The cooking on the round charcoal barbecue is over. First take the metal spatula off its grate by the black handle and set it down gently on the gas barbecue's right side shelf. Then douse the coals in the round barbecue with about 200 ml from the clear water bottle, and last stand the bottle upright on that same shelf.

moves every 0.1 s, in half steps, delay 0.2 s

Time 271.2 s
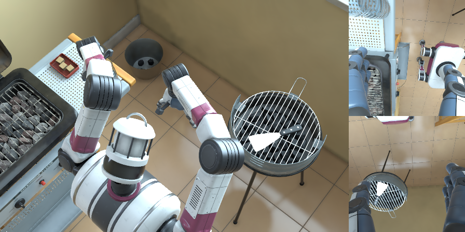C562 R494847441500600500425500567126t500425645i523574647m500574647r477574647e525779368 L418860483500600500575500433126t500576645i523426647m500426647r477426647e442767415

hold
Li500498499r500498499
Li500490495r500490495
Li500486493r500486493
Li500480489r500480489
Li500485491r500485491
Li500487491r500487491
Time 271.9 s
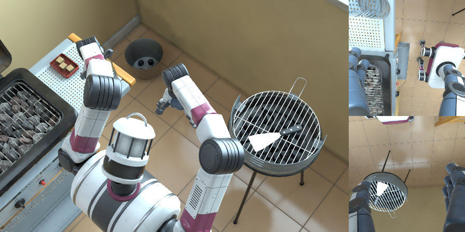C562 R494847441500600500425500567126t500425645i523574647m500574647r477574647e525779368 L418860483500600500575500433126t500576645i523415641m500426647r477415641e442767415

Li500491493r500491493
hold
Lt500499500m500501500
R504500495 L514504504t500491500m500509500
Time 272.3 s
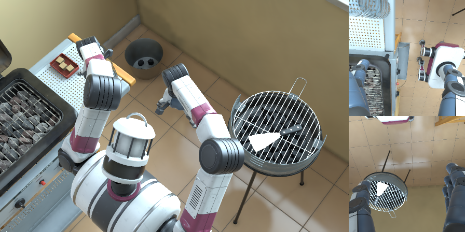C562 R494847441500600500425500567126t500425645i523574647m500574647r477574647e525779368 L418860483500600500575500434126t500576645i523398630m500426647r477398630e442767415

R509500489 L537508511501502498500t500488500m500512500
R521500474 L560514518503506497500t500489500m500511500
R534500460 L574518520506510496500t500491499m500511499
R546500446 L581522518507512494500t500493500m500510500
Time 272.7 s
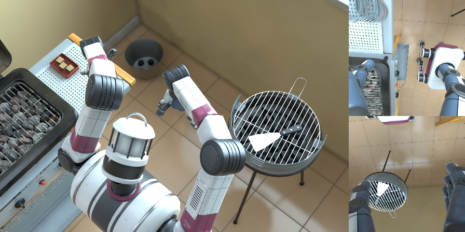C562 R496847439500600500425500567126t500425645i523574647m500574647r477574647e526778367 L423861484501600500574500433112t500566646i523398630m500436647r477398630e443767415

R553500435 L586522518508512492500t500494500m500504500e504504506
R556500432 L586522518508514490500t500494500m500504500e492498508
R556500432 L586522518508514490500t500501500i500499499m500507500r500499499
R557498430e552504431 L585522514508514490500t500491501i500502501m500524499r500502501
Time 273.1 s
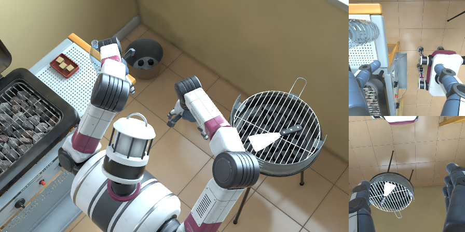C562 R506847428500600501425500567126t500425645i523574647m500574647r477574647e534775357 L440866488504600505568500427095t500558646i523398630m500446647r477398630e447770416

R558500429e565520432 L586524512508514490500t500498499i500499499m500499500r500499499
R557500430e561524432 L587526510508514490500t500495499m500501500
R557500430e561532432 L588526508508514490500t500500499i500497498m500489500r500497498
R557498430e557536430 L586526507508514490500i500496496r500496496
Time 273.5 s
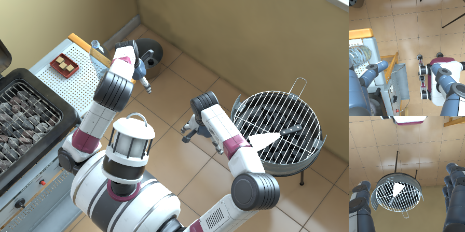C562 R517847413500600501425499566126t500425645i523574647m500574647r477574647e546776341 L458871492511599509560501420080t500554646i523401633m500456647r477401633e449771418

R557500430e551538428 L585526505508516490500i500498498r500498498e503508519
R559500431e551546430 L585528503508516490500i500498498r500498498e499506523
R558500433e542548429 L585526503508514490500e507510520
R555500434e529540430 L586526501508512490500m500499500e509514521
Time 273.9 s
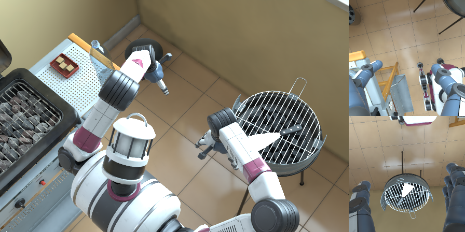C562 R530847398500600501425499566126t500425645i523574647m500574647r477574647e558784326 L477876493518598513551502414087t500553645i523398630m500449647r477398630e452774421

R549500440e518532436 L583526498508512490500e505514526
R535500456 L576524499508510492500e511516520
R522498472 L568522498504508495500e520520515
R512500486 L548516498e514516512
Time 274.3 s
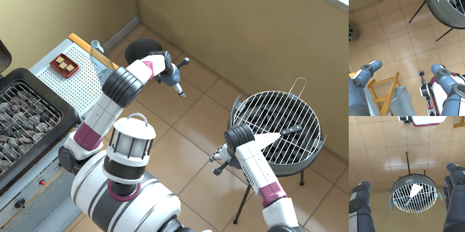C562 R541847386500600501425499566126t500425645i523574647m500574647r477574647e565793311 L494882493524596516543504410087t500553645i523397629m500448647r477397629e454777426

L522508498
R500500500 L504502500501500498500
hold
hold
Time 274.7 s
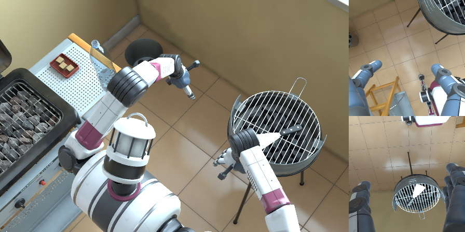C562 R543847383500600500425500566126t500425645i523574647m500574647r477574647e566795307 L503885493526595517541505409087t500553645i523397629m500448647r477397629e458781428

L500502500
R500500500 L518508499502504496500
L558518491504514491500e514516512
L612534481508526482500e528534522
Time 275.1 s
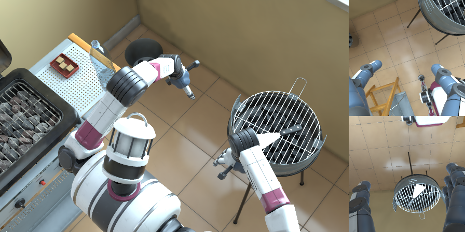C562 R543847383500600500425500567126t500425645i523574647m500574647r477574647e566795307 L503885493527595517541505409087t500553645i523397629m500448647r477397629e457780428

L662548465513534473500e538552533
L697556443515536465500e543570544
L715554425515532459500e547584543
L712548412512522455500e545598547
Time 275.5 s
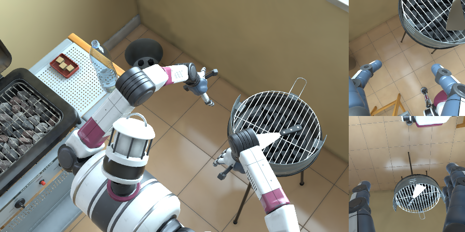C562 R543847383500600500425500567126t500425645i523574647m500574647r477574647e566795307 L529892488543589516523507403088t500553645i523397629m500448647r477397629e463787432

L695540412509510456500e538606548
L660538423504496465500e531616552
L621536442499486476500e521614548
L586538460492480488500e513610542
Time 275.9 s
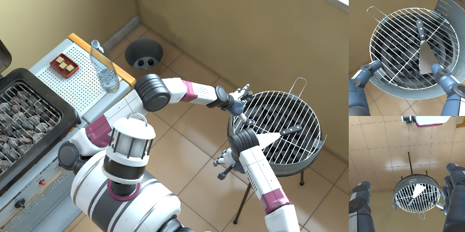C562 R543847383500600500425500567126t500425645i523574647m500574647r477574647e566795307 L572902470568572515512509401088t500553645i523397629m500448647r477397629e474807438

L557540478489480495500e513600527
L531542487488482502500e510580513
L516530494490486504500
L505518493
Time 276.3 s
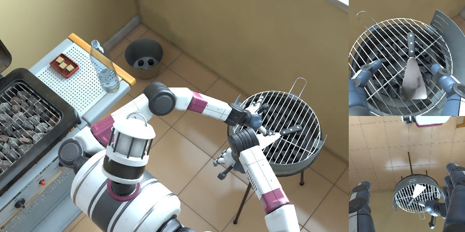C562 R543847383500600500425500567126t500425645i523574647m500574647r477574647e566795307 L587911462570569521526503403088t500553645i523397629m500448647r477397629e478828445

hold
hold
hold
L500500500
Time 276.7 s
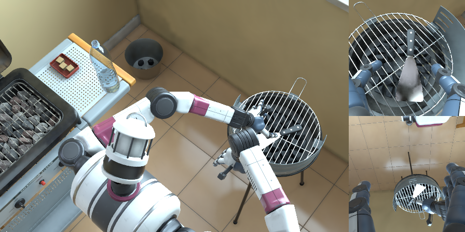C562 R543847383500600500425500567126t500425645i523574647m500574647r477574647e566795307 L588914461567571521530500405088t500553645i523397629m500448647r477397629e479835445

R502502501 L500498500
R502508501e496498500 Le500498506
R502514501e494498500 Le501496509
R501518503e494504500 L502498501e502492510
R501522503499500502500e497510501 Le504488512
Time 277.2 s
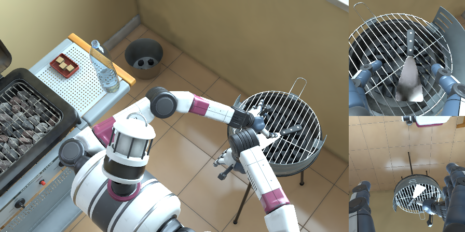C562 R543848383500600500425500567126t500425645i523574647m500574647r477574647e566794307 L588914461568571521530500405088t500553645i523397629m500448647r477397629e479835446

R502528501e501518503 L500496500e505488515
R502532501e505524504 Le504488517
R500536500e513534505 Le503490519
R500540500e526552511 L500496500e504492521
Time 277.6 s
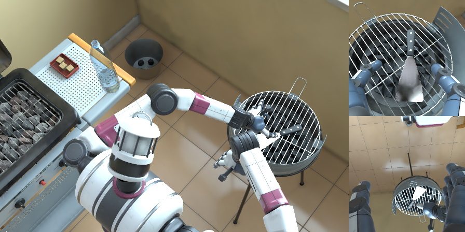C562 R543853383499600499425500567126t500425645i523574647m500574647r477574647e565797307 L588914461568571522530500405088t500553645i523397629m500448647r477397629e480833448

R501542503e536566517 Le503492523
R501544503497500501500e542576519 Le503494523
R500544500e545580523 Le503498525
R500544500e545580523 Le501500524
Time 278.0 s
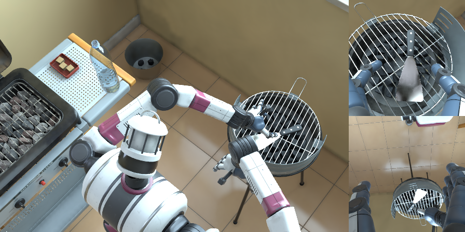C562 R543862384499600499425500567126t500425645i523574647m500574647r477574647e570807309 L588913461568570521530500405088t500553645i523397629m500448647r477397629e481832452

R500544500e541578521 Le501502524
R500544500e540576523 Le500506526
R500542500500500500500e538576524 L500502500e500510526
R498538499e535572525 Le498512525
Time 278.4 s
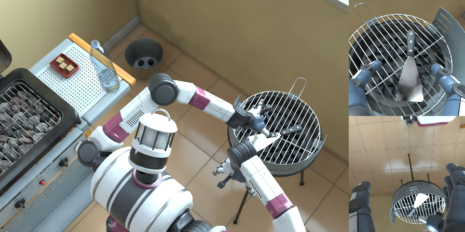C562 R543871384499600499425500567126t500425645i523574647m500574647r477574647e579823314 L588913461568570522530500405088t500553645i523397629m500448647r477397629e481832457

R499534497e531564526 L501500498e498512521
R499532497500500500500e528554522 L501500498e499512519
R498528499e522546520 L500502500e498512514
R498524499500500500500e518538518 Le499512513
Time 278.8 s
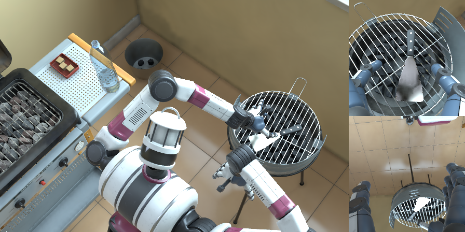C562 R543879383499600499425500567126t500425645i523574647m500574647r477574647e586838319 L588914461568570521530500405088t500553645i523397629m500448647r477397629e481834462

R500522500e515532515 L500508500e500512511
R500514500500500500500e511522511 Le499508508
R495508496e508516508 L499502497
R499506497500500500500
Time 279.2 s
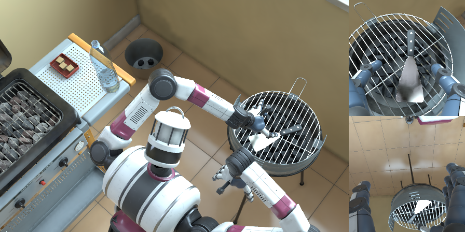C562 R543884383500600500425500567126t500425645i523574647m500574647r477574647e590847322 L589914461568570522530500405088t500553645i523397629m500448647r477397629e480836465

hold
hold
hold
R501502503
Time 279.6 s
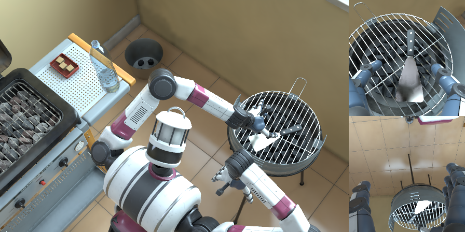C562 R543885383500600500425500567126t500425645i523574647m500574647r477574647e591849323 L588914461568570522530500405088t500553645i523397629m500448647r477397629e480837466

hold
Le498508510
Le497528533
Le493552553
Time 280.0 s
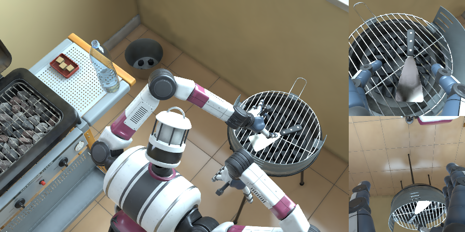C562 R543885383500600500425500567126t500425645i523574647m500574647r477574647e591849323 L588914461568570522530500405088t500553645i523397629m500448647r477397629e480837466

Le493564558
Le493568553
Le495574548
L506506502499500502500t500495500m500505500e501570535
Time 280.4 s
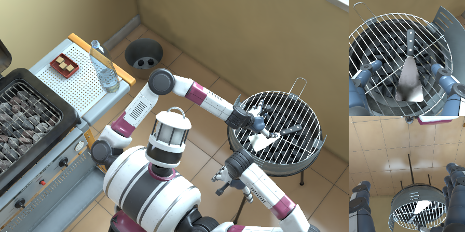C562 R543885383500600500425500567126t500425645i523574647m500574647r477574647e591849323 L588914461567571522530500405088t500553645i523397629m500448647r477397629e479846475

L518514503498500504500e515552511
L533526505497498507500
L545538506495498511500m500505500
R500500500 L552542506494498515500t500498500m500505500
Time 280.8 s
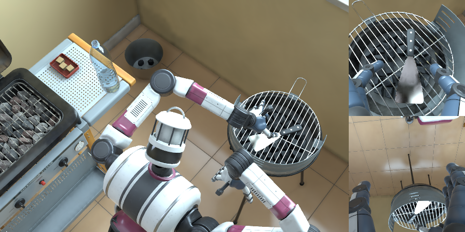C562 R543885383500600500425500567126t500425645i523574647m500574647r477574647e591849323 L591916462566572521530500405080t500550645i523397629m500452647r477397629e480859481

L553544507495498517500t500498500m500505500
L552548506496498516500t500497500m500505500
L543550505498498510500t500497500m500505500
L533550505t500496500m500505500
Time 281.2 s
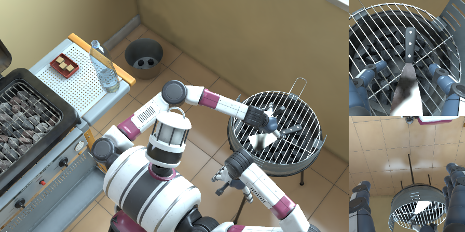C562 R543885383500600500425500567126t500425645i523574647m500574647r477574647e591849323 L601925463557580519532500405073t500548645i523397629m500457647r477397629e490867473

L522544505500500500500m500505500
L516538504500500500500t500496500m500505500
L512532503t500495500m500505500
L509524499t500495500m500505500
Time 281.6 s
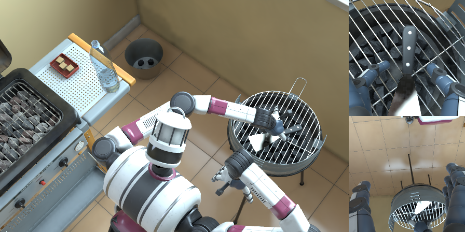C562 R543885383500600500425500567126t500425645i523574647m500574647r477574647e591849323 L607935464553583518532500405064t500545645i523397629m500463647r477397629e498876465

Lt500495500m500505500
Lt500495500m500505500
Lt500495500m500505500
Lt500495500m500505500
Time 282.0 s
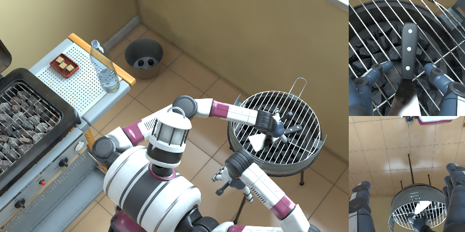C562 R543885383500600500425500567126t500425645i523574647m500574647r477574647e591849323 L609939465553583518532500405053t500540645i523397629m500469647r477397629e499880463

Lt500495500m500501500
Lt500495500
L500502500t500495500
Lt500495500
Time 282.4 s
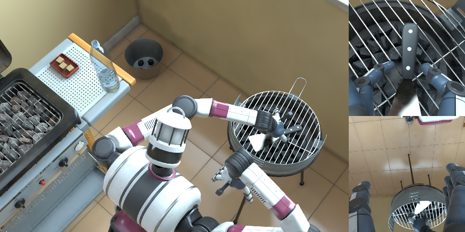C562 R543885383500600500425500567126t500425645i523574647m500574647r477574647e591849323 L609939465554582518532500405046t500534645i523397629m500471647r477397629e499880463

Lt500495500
Lt500498500
Lt500493498i500502502m500511497r500502502
Lt500493498i500505504m500513497r500505504
Lt500492498i500506505m500514497r500506505
Lt500492498i500506504m500509498r500506504
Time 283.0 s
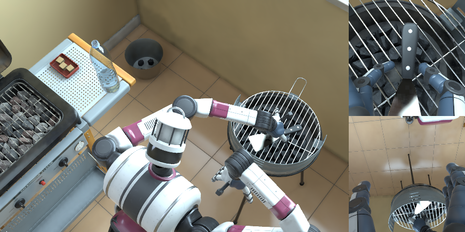C562 R543885383500600500425500567126t500425645i523574647m500574647r477574647e591849323 L609939465554582518532500405042t500530645i523398629m500471647r477398629e499880463

Lt500492498i500505504m500506498r500505504
Li500504503m500505498r500505504
Lt500492498i500503503m500505498r500504503
Li500503502m500505498r500505504
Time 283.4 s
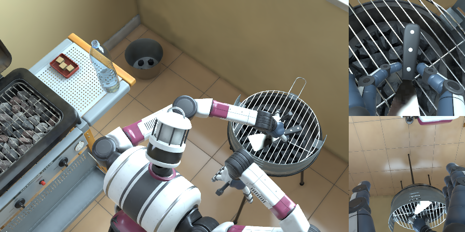C562 R543885383500600500425500567126t500425645i523574647m500574647r477574647e591849323 L609939465554582518532500405024t500526644i523405635m500485644r477403634e499880463

L500500500t500491497i500503502m500506498
Lt500486496i500501501m500512496r500505504
Lt500485496i500502501m500513496r500504502
Lt500484495i500502501m500513495r500503502
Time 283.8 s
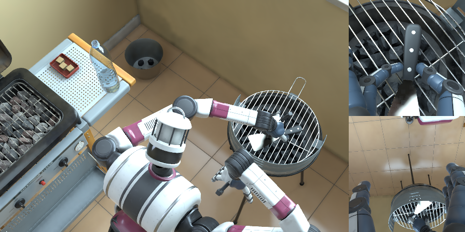C562 R543885383500600500425500567126t500425645i523574647m500574647r477574647e591849323 L609939464553582519532500405021t500525644i523409638m500486643r477405635e499880463

Lt500483495i500501500m500516494r500504502
L499498502t500482494i500502501m500518492r500506504
L499492502i500503502m500519492r500507504
L497484501t500481493m500521490r500506504
L499478497t500481493i500504502m500523489r500506504
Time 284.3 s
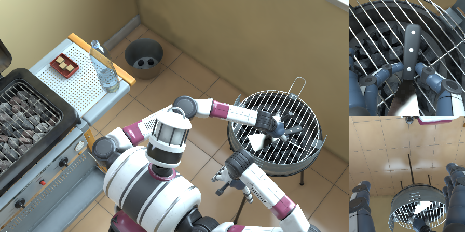C562 R543885383500600500425500567126t500425645i523574647m500574647r477574647e591849323 L609939464553583519532501405019t500523644i523411639m500487644r477407637e499880463

L499470497t500484495i500505503m500519492r500506503
L496466498t500487496i500506503m500515494r500507504
L496472500t500484495i500506503m500519491r500506503
Lt500482493m500524488r500505502
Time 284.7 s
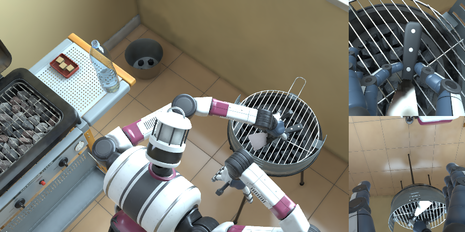C562 R543885383500600500425500567126t500425645i523574647m500574647r477574647e591849323 L608934464554582518532500405018t500522644i523415642m500486644r477415641e499877464

Lt500479491i500503501m500528485
Lt500477490i500502501m500531482
Lt500476490
Lt500475489i500499500m500533480r500499500
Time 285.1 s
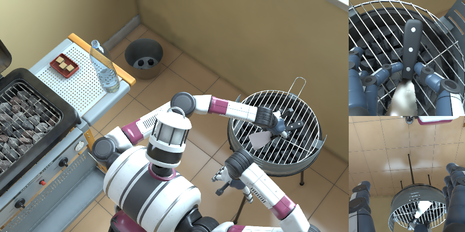C562 R543885383500600500425500567126t500425645i523574647m500574647r477574647e591849323 L608931464554582518532500405018t500522644i523421644m500486645r477422645e498875464

Lt500474489m500534480e501512503
Lt500474488m500535478e501520503
L498500506500498500500e498520506
L492498520500494500500t500474488i500502500m500536478r500501500e493510512
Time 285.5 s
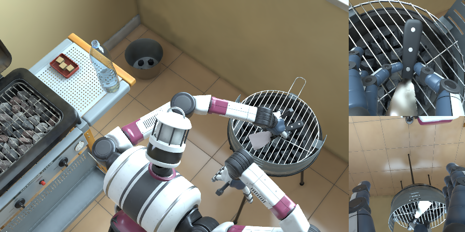C562 R543885383500600500425500567126t500425645i523574647m500574647r477574647e591849323 L608931464554582518532500405018t500521644i523421645m500486644r477421644e498876464

L483500536500488500500
L477502551500484500500
L472500558500480500500
L468500561499476502500
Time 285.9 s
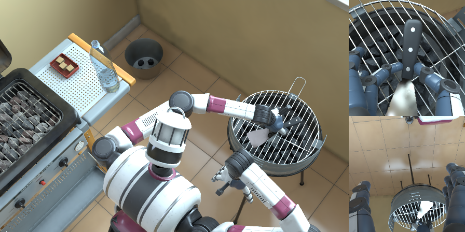C562 R543885383500600500425500567126t500425645i523574647m500574647r477574647e591849323 L605931470553582521538500407018t500521644i523423645m500486644r477422645e497878467

L467500560498472504500
L464502555497470507500
L462502549494466508500
L462502539492464508500
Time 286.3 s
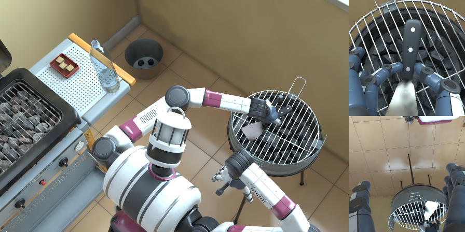C562 R543885383500600500425500567126t500425645i523574647m500574647r477574647e591849323 L599931482547583530554500416018t500521644i523423645m500486644r477422645e493877472

L464502529492464510500
L468504519491466511500
L471504507488466512500
L472504499486466512500
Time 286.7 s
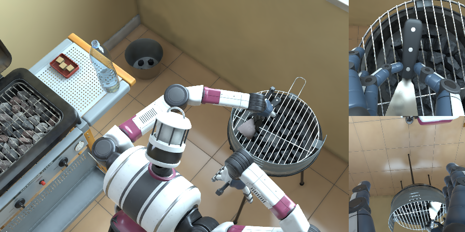C562 R543885383500600500425500567126t500425645i523574647m500574647r477574647e591849323 L591932490533588535573500432018t500521644i523423645m500486644r477422645e492876474

L476502495487466510500
L479504487485466509500
L481504483485466509500
L482504480486466507500
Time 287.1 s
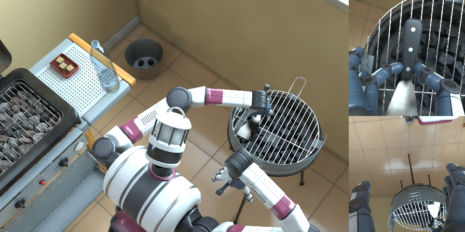C562 R543885383500600500425500567126t500425645i523574647m500574647r477574647e591849323 L585933490518593533588500452018t500521644i523423645m500486644r477422645e494876470

L483502478484466506500m500537477r500500501
L486502477485466505500
L488504478485466505500
L489504474486466503500
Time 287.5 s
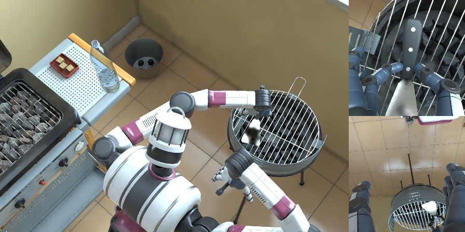C562 R543885383500600500425500567126t500425645i523574647m500574647r477574647e591849323 L581934485507597525597500475018t500521644i523423645m500486644r477421645e498877465

L489502474485466500500
L490502476487466501500
L492504477487464501500
L495506476487464499500
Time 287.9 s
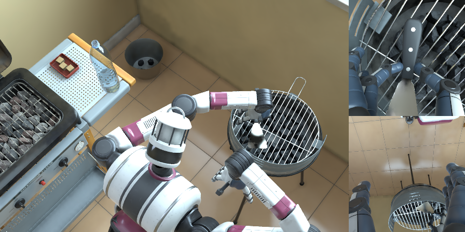C562 R543885383500600500425500567126t500425645i523574647m500574647r477574647e591849323 L579935480500599516600500500017t500521644i523423645m500486644r477422645e499878462

L495506481488464497500
L496508483490464498500
L497508481490464498500
L498508484492464499500
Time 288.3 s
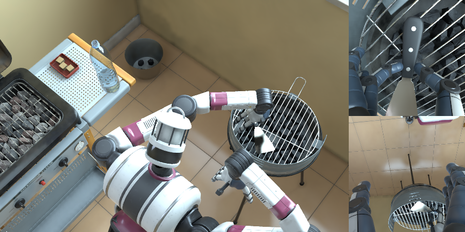C562 R543885383500600500425500567126t500425645i523574647m500574647r477574647e591849323 L578936475498600508596500526017t500521644i523423645m500486644r477422645e500879462

L498506490493464497500
L499506491494464498500
L500504494494466498500
L502502494497470497500
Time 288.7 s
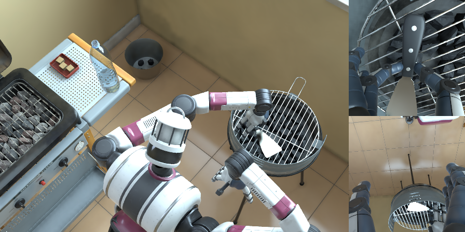C562 R543885383500600500425500567126t500425645i523574647m500574647r477574647e591849323 L577938472499600502586500551017t500521644i523423645m500486644r477422645e499880463

L502502496499474497500
L501500498498478499500
L501500498498484499500
L502500501498490499500
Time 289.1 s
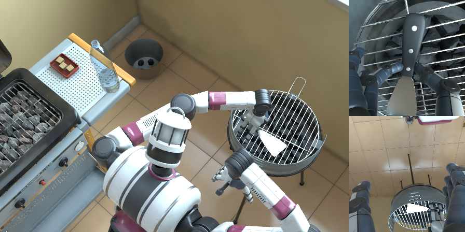C562 R543885383500600500425500567126t500425645i523574647m500574647r477574647e591849323 L577938471500600500573500568017t500521644i523423645m500486644r477422645e498881464

hold
Lt500475489m500537476
hold
L500500500t500478491m500534480
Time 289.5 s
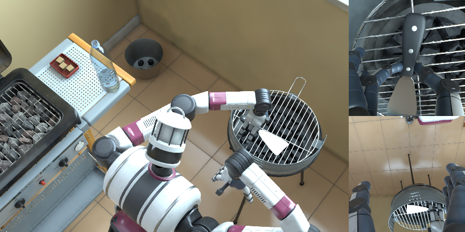C562 R543885383500600500425500567126t500425645i523574647m500574647r477574647e591849323 L578938471500600499569501572017t500521644i523423645m500486644r477422645e499881464

Lt500480493i500500501m500528486
Lt500497503i500501501m500507499r500501500
Lt500526507i500503502m500482507r500503501
Lt500545503m500455505r500503501
Lt500545499i500503501m500446501r500503501
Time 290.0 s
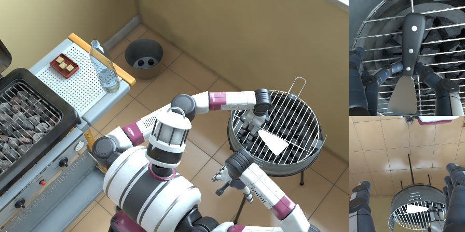C562 R543885383500600500425500567126t500425645i523574647m500574647r477574647e591849323 L578938471500600499569500572020t500523647i523423645m500485646r477423646e499881464

L499506502500500500500t500536495m500460496
Lt500524493m500480496r500501500
L500500500t500517493m500489496
Lt500509496m500495498
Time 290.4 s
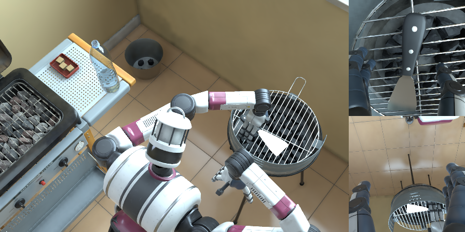C562 R543885383500600500425500567126t500425645i523574647m500574647r477574647e591849323 L578938471500600500569500572116t500567648i523426647m500433649r477426647e498881465

Lt500502499
Lt500496501i500502500m500502500r500503500
Lt500493501i500505500m500505500r500505500
L499500502m500505500r500505500
Lt500495500i500504500m500505500r500505500
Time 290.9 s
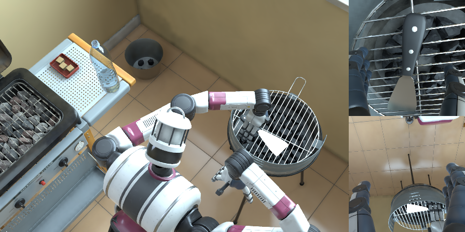C562 R543885383500600500425500567126t500425645i523574647m500574647r477574647e591849323 L578938471500600500569500572126t500575645i523428647m500428647r477428647e498881464

L497500503t500496500i500504500m500505500r500505500
L497500503500502500500t500496500i500504500m500505500r500505500
L495500507i500504500m500504500r500504500
L495500507t500497500i500504500m500504500r500504500
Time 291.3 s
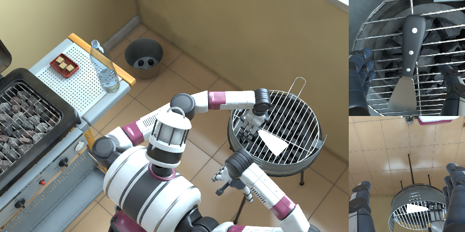C562 R543885383500600500425500567126t500425645i523574647m500574647r477574647e591849323 L577938472500600500569500572116t500568645i523434647m500435647r477435647e498881465

L495500507t500497500i500504500m500504500r500504500
L495500507500502500500t500497500i500504500m500504500r500504500
L495500507t500497500i500504500m500504500r500504500
L494500508t500496500i500504500m500504500r500504500
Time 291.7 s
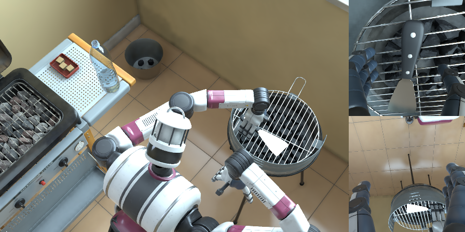C562 R543885383500600500425500567126t500425645i523574647m500574647r477574647e591849323 L576938473500600500570500572107t500565645i523439647m500440647r477440647e497881467

L494500508500502500500i500504500m500505500r500504500
L494500508t500496500i500504500m500505500r500504500
L495500507t500496500i500504500m500505500r500505500
L496500505t500496500i500504500m500505500r500505500
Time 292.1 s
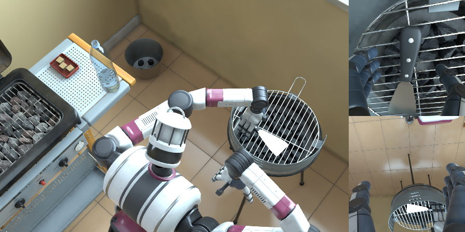C562 R543885383500600500425500567126t500425645i523574647m500574647r477574647e591849323 L575938475500600500571500571098t500561646i523444647m500445647r477445647e496881468

L498500506500502500500t500496500i500504500m500505500r500505500
L498500506t500496500i500504500m500505500r500505500
L496500505t500496500i500504500m500505500r500505500
L497500503t500496500i500504500m500505500r500505500
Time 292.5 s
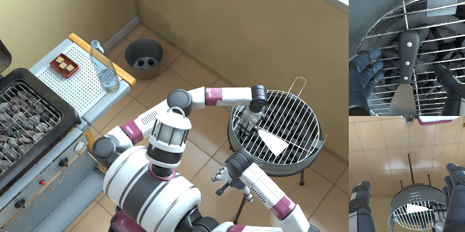C562 R543885383500600500425500567126t500425645i523574647m500574647r477574647e591849323 L574938476500600500572500570088t500557645i523448647m500451647r477451647e495881470

L498500504t500495500i500504500m500505500r500505500
Lt500495500i500504500m500505500r500505500
Lt500495500i500504500m500505500r500505500
Lt500495500i500504500m500505500r500505500
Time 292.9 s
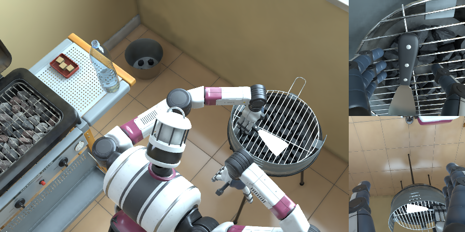C562 R543885383500600500425500567126t500425645i523574647m500574647r477574647e591849323 L574938477500600500572500570078t500552645i523453647m500457647r477456647e494881471

Lt500495500i500505500m500505500r500505500
L500502500t500496500i500505500m500505500r500505500
Lt500496500i500505500m500505500r500505500
L500502500t500496500i500505500m500505500r500505500
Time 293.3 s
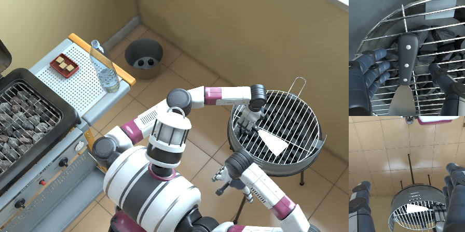C562 R543885383500600500425500567126t500425645i523574647m500574647r477574647e591849323 L574938477500600500572500570067t500547645i523458647m500462647r477462647e494881471

L500502500t500496500i500505500m500505500r500505500
Lt500496500i500505500m500505500r500505500
L500504500t500496500i500505500m500505500r500505500
Lt500495500i500505500m500505500r500505500
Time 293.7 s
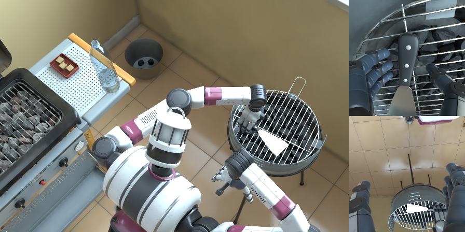C562 R543885383500600500425500567126t500425645i523574647m500574647r477574647e591849323 L574938477500600500572500570057t500543645i523463647m500468647r477468647e494881470

Lt500495500i500505500m500505500r500505500
Lt500495500i500505500m500505500r500505500
Lt500495500i500505500m500505500r500505500
Lt500494500i500505500m500505500r500505500
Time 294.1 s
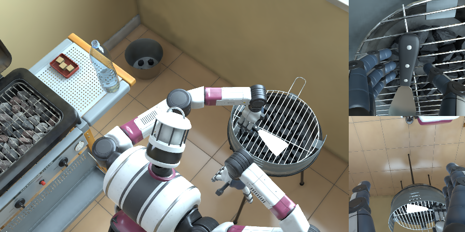C562 R543885383500600500425500567126t500425645i523574647m500574647r477574647e591849323 L574939476500600500572500570047t500538645i523466647m500474647r477473647e495881470

Li500505500m500505500r500505500
Lt500494499i500505500m500505500r500505500
Lt500494500i500505500m500505500r500505500
Lt500494500i500505500m500506500r500505500
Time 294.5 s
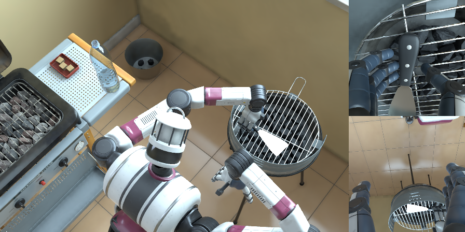C562 R543885383500600500425500567126t500425645i523574647m500574647r477574647e591849323 L574939476500600500572500570037t500534646i523469647m500479647r477479647e495881470

Lt500495500i500505500m500506500r500505500
Lt500494500i500505500m500506500r500505500
Lt500494500i500505500m500501500r500505500
Lt500499500i500505500r500501500
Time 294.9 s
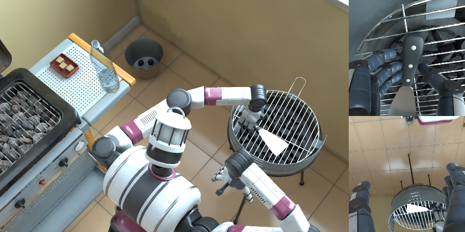C562 R543885383500600500425500567126t500425645i523574647m500574647r477574647e591849323 L574939476500600500572500570026t500528645i523474647m500485647r477485647e494881470

Li500505500
Lt500500499i500505500m500501499
Li500505500
Li500505500
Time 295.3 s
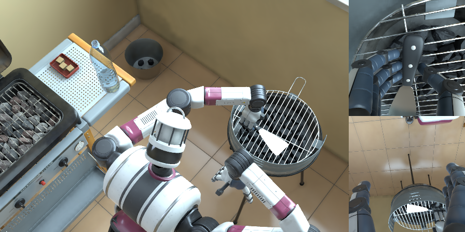C562 R543885383500600500425500567126t500425645i523574647m500574647r477574647e591849323 L574938477501600500572500570026t500528646i523479647m500484647r477485647e494881471

L500502500i500505500
L500498500i500505500
L500496500t500497499i500501499m500502499r500503499
Lt500485496i500506498m500508498r500509497
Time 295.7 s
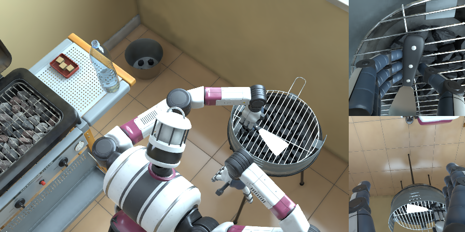C562 R543885383500600500425500567126t500425645i523574647m500574647r477574647e591849323 L574939476501600500572500570026t500529645i523484647m500485647r477486647e494881471

L498496499t500475491i500511495m500513495r500514495
L500496500t500471488i500514494m500514494r500515493
L500494500m500514494
L498488499i500515494m500515494r500516493
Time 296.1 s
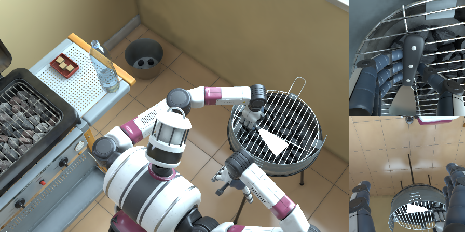C562 R543885383500600500425500567126t500425645i523574647m500574647r477574647e591849323 L574938476500600500572500570023t500526644i523485646m500486646r477487647e494880471

L498478499
L498468499
L497464497
L494462498
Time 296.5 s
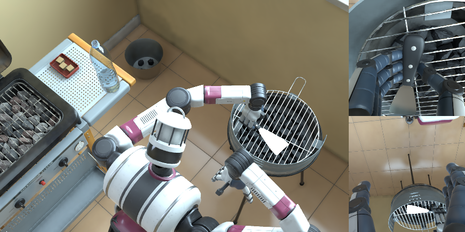C562 R543885383500600500425500567126t500425645i523574647m500574647r477574647e591849323 L574935476500600500572500570022t500526644i523485646m500486646r477487647e494879471

L496466498
L498482499
hold
hold
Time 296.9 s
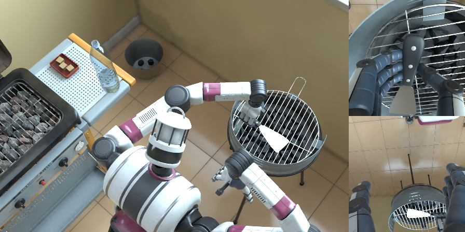C562 R543885383500600500425500567126t500425645i523574647m500574647r477574647e591849323 L573927476500600500572500570022t500526644i523485646m500486646r477487647e493875471

hold
L496474498
L490450498
L483430499
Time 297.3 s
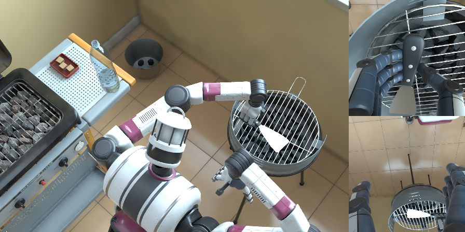C562 R543885383500600500425500567126t500425645i523574647m500574647r477574647e591849323 L573927476500600500572500570022t500526644i523485646m500486646r477487647e493875471

L476424501
L461426501
L443438502
L425458508e432468560
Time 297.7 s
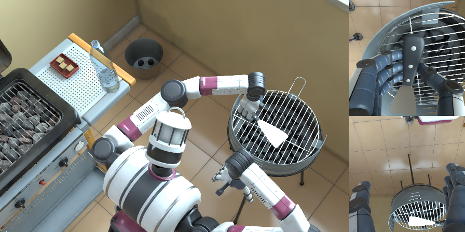C562 R543885383500600500425500567126t500425645i523574647m500574647r477574647e591849323 L569913476501600500572500570022t500526644i523485646m500486646r477487647e490868473

L416474509e424478564
L412484509
L412488509
L419490508
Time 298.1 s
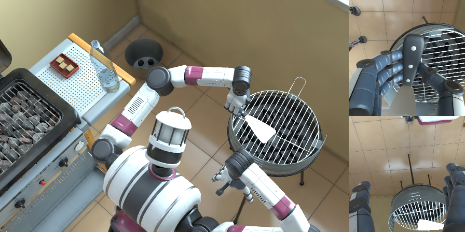C562 R543885383500600500425500567126t500425645i523574647m500574647r477574647e591849323 L553904477501600500572499570022t500526644i523485646m500486646r477487647e477861485

L428492507
L441494506
L452494506
L471496503
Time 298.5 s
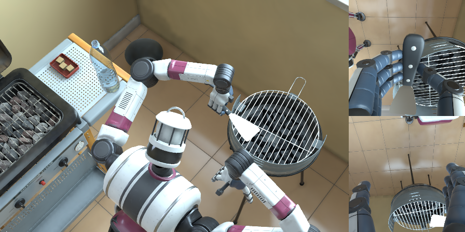C562 R543885383500600500425500567126t500425645i523574647m500574647r477574647e591849323 L537902478501600500572499570022t500526644i523485646m500486646r477487647e462860494

hold
hold
hold
R500498500 L500502500
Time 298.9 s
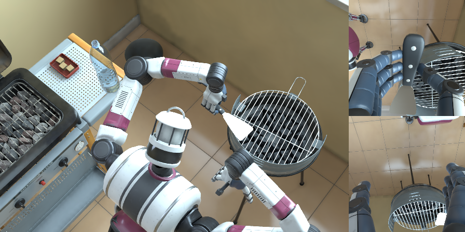C562 R543885383500600500425500567126t500425645i523574647m500574647r477574647e591849323 L532902479501600500572500570022t500526644i523485646m500486646r477487647e456860497

R498494499
R498488499e494486493 L502502501e500496496
R499482497501500498500e489478489 L502502501e499492493
R499478497e487470484 Le498488490
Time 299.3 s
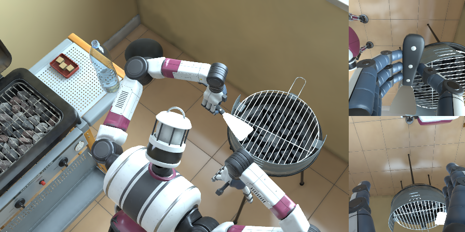C562 R543884383500600500425500567126t500425645i523574647m500574647r477574647e591849323 L532902479500600500572500570022t500526644i523485646m500486646r477487647e456860497

R498476499e483466482 Le496486490
R500470500e481458479 L499504502e493482486
R499464497503500499500e477452477 Le494480484
R496462498e478456480 Le495482487
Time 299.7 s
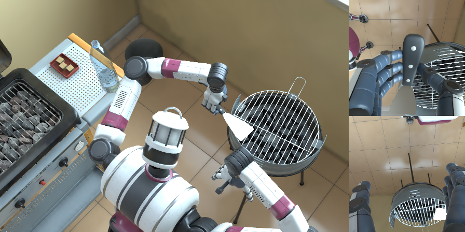C562 R543879383500600500425500567126t500425645i523574647m500574647r477574647e588842321 L532902479500600500572500570022t500526644i523485646m500486646r477487647e455857495

R500462500e472446478 L502506501e495476481
R500454500e468434474 Le492466473
R496454494e468434474 Le494470472
R500458500e467434475 Le494472472
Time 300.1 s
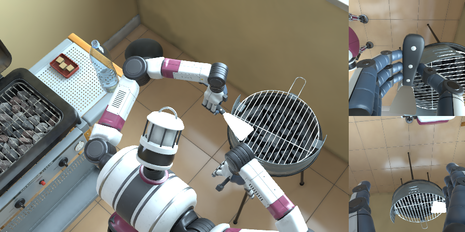C562 R543871382501600501425500567126t500425645i523574647m500574647r477574647e583833316 L532903479500600500572500570022t500526644i523485646m500486646r477487647e454853492

R503458503e468434478 L501506503e494474472
R499454502e465432479 Le495472470
R499454497e465432479 Le496470468
R500458500e466432482 L498500499e498472469
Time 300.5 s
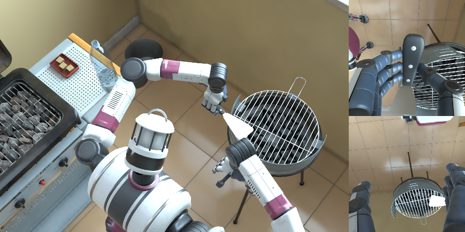C562 R542861382501600501425500567126t500425645i523574647m500574647r477574647e576819311 L532903479500600500572500570022t500526644i523485646m500486646r477487647e453847486

R501460503500500500500e468434484 Le499474467
R501462503e467434486 Le500476468
R502466501500500500500e469434487 L500498500e500476468
R502470501e470442488 L500498500e501480470
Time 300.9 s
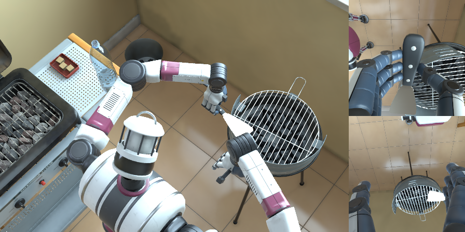C562 R542852382501600501425500566126t500425645i523574647m500574647r477574647e569804308 L532903479500600499572501570022t500526644i523485646m500486646r477487647e452841479

R502474501e473450491 Le500482478
R502478501500500500500e477458493 L500498500e501488483
R501480503e478462495 L500496500e501490487
R499484502500500500500e480468496 Le499490491
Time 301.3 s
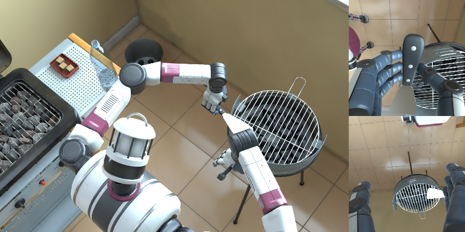C562 R543846382500600500425500566126t500425645i523574647m500574647r477574647e563792305 L532903479500600499572501570022t500526644i523485646m500486646r477487647e453837473

R500492500e482474497 L498496499
Re484480498
R502498501500500500500
hold
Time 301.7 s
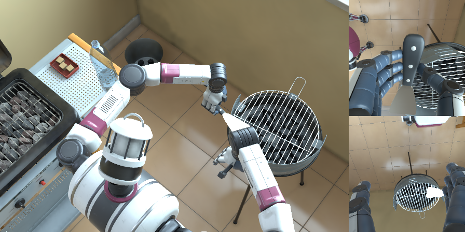C562 R543844383500600500425500566126t500425645i523574647m500574647r477574647e559785305 L532902479500600500572500570022t500526644i523485646m500486646r477487647e453835470

hold
hold
L476496501
L446494504
L417494507
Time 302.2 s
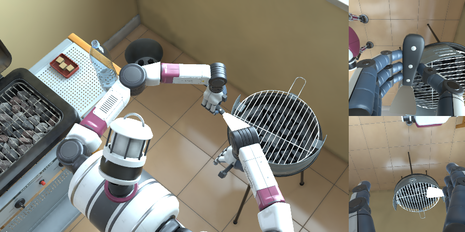C562 R543844383500600500425500566126t500425645i523574647m500574647r477574647e558784305 L532902479500600500572500570022t500526644i523485646m500486646r477487647e453835470

L399494508
L390494509
L386492509
L384494508497498501500
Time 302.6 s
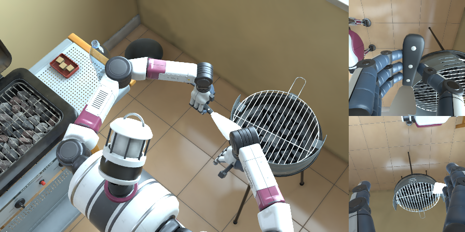C562 R543844383500600500425500567126t500425645i523574647m500574647r477574647e558784305 L517901480501600500572499570022t500526644i523485646m500486646r477487647e437832478

L382494508
L381494509
L383492510e382506503
L383494510499498502500
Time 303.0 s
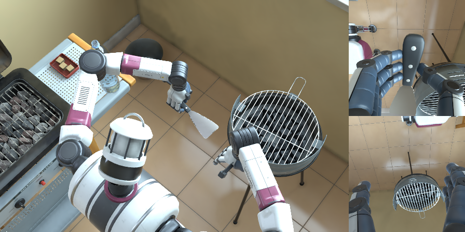C562 R543844383500600500425500566126t500425645i523574647m500574647r477574647e558784305 L493900481501600500571499570022t500526644i523485646m500486646r477487647e413830484

L383496510
L385494511
L383494510
L382496512497498501500
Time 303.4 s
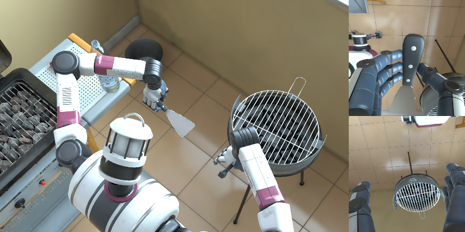C562 R543844383500600500425500566126t500425645i523574647m500574647r477574647e558784305 L468899483501600500570499571022t500526644i523485646m500486646r477487647e389831483

L384496515
L384496515
L384496515t500473489m500516493
L383496516
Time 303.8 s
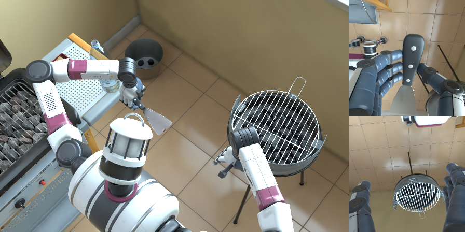C562 R543844383500600500425500566126t500425645i523574647m500574647r477574647e558784305 L444898486501600500570499572022t500526644i523485646m500486646r477487647e365834475

L385498522
L385498526
L386498531
L388500536
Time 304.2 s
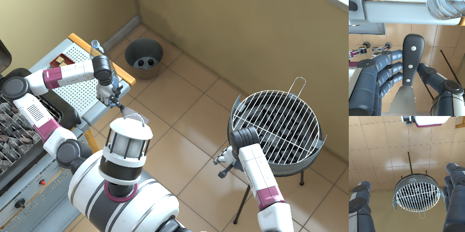C562 R543844383500600500425500567126t500425645i523574647m500574647r477574647e558784305 L420898489501600500570500572022t500526644i523485646m500486646r477487647e345841461

L393500544499502502500e462518450
L398502557500506500500e475508466
L406506569500508500500e489502480
L420512584499514502500
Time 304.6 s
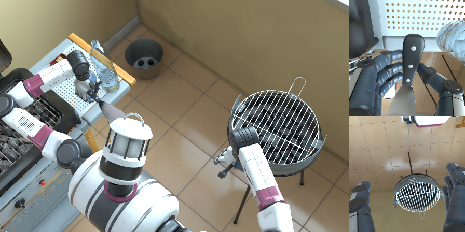C562 R543843383500600500425500567126t500425645i523574647m500574647r477574647e558784305 L397898496501600499570500571022t500526644i523485646m500486646r477487647e334847448

L436514597499518502500
L458518606502524501500
L475522609502530501500
L491524605502536501500
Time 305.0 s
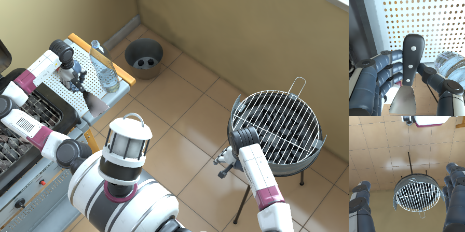C562 R543844383500600500425500566126t500425645i523574647m500574647r477574647e558783305 L380900512501600498577500564022t500526644i523485646m500486646r477487647e335847448

L505526597502540501500
L513528583502540501500
L520528567502540501500
L524528551502540501500e555500540
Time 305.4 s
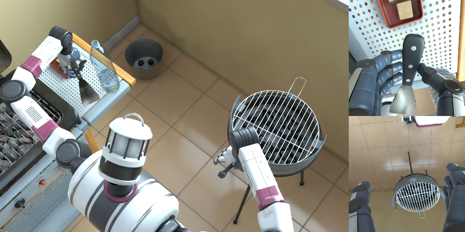C562 R543844383500600500425500566126t500425645i523574647m500574647r477574647e558783305 L378905533501600497590500544022t500526644i523485646m500486646r477487647e346841462

L529528540502540501500
L529530529502540501500
L528530520503538499500
L526534511503532499500
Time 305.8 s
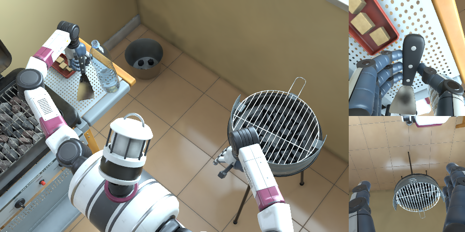C562 R543844383500600500425500566126t500425645i523574647m500574647r477574647e558784305 L382911545500600497599500516022t500526644i523485646m500486646r477487647e359840472

L524536505500528500500
L520534504500522500500
L514532502500516500500
L509526499500510500500
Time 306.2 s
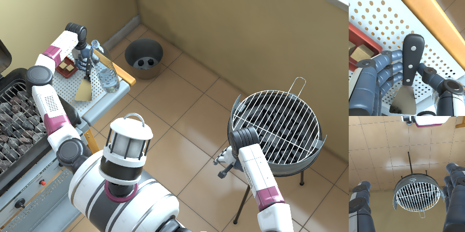C562 R543843383500600500425500567126t500425645i523574647m500574647r477574647e558784305 L388918548500600498600500492022t500526644i523485646m500486646r477487647e365841475

L504520500500506500500
L500516500
L500512500
hold
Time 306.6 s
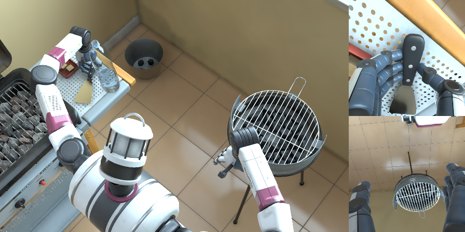C562 R543844383500600500425500566126t500425645i523574647m500574647r477574647e558784305 L390924548500600498599500483022t500526644i523485646m500486646r477487647e367843476

L500504500
hold
hold
L500502500
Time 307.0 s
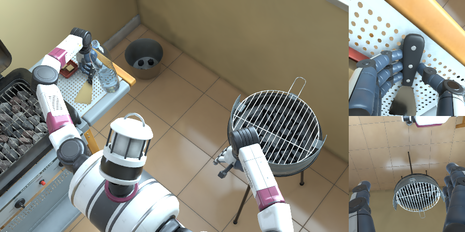C562 R543843383500600500425500566126t500425645i523574647m500574647r477574647e558784305 L390926548500600498599500483022t500526644i523485646m500486646r477487647e368843477

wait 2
Lt500486496i500507498m500508497r500508497
L500500500t500499500i500501500m500501500r500501500
Lt500501500i500499500m500499500r500499500
L500496500t500502500i500497500m500497500r500497500
L497476501498496499500t500502500i500495500m500496500r500496500
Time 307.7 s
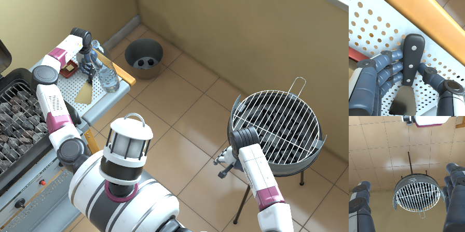C562 R543844383500600500425500566126t500425645i523574647m500574647r477574647e558784305 L390926548500600498599500483025t500528645i523485646m500486646r477487647e368843477

L494454504494492498500t500507500i500487500m500487500r500488500
L489444511492486494500t500516500i500480500m500480500r500478500
L484448513489480491500t500523500i500477500m500474500r500477500
L479454509488476486500t500525500i500473500m500472500r500473500
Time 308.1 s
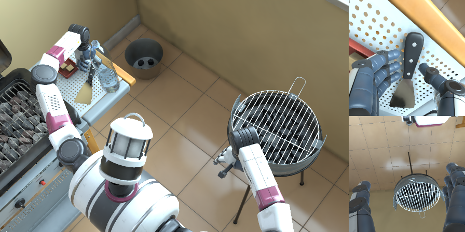C562 R543843383500600500425500566126t500425645i523574647m500574647r477574647e558784305 L389920549501600496599498487037t500532645i523476647m500477647r477479647e368842477

L471460501489474485500t500529500i500474500m500474500r500472499
L464462483492476482500t500525500i500478500m500478500r500476500
L459464459499482480500t500515499i500485499m500485499r500483499
L458468433510490480500t500505499i500490499m500490499r500490499
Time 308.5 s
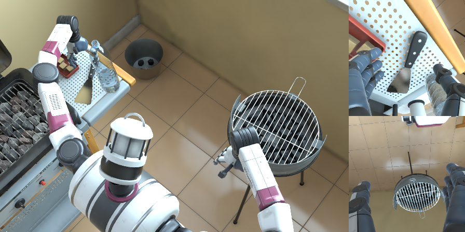C562 R543844383500600500425500566126t500425645i523574647m500574647r477574647e558784305 L384910550513599490599488505099t500562646i523445647m500445647r477446647e370841478

L466474415520498482500t500499499
L480480403525504487500e369534377
L492482399529506493500e396536370
L512484399529504497500e419534378
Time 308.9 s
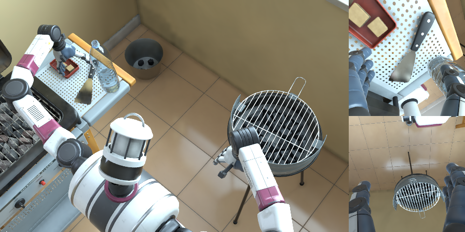C562 R543843383500600500425500567126t500425645i523574647m500574647r477574647e558784305 L377904535525597500596475508119t500569645i523432646m500432647r477433647e346842462

L532488401530498501500t500501500e439528390
L556492413526494506500
L573492424524490510500
L581496434521488513500
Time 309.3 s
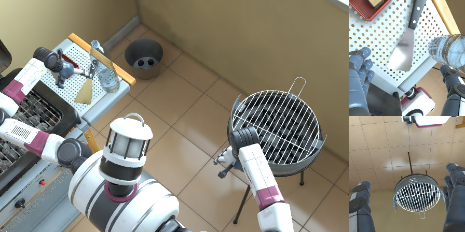C562 R543844383500600500425500567126t500425645i523574647m500574647r477574647e558784305 L381901515525595521597474502120t500569645i523432646m500432646r477432647e328849436

L592498445517488516500
L595500453515488517500
L596500455516488520500
L595498459516488520500
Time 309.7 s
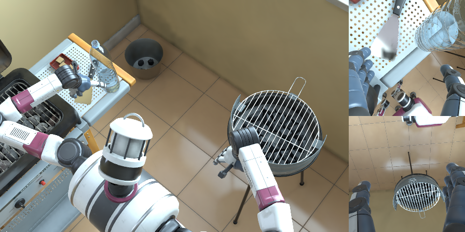C562 R543844383500600500425500566126t500425645i523574647m500574647r477574647e558784305 L398900503512592537598484508120t500570645i523432646m500432646r477432647e326849433

L593500463517488518500
L583500467515490515500
L570500473512492512500
L544500483508494508500
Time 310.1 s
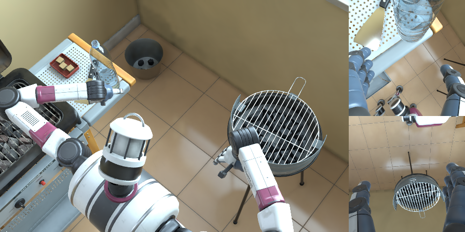C562 R543844383500600500425500566126t500425645i523574647m500574647r477574647e558784305 L417900495496588548599496515120t500570645i523432646m500432646r477432647e338844454

L516502492503498503500
R498500499 L501500498
hold
hold
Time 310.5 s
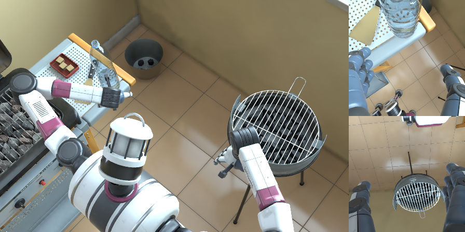C562 R543844383500600500425500566126t500425645i523574647m500574647r477574647e558784305 L425900492490585552598500518120t500570645i523432646m500432646r477432647e352841467

hold
L498502504502500501500
L494506508506498502500
L492512514511496505500
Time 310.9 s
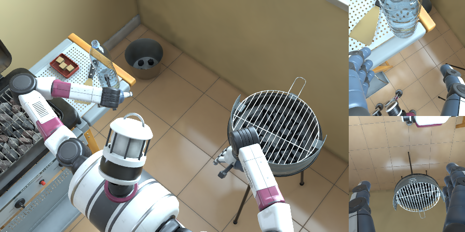C562 R543844383500600500425500567126t500425645i523574647m500574647r477574647e558784305 L425900492490585552598500518120t500570645i523432646m500432646r477432647e352841466

L488516519517496507500
L484516524520496508500
L480516528525496508500e510496508
L478516532528498510500e513492510
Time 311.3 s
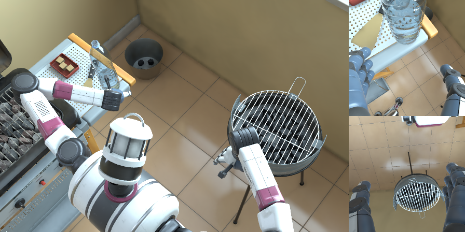C562 R543844383500600500425500566126t500425645i523574647m500574647r477574647e558784305 L423902495486579559598502520120t500570645i523432646m500432646r477432647e353841467

L477512534533500509500e511492509
L474510531537500509500e515494511
L473506528540504508500e513492510
L477500525540508508500e515490511
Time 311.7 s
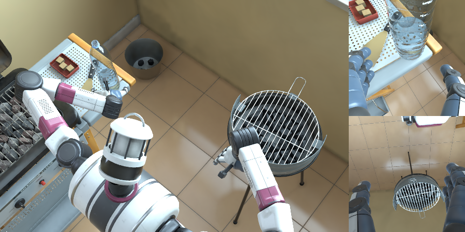C562 R543844383500600500425500566126t500425645i523574647m500574647r477574647e558784305 L418905502480564575597504522120t500570645i523432646m500432646r477432647e355841469

L478494521541510506500e511490509
L480490518540514503500e514486508
L480486511538516503500e512484507
L482482506536518502500e514482508
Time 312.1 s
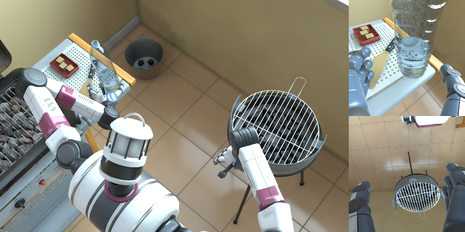C562 R543844383500600500425500566126t500425645i523574647m500574647r477574647e558784305 L413904508483538591598503517120t500570645i523432646m500432646r477432647e357839471

L486484498532520500500e510484506
L487482495527520498500e507484503
L488484493522520498500e502484501
L490484492520518499500e504486502
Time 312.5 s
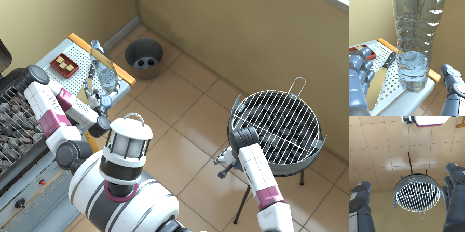C562 R543844383500600500425500566126t500425645i523574647m500574647r477574647e558784305 L410900509496515599600501504120t500570645i523432646m500432646r477432647e360835472

L491488490515516500500
L493490491512512498500
L496494494507508499500
L498496499
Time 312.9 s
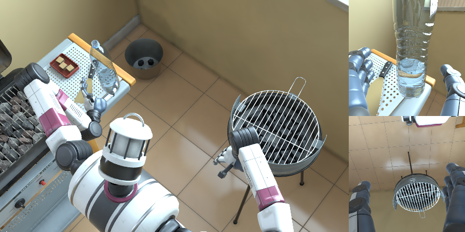C562 R543843383500600500425500567126t500425645i523574647m500574647r477574647e558784305 L408896507509502600600500491120t500570645i523432646m500432646r477432647e361832472

hold
hold
hold
L509496519497500497500t500497500i500503500m500503500r500503500
L518494540494500493500t500494500i500506500m500505500r500505500
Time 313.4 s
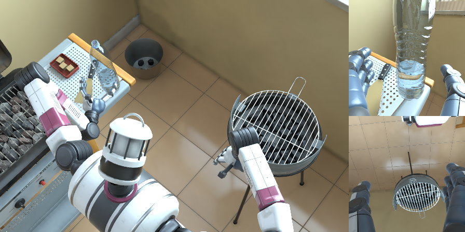C562 R543844383500600500425500566126t500425645i523574647m500574647r477574647e558784305 L408896506512500599599500488120t500570645i523432646m500432646r477432647e361831472

L523494559492500492500t500495500m500505500r500505500
L521498569492500492500i500505500m500505500r500505500
L516500572493500495500t500498500i500505500m500505500r500505500
L509502567t500498500i500505500m500505500r500505500
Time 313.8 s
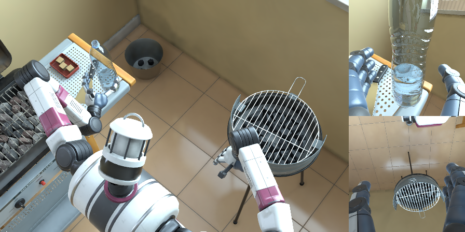C562 R543844383500600500425500566126t500425645i523574647m500574647r477574647e558784305 L411895514512503599599496488111t500565645i523437646m500437647r477437647e362828472

L506502559t500497500i500506500m500505500r500505500
L505502550t500496500i500506500m500505500r500505500
L506502537t500496500i500506500m500505500r500505500
L504502528t500496500i500506500m500505500r500505500
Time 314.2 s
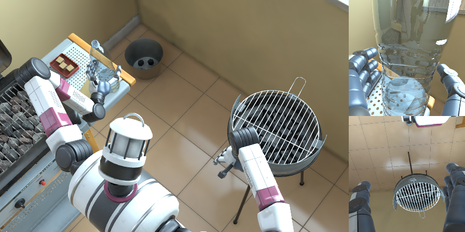C562 R543844383500600500425500566126t500425645i523574647m500574647r477574647e558784305 L413895528512505599599493489103t500563645i523443646m500442646r477443647e364825473

L500500515t500496500i500506500m500505500r500505500
L500500504t500496500i500506500m500505500r500505500
Lt500495500i500506500m500505500r500505500
Lt500495500i500506500m500505500r500505500
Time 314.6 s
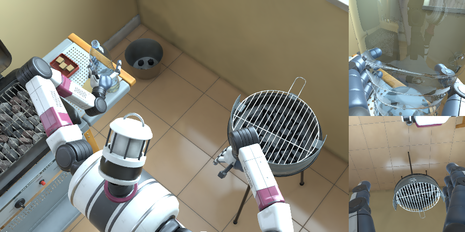C562 R543844383500600500425500566126t500425645i523574647m500574647r477574647e558784305 L414895534512505599599493489093t500558645i523450646m500448646r477449646e365825473

Lt500495500i500505500m500505500r500505500
Lt500495500i500505500m500505500r500505500
Lt500495500i500505500m500505500r500505500
Lt500494500i500505500m500505500r500505500
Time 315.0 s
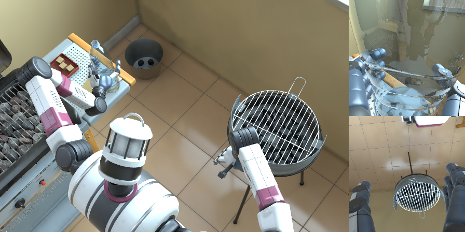C562 R543844383500600500425500567126t500425645i523574647m500574647r477574647e558784305 L414895534512505599599493489082t500554645i523457646m500454646r477454646e365825473

Lt500494500i500505500m500505500r500505500
Lt500495500i500505500m500505500r500505500
Lt500496500i500505500m500505500r500505500
Lt500496500i500505500m500505500r500505500
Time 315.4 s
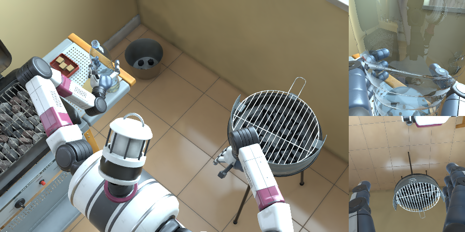C562 R543844383500600500425500566126t500425645i523574647m500574647r477574647e558784305 L414895534512505599599493489070t500548645i523463646m500460646r477460646e365825473

Lt500495500i500505500m500505500r500505500
Lt500495500i500505500m500505500r500505500
Lt500495500i500505500m500505500r500505500
Lt500495500i500505500m500505500r500505500
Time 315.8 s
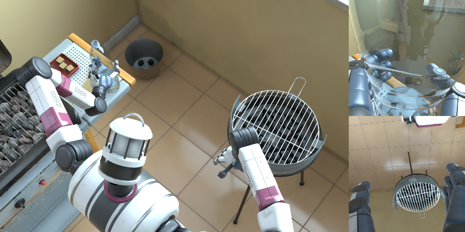C562 R543844383500600500425500566126t500425645i523574647m500574647r477574647e558784305 L414895534512505599599493489060t500543645i523468646m500465646r477466646e365825473

Lt500500499i500505500m500505500r500505500
Lt500501500i500505500m500505500r500499500
Li500505500m500505500r500499500
Li500505500m500505500
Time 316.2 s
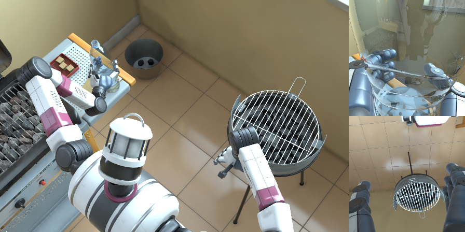C562 R543844383500600500425500566126t500425645i523574647m500574647r477574647e558784305 L414895534512505599599493489051t500539645i523474646m500471646r477471647e365825473

Li500499500m500505500
Lm500505500
Li500501500m500499500
Lt500488498i500507499m500504499r500506499
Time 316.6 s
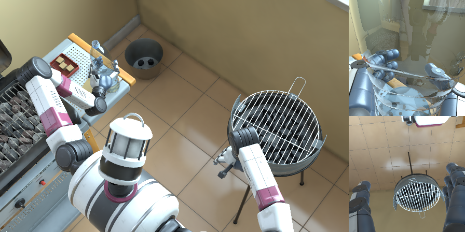C562 R543844383500600500425500566126t500425645i523574647m500574647r477574647e558784305 L414895534512505599599493489047t500541645i523478647m500477646r477470647e365825473

Lt500477495i500512497m500510497r500511498
Lt500470492i500515495m500515495r500515496
Lt500474493
Lt500475493i500515496m500515496r500513497
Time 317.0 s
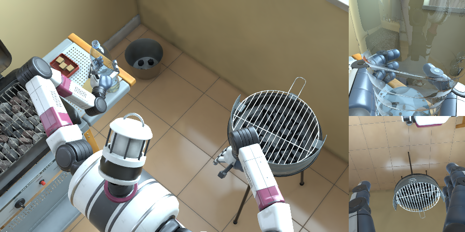C562 R543844383500600500425500566126t500425645i523574647m500574647r477574647e558784305 L414895534512505599599493489039t500536644i523480646m500479646r477474646e365825473

L500492500
L500482500t500478494
L502466501
L503454499
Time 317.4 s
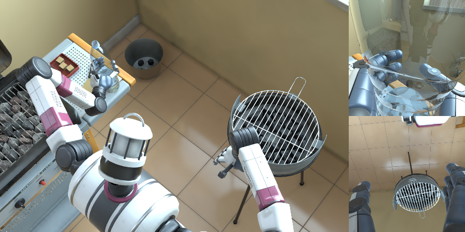C562 R543844383500600500425500566126t500425645i523574647m500574647r477574647e558784305 L414895534512506599599493489029t500530642i523484644m500483644r477478644e365825473

L500446500
L500450500
L500466500
hold
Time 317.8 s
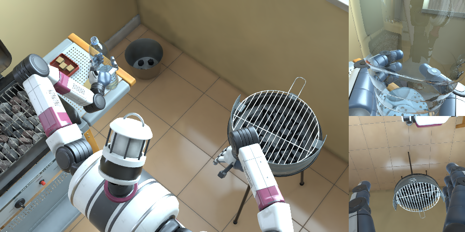C562 R543844383500600500425500567126t500425645i523574647m500574647r477574647e558784305 L414887534512505599599493488029t500530642i523485644m500484644r477479644e365817471

hold
hold
L526496495
L551496491
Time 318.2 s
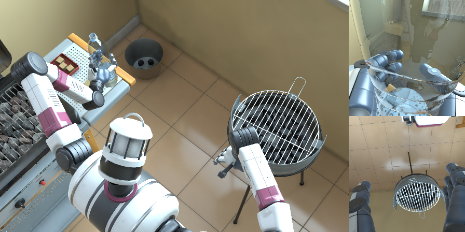C562 R543844383500600500425500566126t500425645i523574647m500574647r477574647e558784305 L414883534512505599599494488029t500530642i523485644m500484644r477479644e365813470

L575498486499504502500
L589498485501510503500
L602498484501514503500
L609500482503516503500
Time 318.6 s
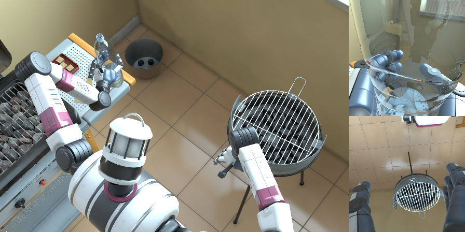C562 R543844383500600500425500566126t500425645i523574647m500574647r477574647e558784305 L423883533512504599599494488029t500530642i523485644m500484644r477479644e368816473

L612502479503516503500
L611504479503516503500
L608506480503518503500
L607508482503518508500
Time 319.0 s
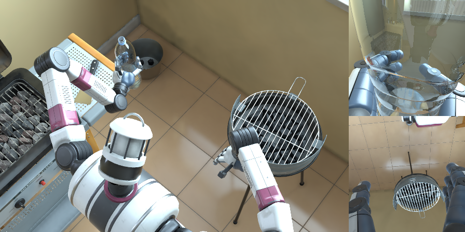C562 R543844383500600500425500566126t500425645i523574647m500574647r477574647e558784305 L445883529522502598598497478029t500530642i523485644m500484644r477479644e385818480

L605508483506516518500
L598508482509514525500
L587508484511514531500
L577508486513512536500
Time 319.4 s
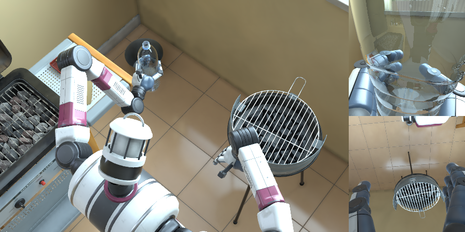C562 R543844383500600500425500566126t500425645i523574647m500574647r477574647e558784305 L468885526533500594594504467029t500530642i523485644m500484644r477479644e405820483

L573508487513512536500
L573510487514512534500
L573510487514512534500
L573510487516512535500
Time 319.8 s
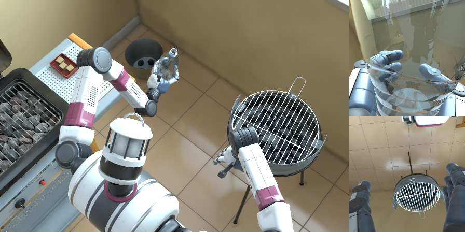C562 R543844383500600500425500566126t500425645i523574647m500574647r477574647e558784305 L486887523541500591587530461029t500530642i523485644m500484644r477479644e422819481

L573512487516510535500
L573514487519510534500
L573514487519510534500
L573512487519512534500
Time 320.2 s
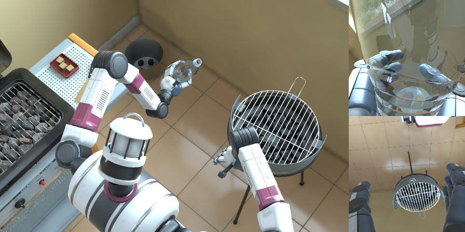C562 R543844383500600500425500566126t500425645i523574647m500574647r477574647e558784305 L501890520548500588574554460029t500530642i523485644m500484644r477479644e437820476

L571514486519512534500
L570514488519510532500
L572516489521510533500
L573516487521512533500
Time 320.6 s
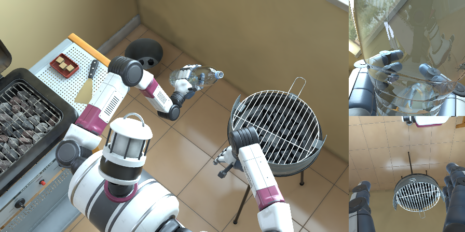C562 R543844383500600500425500566126t500425645i523574647m500574647r477574647e558784305 L517893518555499583556575464029t500530642i523485644m500484644r477479644e450822470

L571516486521512533500
L571518486522510531500
L574520488521510528500
L579522487518510525500
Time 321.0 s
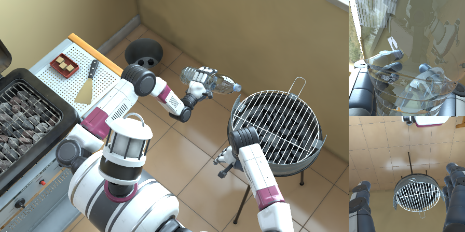C562 R543844383500600500425500566126t500425645i523574647m500574647r477574647e558784305 L532897515562499579535590473028t500530642i523485644m500484644r477479644e461826463

L575520486511510515500
L568520487505508509500
L558518490
L547514491
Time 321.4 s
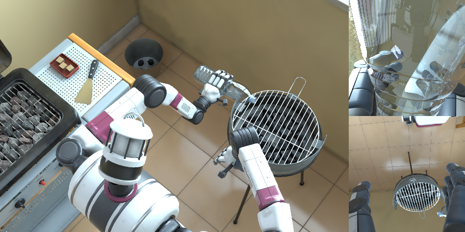C562 R543844383500600500425500566126t500425645i523574647m500574647r477574647e558784305 L549902513567499574520597483028t500530642i523485644m500485644r477480644e469835456

L528506494
hold
hold
L497498501500502504500
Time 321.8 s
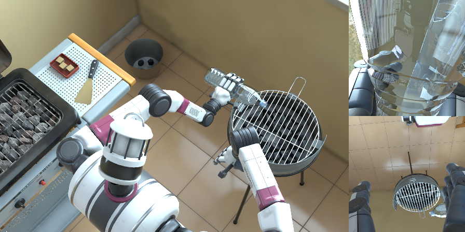C562 R543844383500600500425500566126t500425645i523574647m500574647r477574647e558784305 L559905511568499573518597483028t500530642i523485644m500485644r477480644e473843452

hold
hold
L497500501510500513500
L496504505518500520500
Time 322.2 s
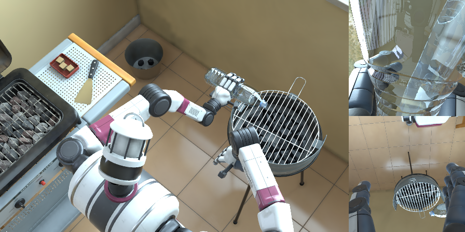C562 R543844383500600500425500567126t500425645i523574647m500574647r477574647e558784305 L559905511569500572517597483028t500530642i523485644m500485644r477480644e473842452

L497506503519500521500
L497504503516498520500
L497496501517498518500
L498488499515500517500t500476493i500513497r500511498
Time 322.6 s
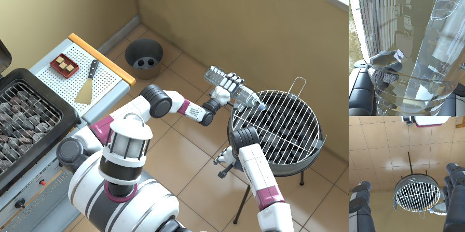C562 R543844383500600500425500566126t500425645i523574647m500574647r477574647e558784305 L558906512569500572508599493028t500530642i523485644m500485644r477480644e474843451

L499486497510500513500
L501484498507500509500
hold
L500492500
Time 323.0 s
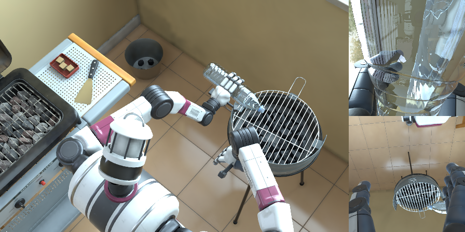C562 R543844383500600500425500566126t500425645i523574647m500574647r477574647e558784305 L558905512569500573497600503028t500530642i523485645m500485644r477480645e475841449

L500496500
hold
hold
hold
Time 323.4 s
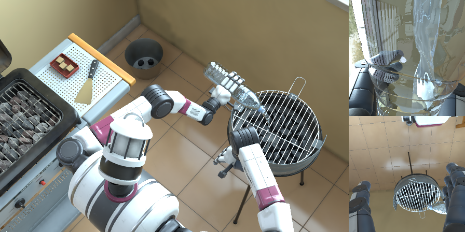C562 R543844383500600500425500566126t500425645i523574647m500574647r477574647e558784305 L558904512569500573495600505028t500530642i523485645m500485644r477480645e475840449

L500496500
hold
L500496500499500502500
hold
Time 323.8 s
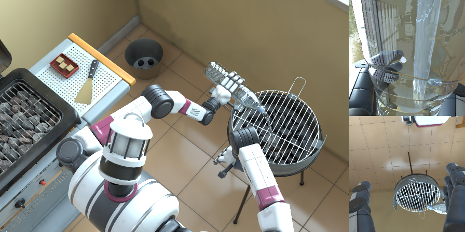C562 R543844383500600500425500566126t500425645i523574647m500574647r477574647e558784305 L558904512569500573495600505028t500530642i523485645m500485644r477480645e475840449

L498496499
hold
L500496500500500500500
hold
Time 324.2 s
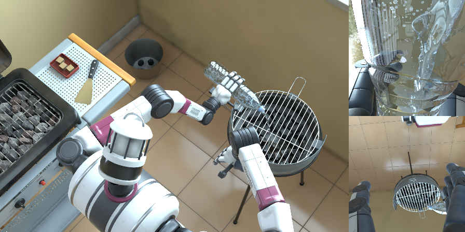C562 R543844383500600500425500566126t500425645i523574647m500574647r477574647e558784305 L558903512569500573494600505028t500530642i523485645m500485644r477480645e475839449

L501496498
L501496498499500502500
L500496500
hold
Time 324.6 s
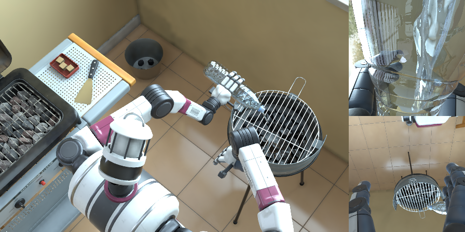C562 R543844383500600500425500566126t500425645i523574647m500574647r477574647e558784305 L558903512569500573494600506028t500530642i523485645m500485644r477480645e475839449

L500496500500500500500
hold
L500496500499500502500
L500496500499500502500
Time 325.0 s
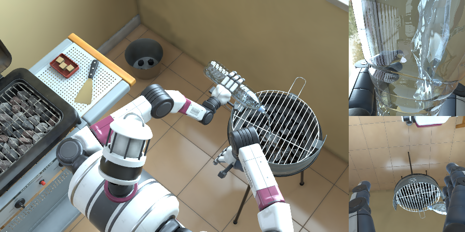C562 R543844383500600500425500566126t500425645i523574647m500574647r477574647e558784305 L558903512569500573493600506028t500530642i523485645m500485644r477480645e475839449

hold
L501496498500500500500
hold
hold
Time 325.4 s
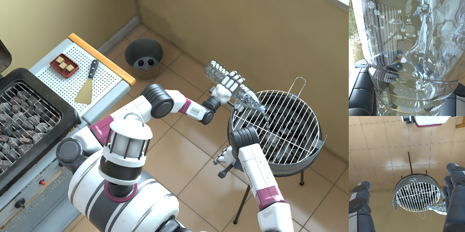C562 R543844383500600500425500566126t500425645i523574647m500574647r477574647e558784305 L558902512569500573493600506028t500530642i523485645m500485644r477480645e475838449

L500496500499500502500
hold
hold
L498498499500500500500
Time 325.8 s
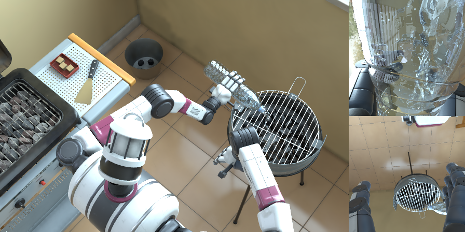C562 R543844383500600500425500566126t500425645i523574647m500574647r477574647e558784305 L558902512569500573492599507027t500530642i523486645m500485644r477480645e475838449

L498496499502500501500
L500498500500500500500
L500510500493500495500
L497522501488500488500
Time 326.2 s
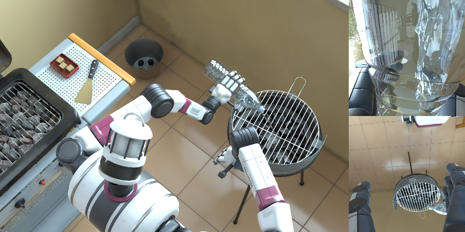C562 R543844383500600500425500566126t500425645i523574647m500574647r477574647e558784305 L558902512569500573492599508027t500530642i523486645m500485644r477480645e475838449

L497522501482500482500
L500516500475500477500
L503504497472500473500
L505496493473500471500
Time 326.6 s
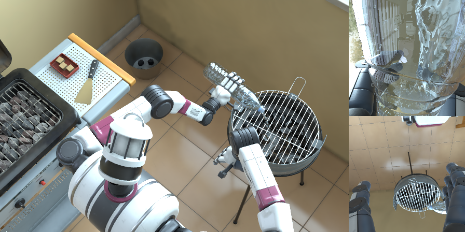C562 R543844383500600500425500566126t500425645i523574647m500574647r477574647e558784305 L558905512569500573499600501027t500530642i523486645m500485644r477480645e475841450

L508490492474500474500
L508490492477500477500
L507492494486502486500
hold
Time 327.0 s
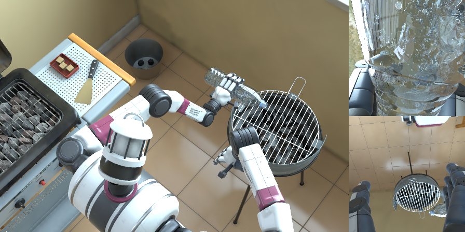C562 R543844383500600500425500566126t500425645i523574647m500574647r477574647e558784305 L559905511568500573519596482027t500530642i523486645m500485644r477480645e473842452

hold
hold
hold
hold
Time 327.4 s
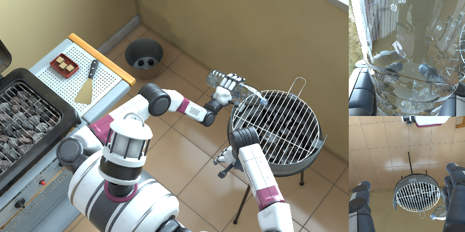C562 R543844383500600500425500566126t500425645i523574647m500574647r477574647e558784305 L560904510569500572526593476027t500530642i523486645m500485644r477480645e472842453

L469488507501498503500
L438474513500496500500
L419464518494490493500
L413464518488486486500
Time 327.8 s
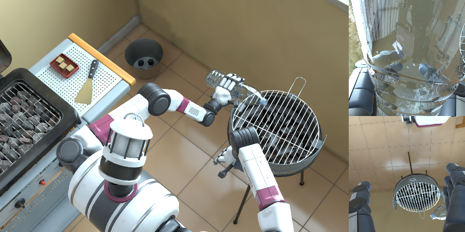C562 R543844383500600500425500566126t500425645i523574647m500574647r477574647e558784305 L558904510569500573525594476027t500530642i523486645m500485644r477480645e472840454

L417466518482484480500
L423468518478484474500
L428470518479484472500
L428472516479484472500
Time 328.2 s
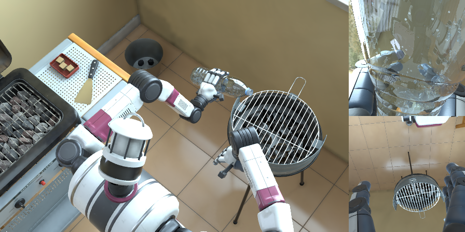C562 R543844383500600500425500567126t500425645i523574647m500574647r477574647e558784305 L541897514562500578536589471027t500530642i523486645m500485644r477480645e464828460

L428474516480484470500
L428476516482484471500
L427478515483484469500
L428478516483484469500
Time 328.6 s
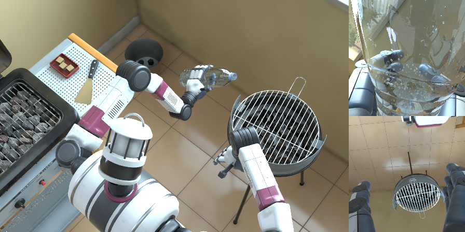C562 R543844383500600500425500566126t500425645i523574647m500574647r477574647e558784305 L525891517553500585558573463027t500530642i523486645m500485644r477480645e454822467

L428478518484484470500
L426480517485484468500
L426482517485484468500
L427484515488484467500
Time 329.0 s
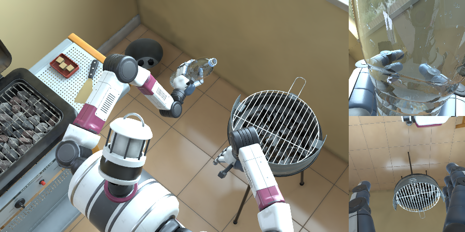C562 R543844383500600500425500566126t500425645i523574647m500574647r477574647e558784305 L510887521544500590576553463027t500530642i523486645m500485644r477480645e443819473

L427484515488484467500
L426486517488484467500
L426488517490484468500
L426488517491484468500
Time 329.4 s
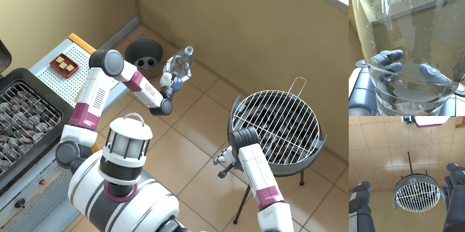C562 R543844383500600500425500566126t500425645i523574647m500574647r477574647e558784305 L494884524533500594590528468027t500530642i523486645m500485644r477480645e430819478

L416488519494482474500
L402490522495480481500
L393492523498478488500
L392494525500476496500
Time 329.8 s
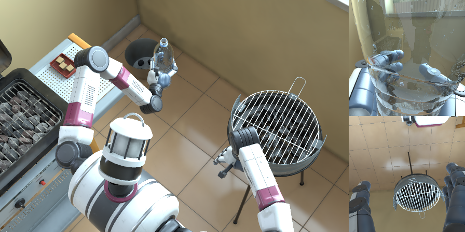C562 R543844383500600500425500566126t500425645i523574647m500574647r477574647e558784305 L477881527522500598597505478027t500530642i523486645m500485644r477480645e416819482

L392498525500476500500
L390498526499476502500
L389500523500476500500
L391500524500478500500
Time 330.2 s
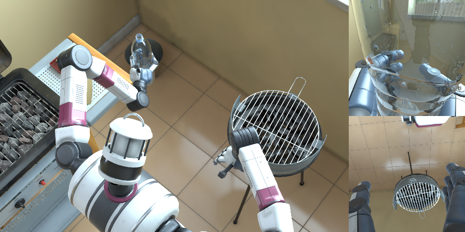C562 R543844383500600500425500566126t500425645i523574647m500574647r477574647e558784305 L454880533506500600600500494027t500530642i523486645m500485644r477480645e400819482

L392500525500480500500
L391500524500482500500
L393504523500486500500
L399512523500492500500
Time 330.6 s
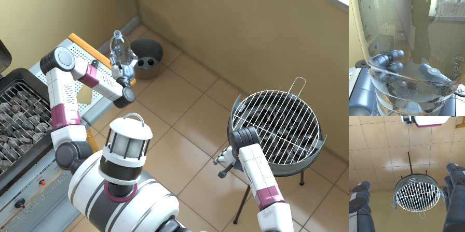C562 R543844383500600500425500566126t500425645i523574647m500574647r477574647e558784305 L431880538491500600600500509027t500530642i523486645m500485644r477480645e385820480

L419530518
L441546512
L465552505
L484550502
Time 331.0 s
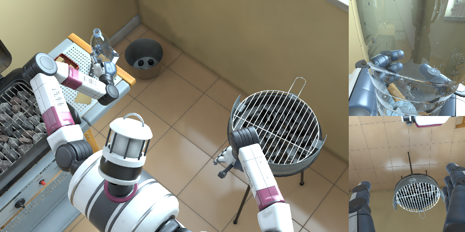C562 R543844383500600500425500567126t500425645i523574647m500574647r477574647e558784305 L410884542485500599599500515027t500530642i523486645m500485644r477480645e370822475

L496540500
L500528500
L501514498
L501504498
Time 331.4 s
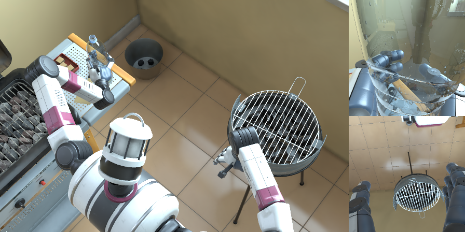C562 R543844383500600500425500566126t500425645i523574647m500574647r477574647e558784305 L405894543484499599599500516027t500530642i523486645m500485644r477480645e371828477

hold
hold
L501504498
hold
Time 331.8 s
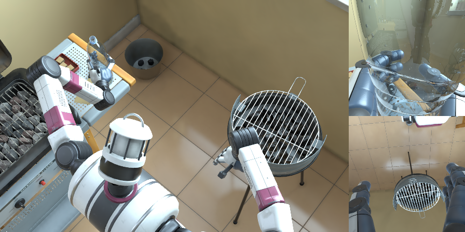C562 R543844383500600500425500566126t500425645i523574647m500574647r477574647e558784305 L405895543484499599599500516027t500530642i523486645m500485644r477480645e372829477

hold
hold
Lt500483496i500509497m500508498r500508498
Lt500495499i500503499m500502499r500502499
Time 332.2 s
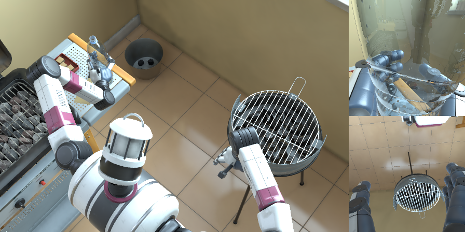C562 R543844383500600500425500566126t500425645i523574647m500574647r477574647e558784305 L405895543484500599599500516027t500530642i523486645m500485644r477480645e372829477

Lt500501500i500499500m500499500r500499500
Lt500502500i500498500m500498500r500498500
Lt500502500i500497500m500497500r500497500
Lt500502500i500496500m500496500r500496500
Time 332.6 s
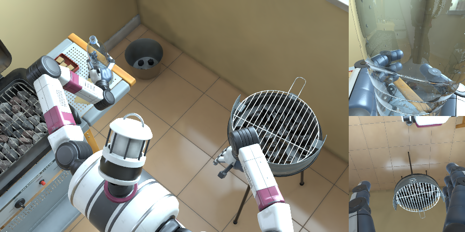C562 R543844383500600500425500566126t500425645i523574647m500574647r477574647e558784305 L405895543484500599599500516031t500533642i523484645m500484644r477479645e372829477

Lt500512501i500481501m500478501r500483501
Lt500524502i500467501m500470502r500473501
Lt500536500i500462500m500463501r500466500
Lt500528500i500469499m500469500r500473500
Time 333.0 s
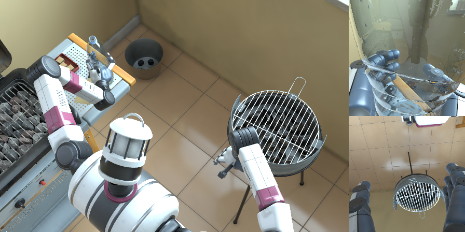C562 R543844383500600500425500566126t500425645i523574647m500574647r477574647e558784305 L405896543484500599599500516045t500538643i523477646m500476645r477471645e372829477

Lt500515500i500482500m500482500
Lt500503500i500492500r500493500
Lt500497501m500498500
hold
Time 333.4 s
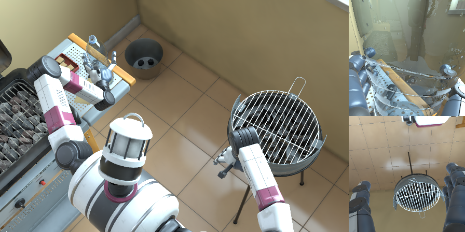C562 R543844383500600500425500566126t500425645i523574647m500574647r477574647e558784305 L405896543484500599599500516116t500570644i523437646m500437647r477437646e372829478

Lt500499500
hold
L502500496
L502500479
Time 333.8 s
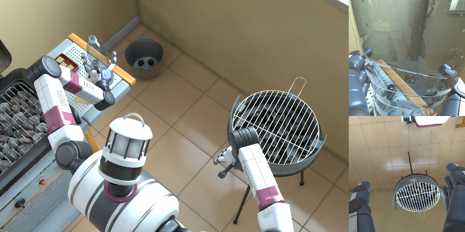C562 R543844383500600500425500567126t500425645i523574647m500574647r477574647e558784305 L405896543484500599599500516115t500567645i523435647m500435647r477434646e372829478

L507500457
L509496437
L512494423498500499500
L512492418494500498500
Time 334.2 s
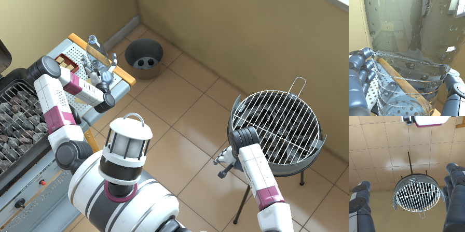C562 R543844383500600500425500566126t500425645i523574647m500574647r477574647e558784305 L406896538484500599599500516115t500567645i523435647m500435647r477434646e372829477

L512490418488498497500
L511488427482498497500
L509486437482500497500
L508488449486500498500
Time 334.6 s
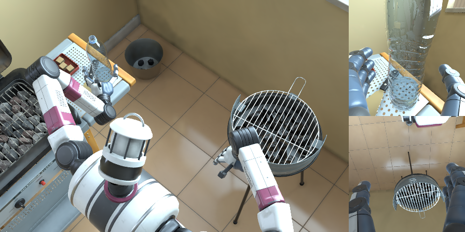C562 R543844383500600500425500567126t500425645i523574647m500574647r477574647e558784305 L409894522484505599599500516115t500567645i523435647m500435647r477434646e370829477

L505492461490500498500
L504496480494500500500
L500498494
hold
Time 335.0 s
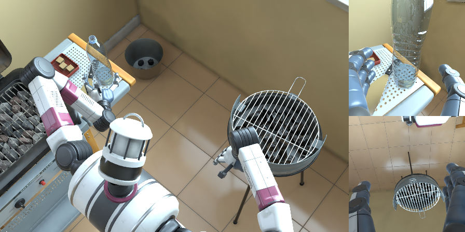C562 R543844383500600500425500566126t500425645i523574647m500574647r477574647e558784305 L411892510485516597599500516115t500567645i523435647m500435647r477434646e367827475

hold
hold
hold
hold
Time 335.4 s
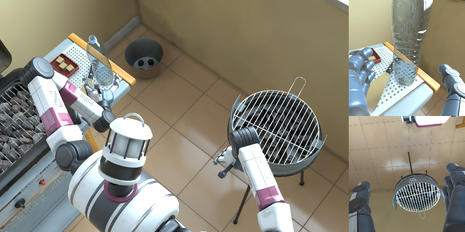C562 R543844383500600500425500566126t500425645i523574647m500574647r477574647e558784305 L411892510485517597599500516115t500567645i523435647m500435647r477434646e366827475

hold
hold
hold
hold
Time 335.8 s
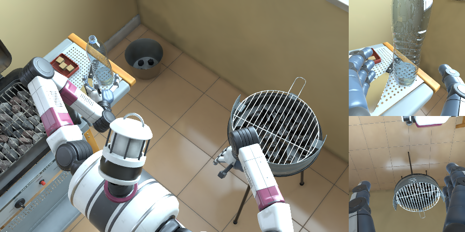C562 R543844383500600500425500566126t500425645i523574647m500574647r477574647e558784305 L411892510484517597599500516115t500567645i523435647m500435647r477434646e366827475

hold
hold
hold
hold
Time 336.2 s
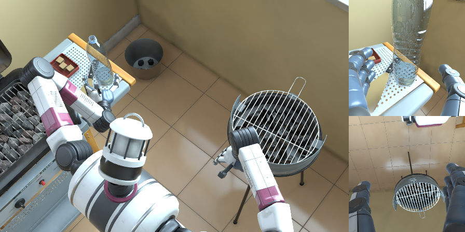C562 R543844383500600500425500566126t500425645i523574647m500574647r477574647e558784305 L411892510485517597599500516115t500567645i523435647m500435647r477434646e366827475

hold
hold
hold
hold
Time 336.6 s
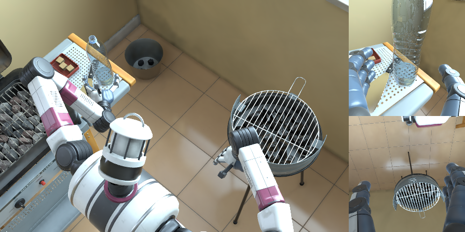C562 R543844383500600500425500566126t500425645i523574647m500574647r477574647e558784305 L411892510485517597599500516115t500567645i523435647m500435647r477434646e366827475

hold
hold
hold
hold
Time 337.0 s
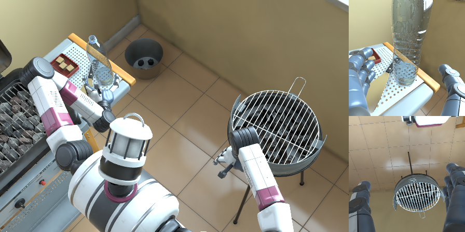C562 R543844383500600500425500566126t500425645i523574647m500574647r477574647e558784305 L411892510485517597599500516115t500567645i523435647m500435647r477434646e366827475

hold
hold
hold
hold
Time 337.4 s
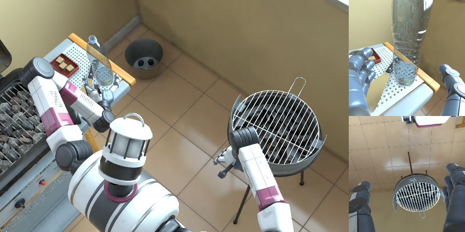C562 R543844383500600500425500566126t500425645i523574647m500574647r477574647e558784305 L411892510485517597599500516115t500567645i523435647m500435647r477434646e366827475

done
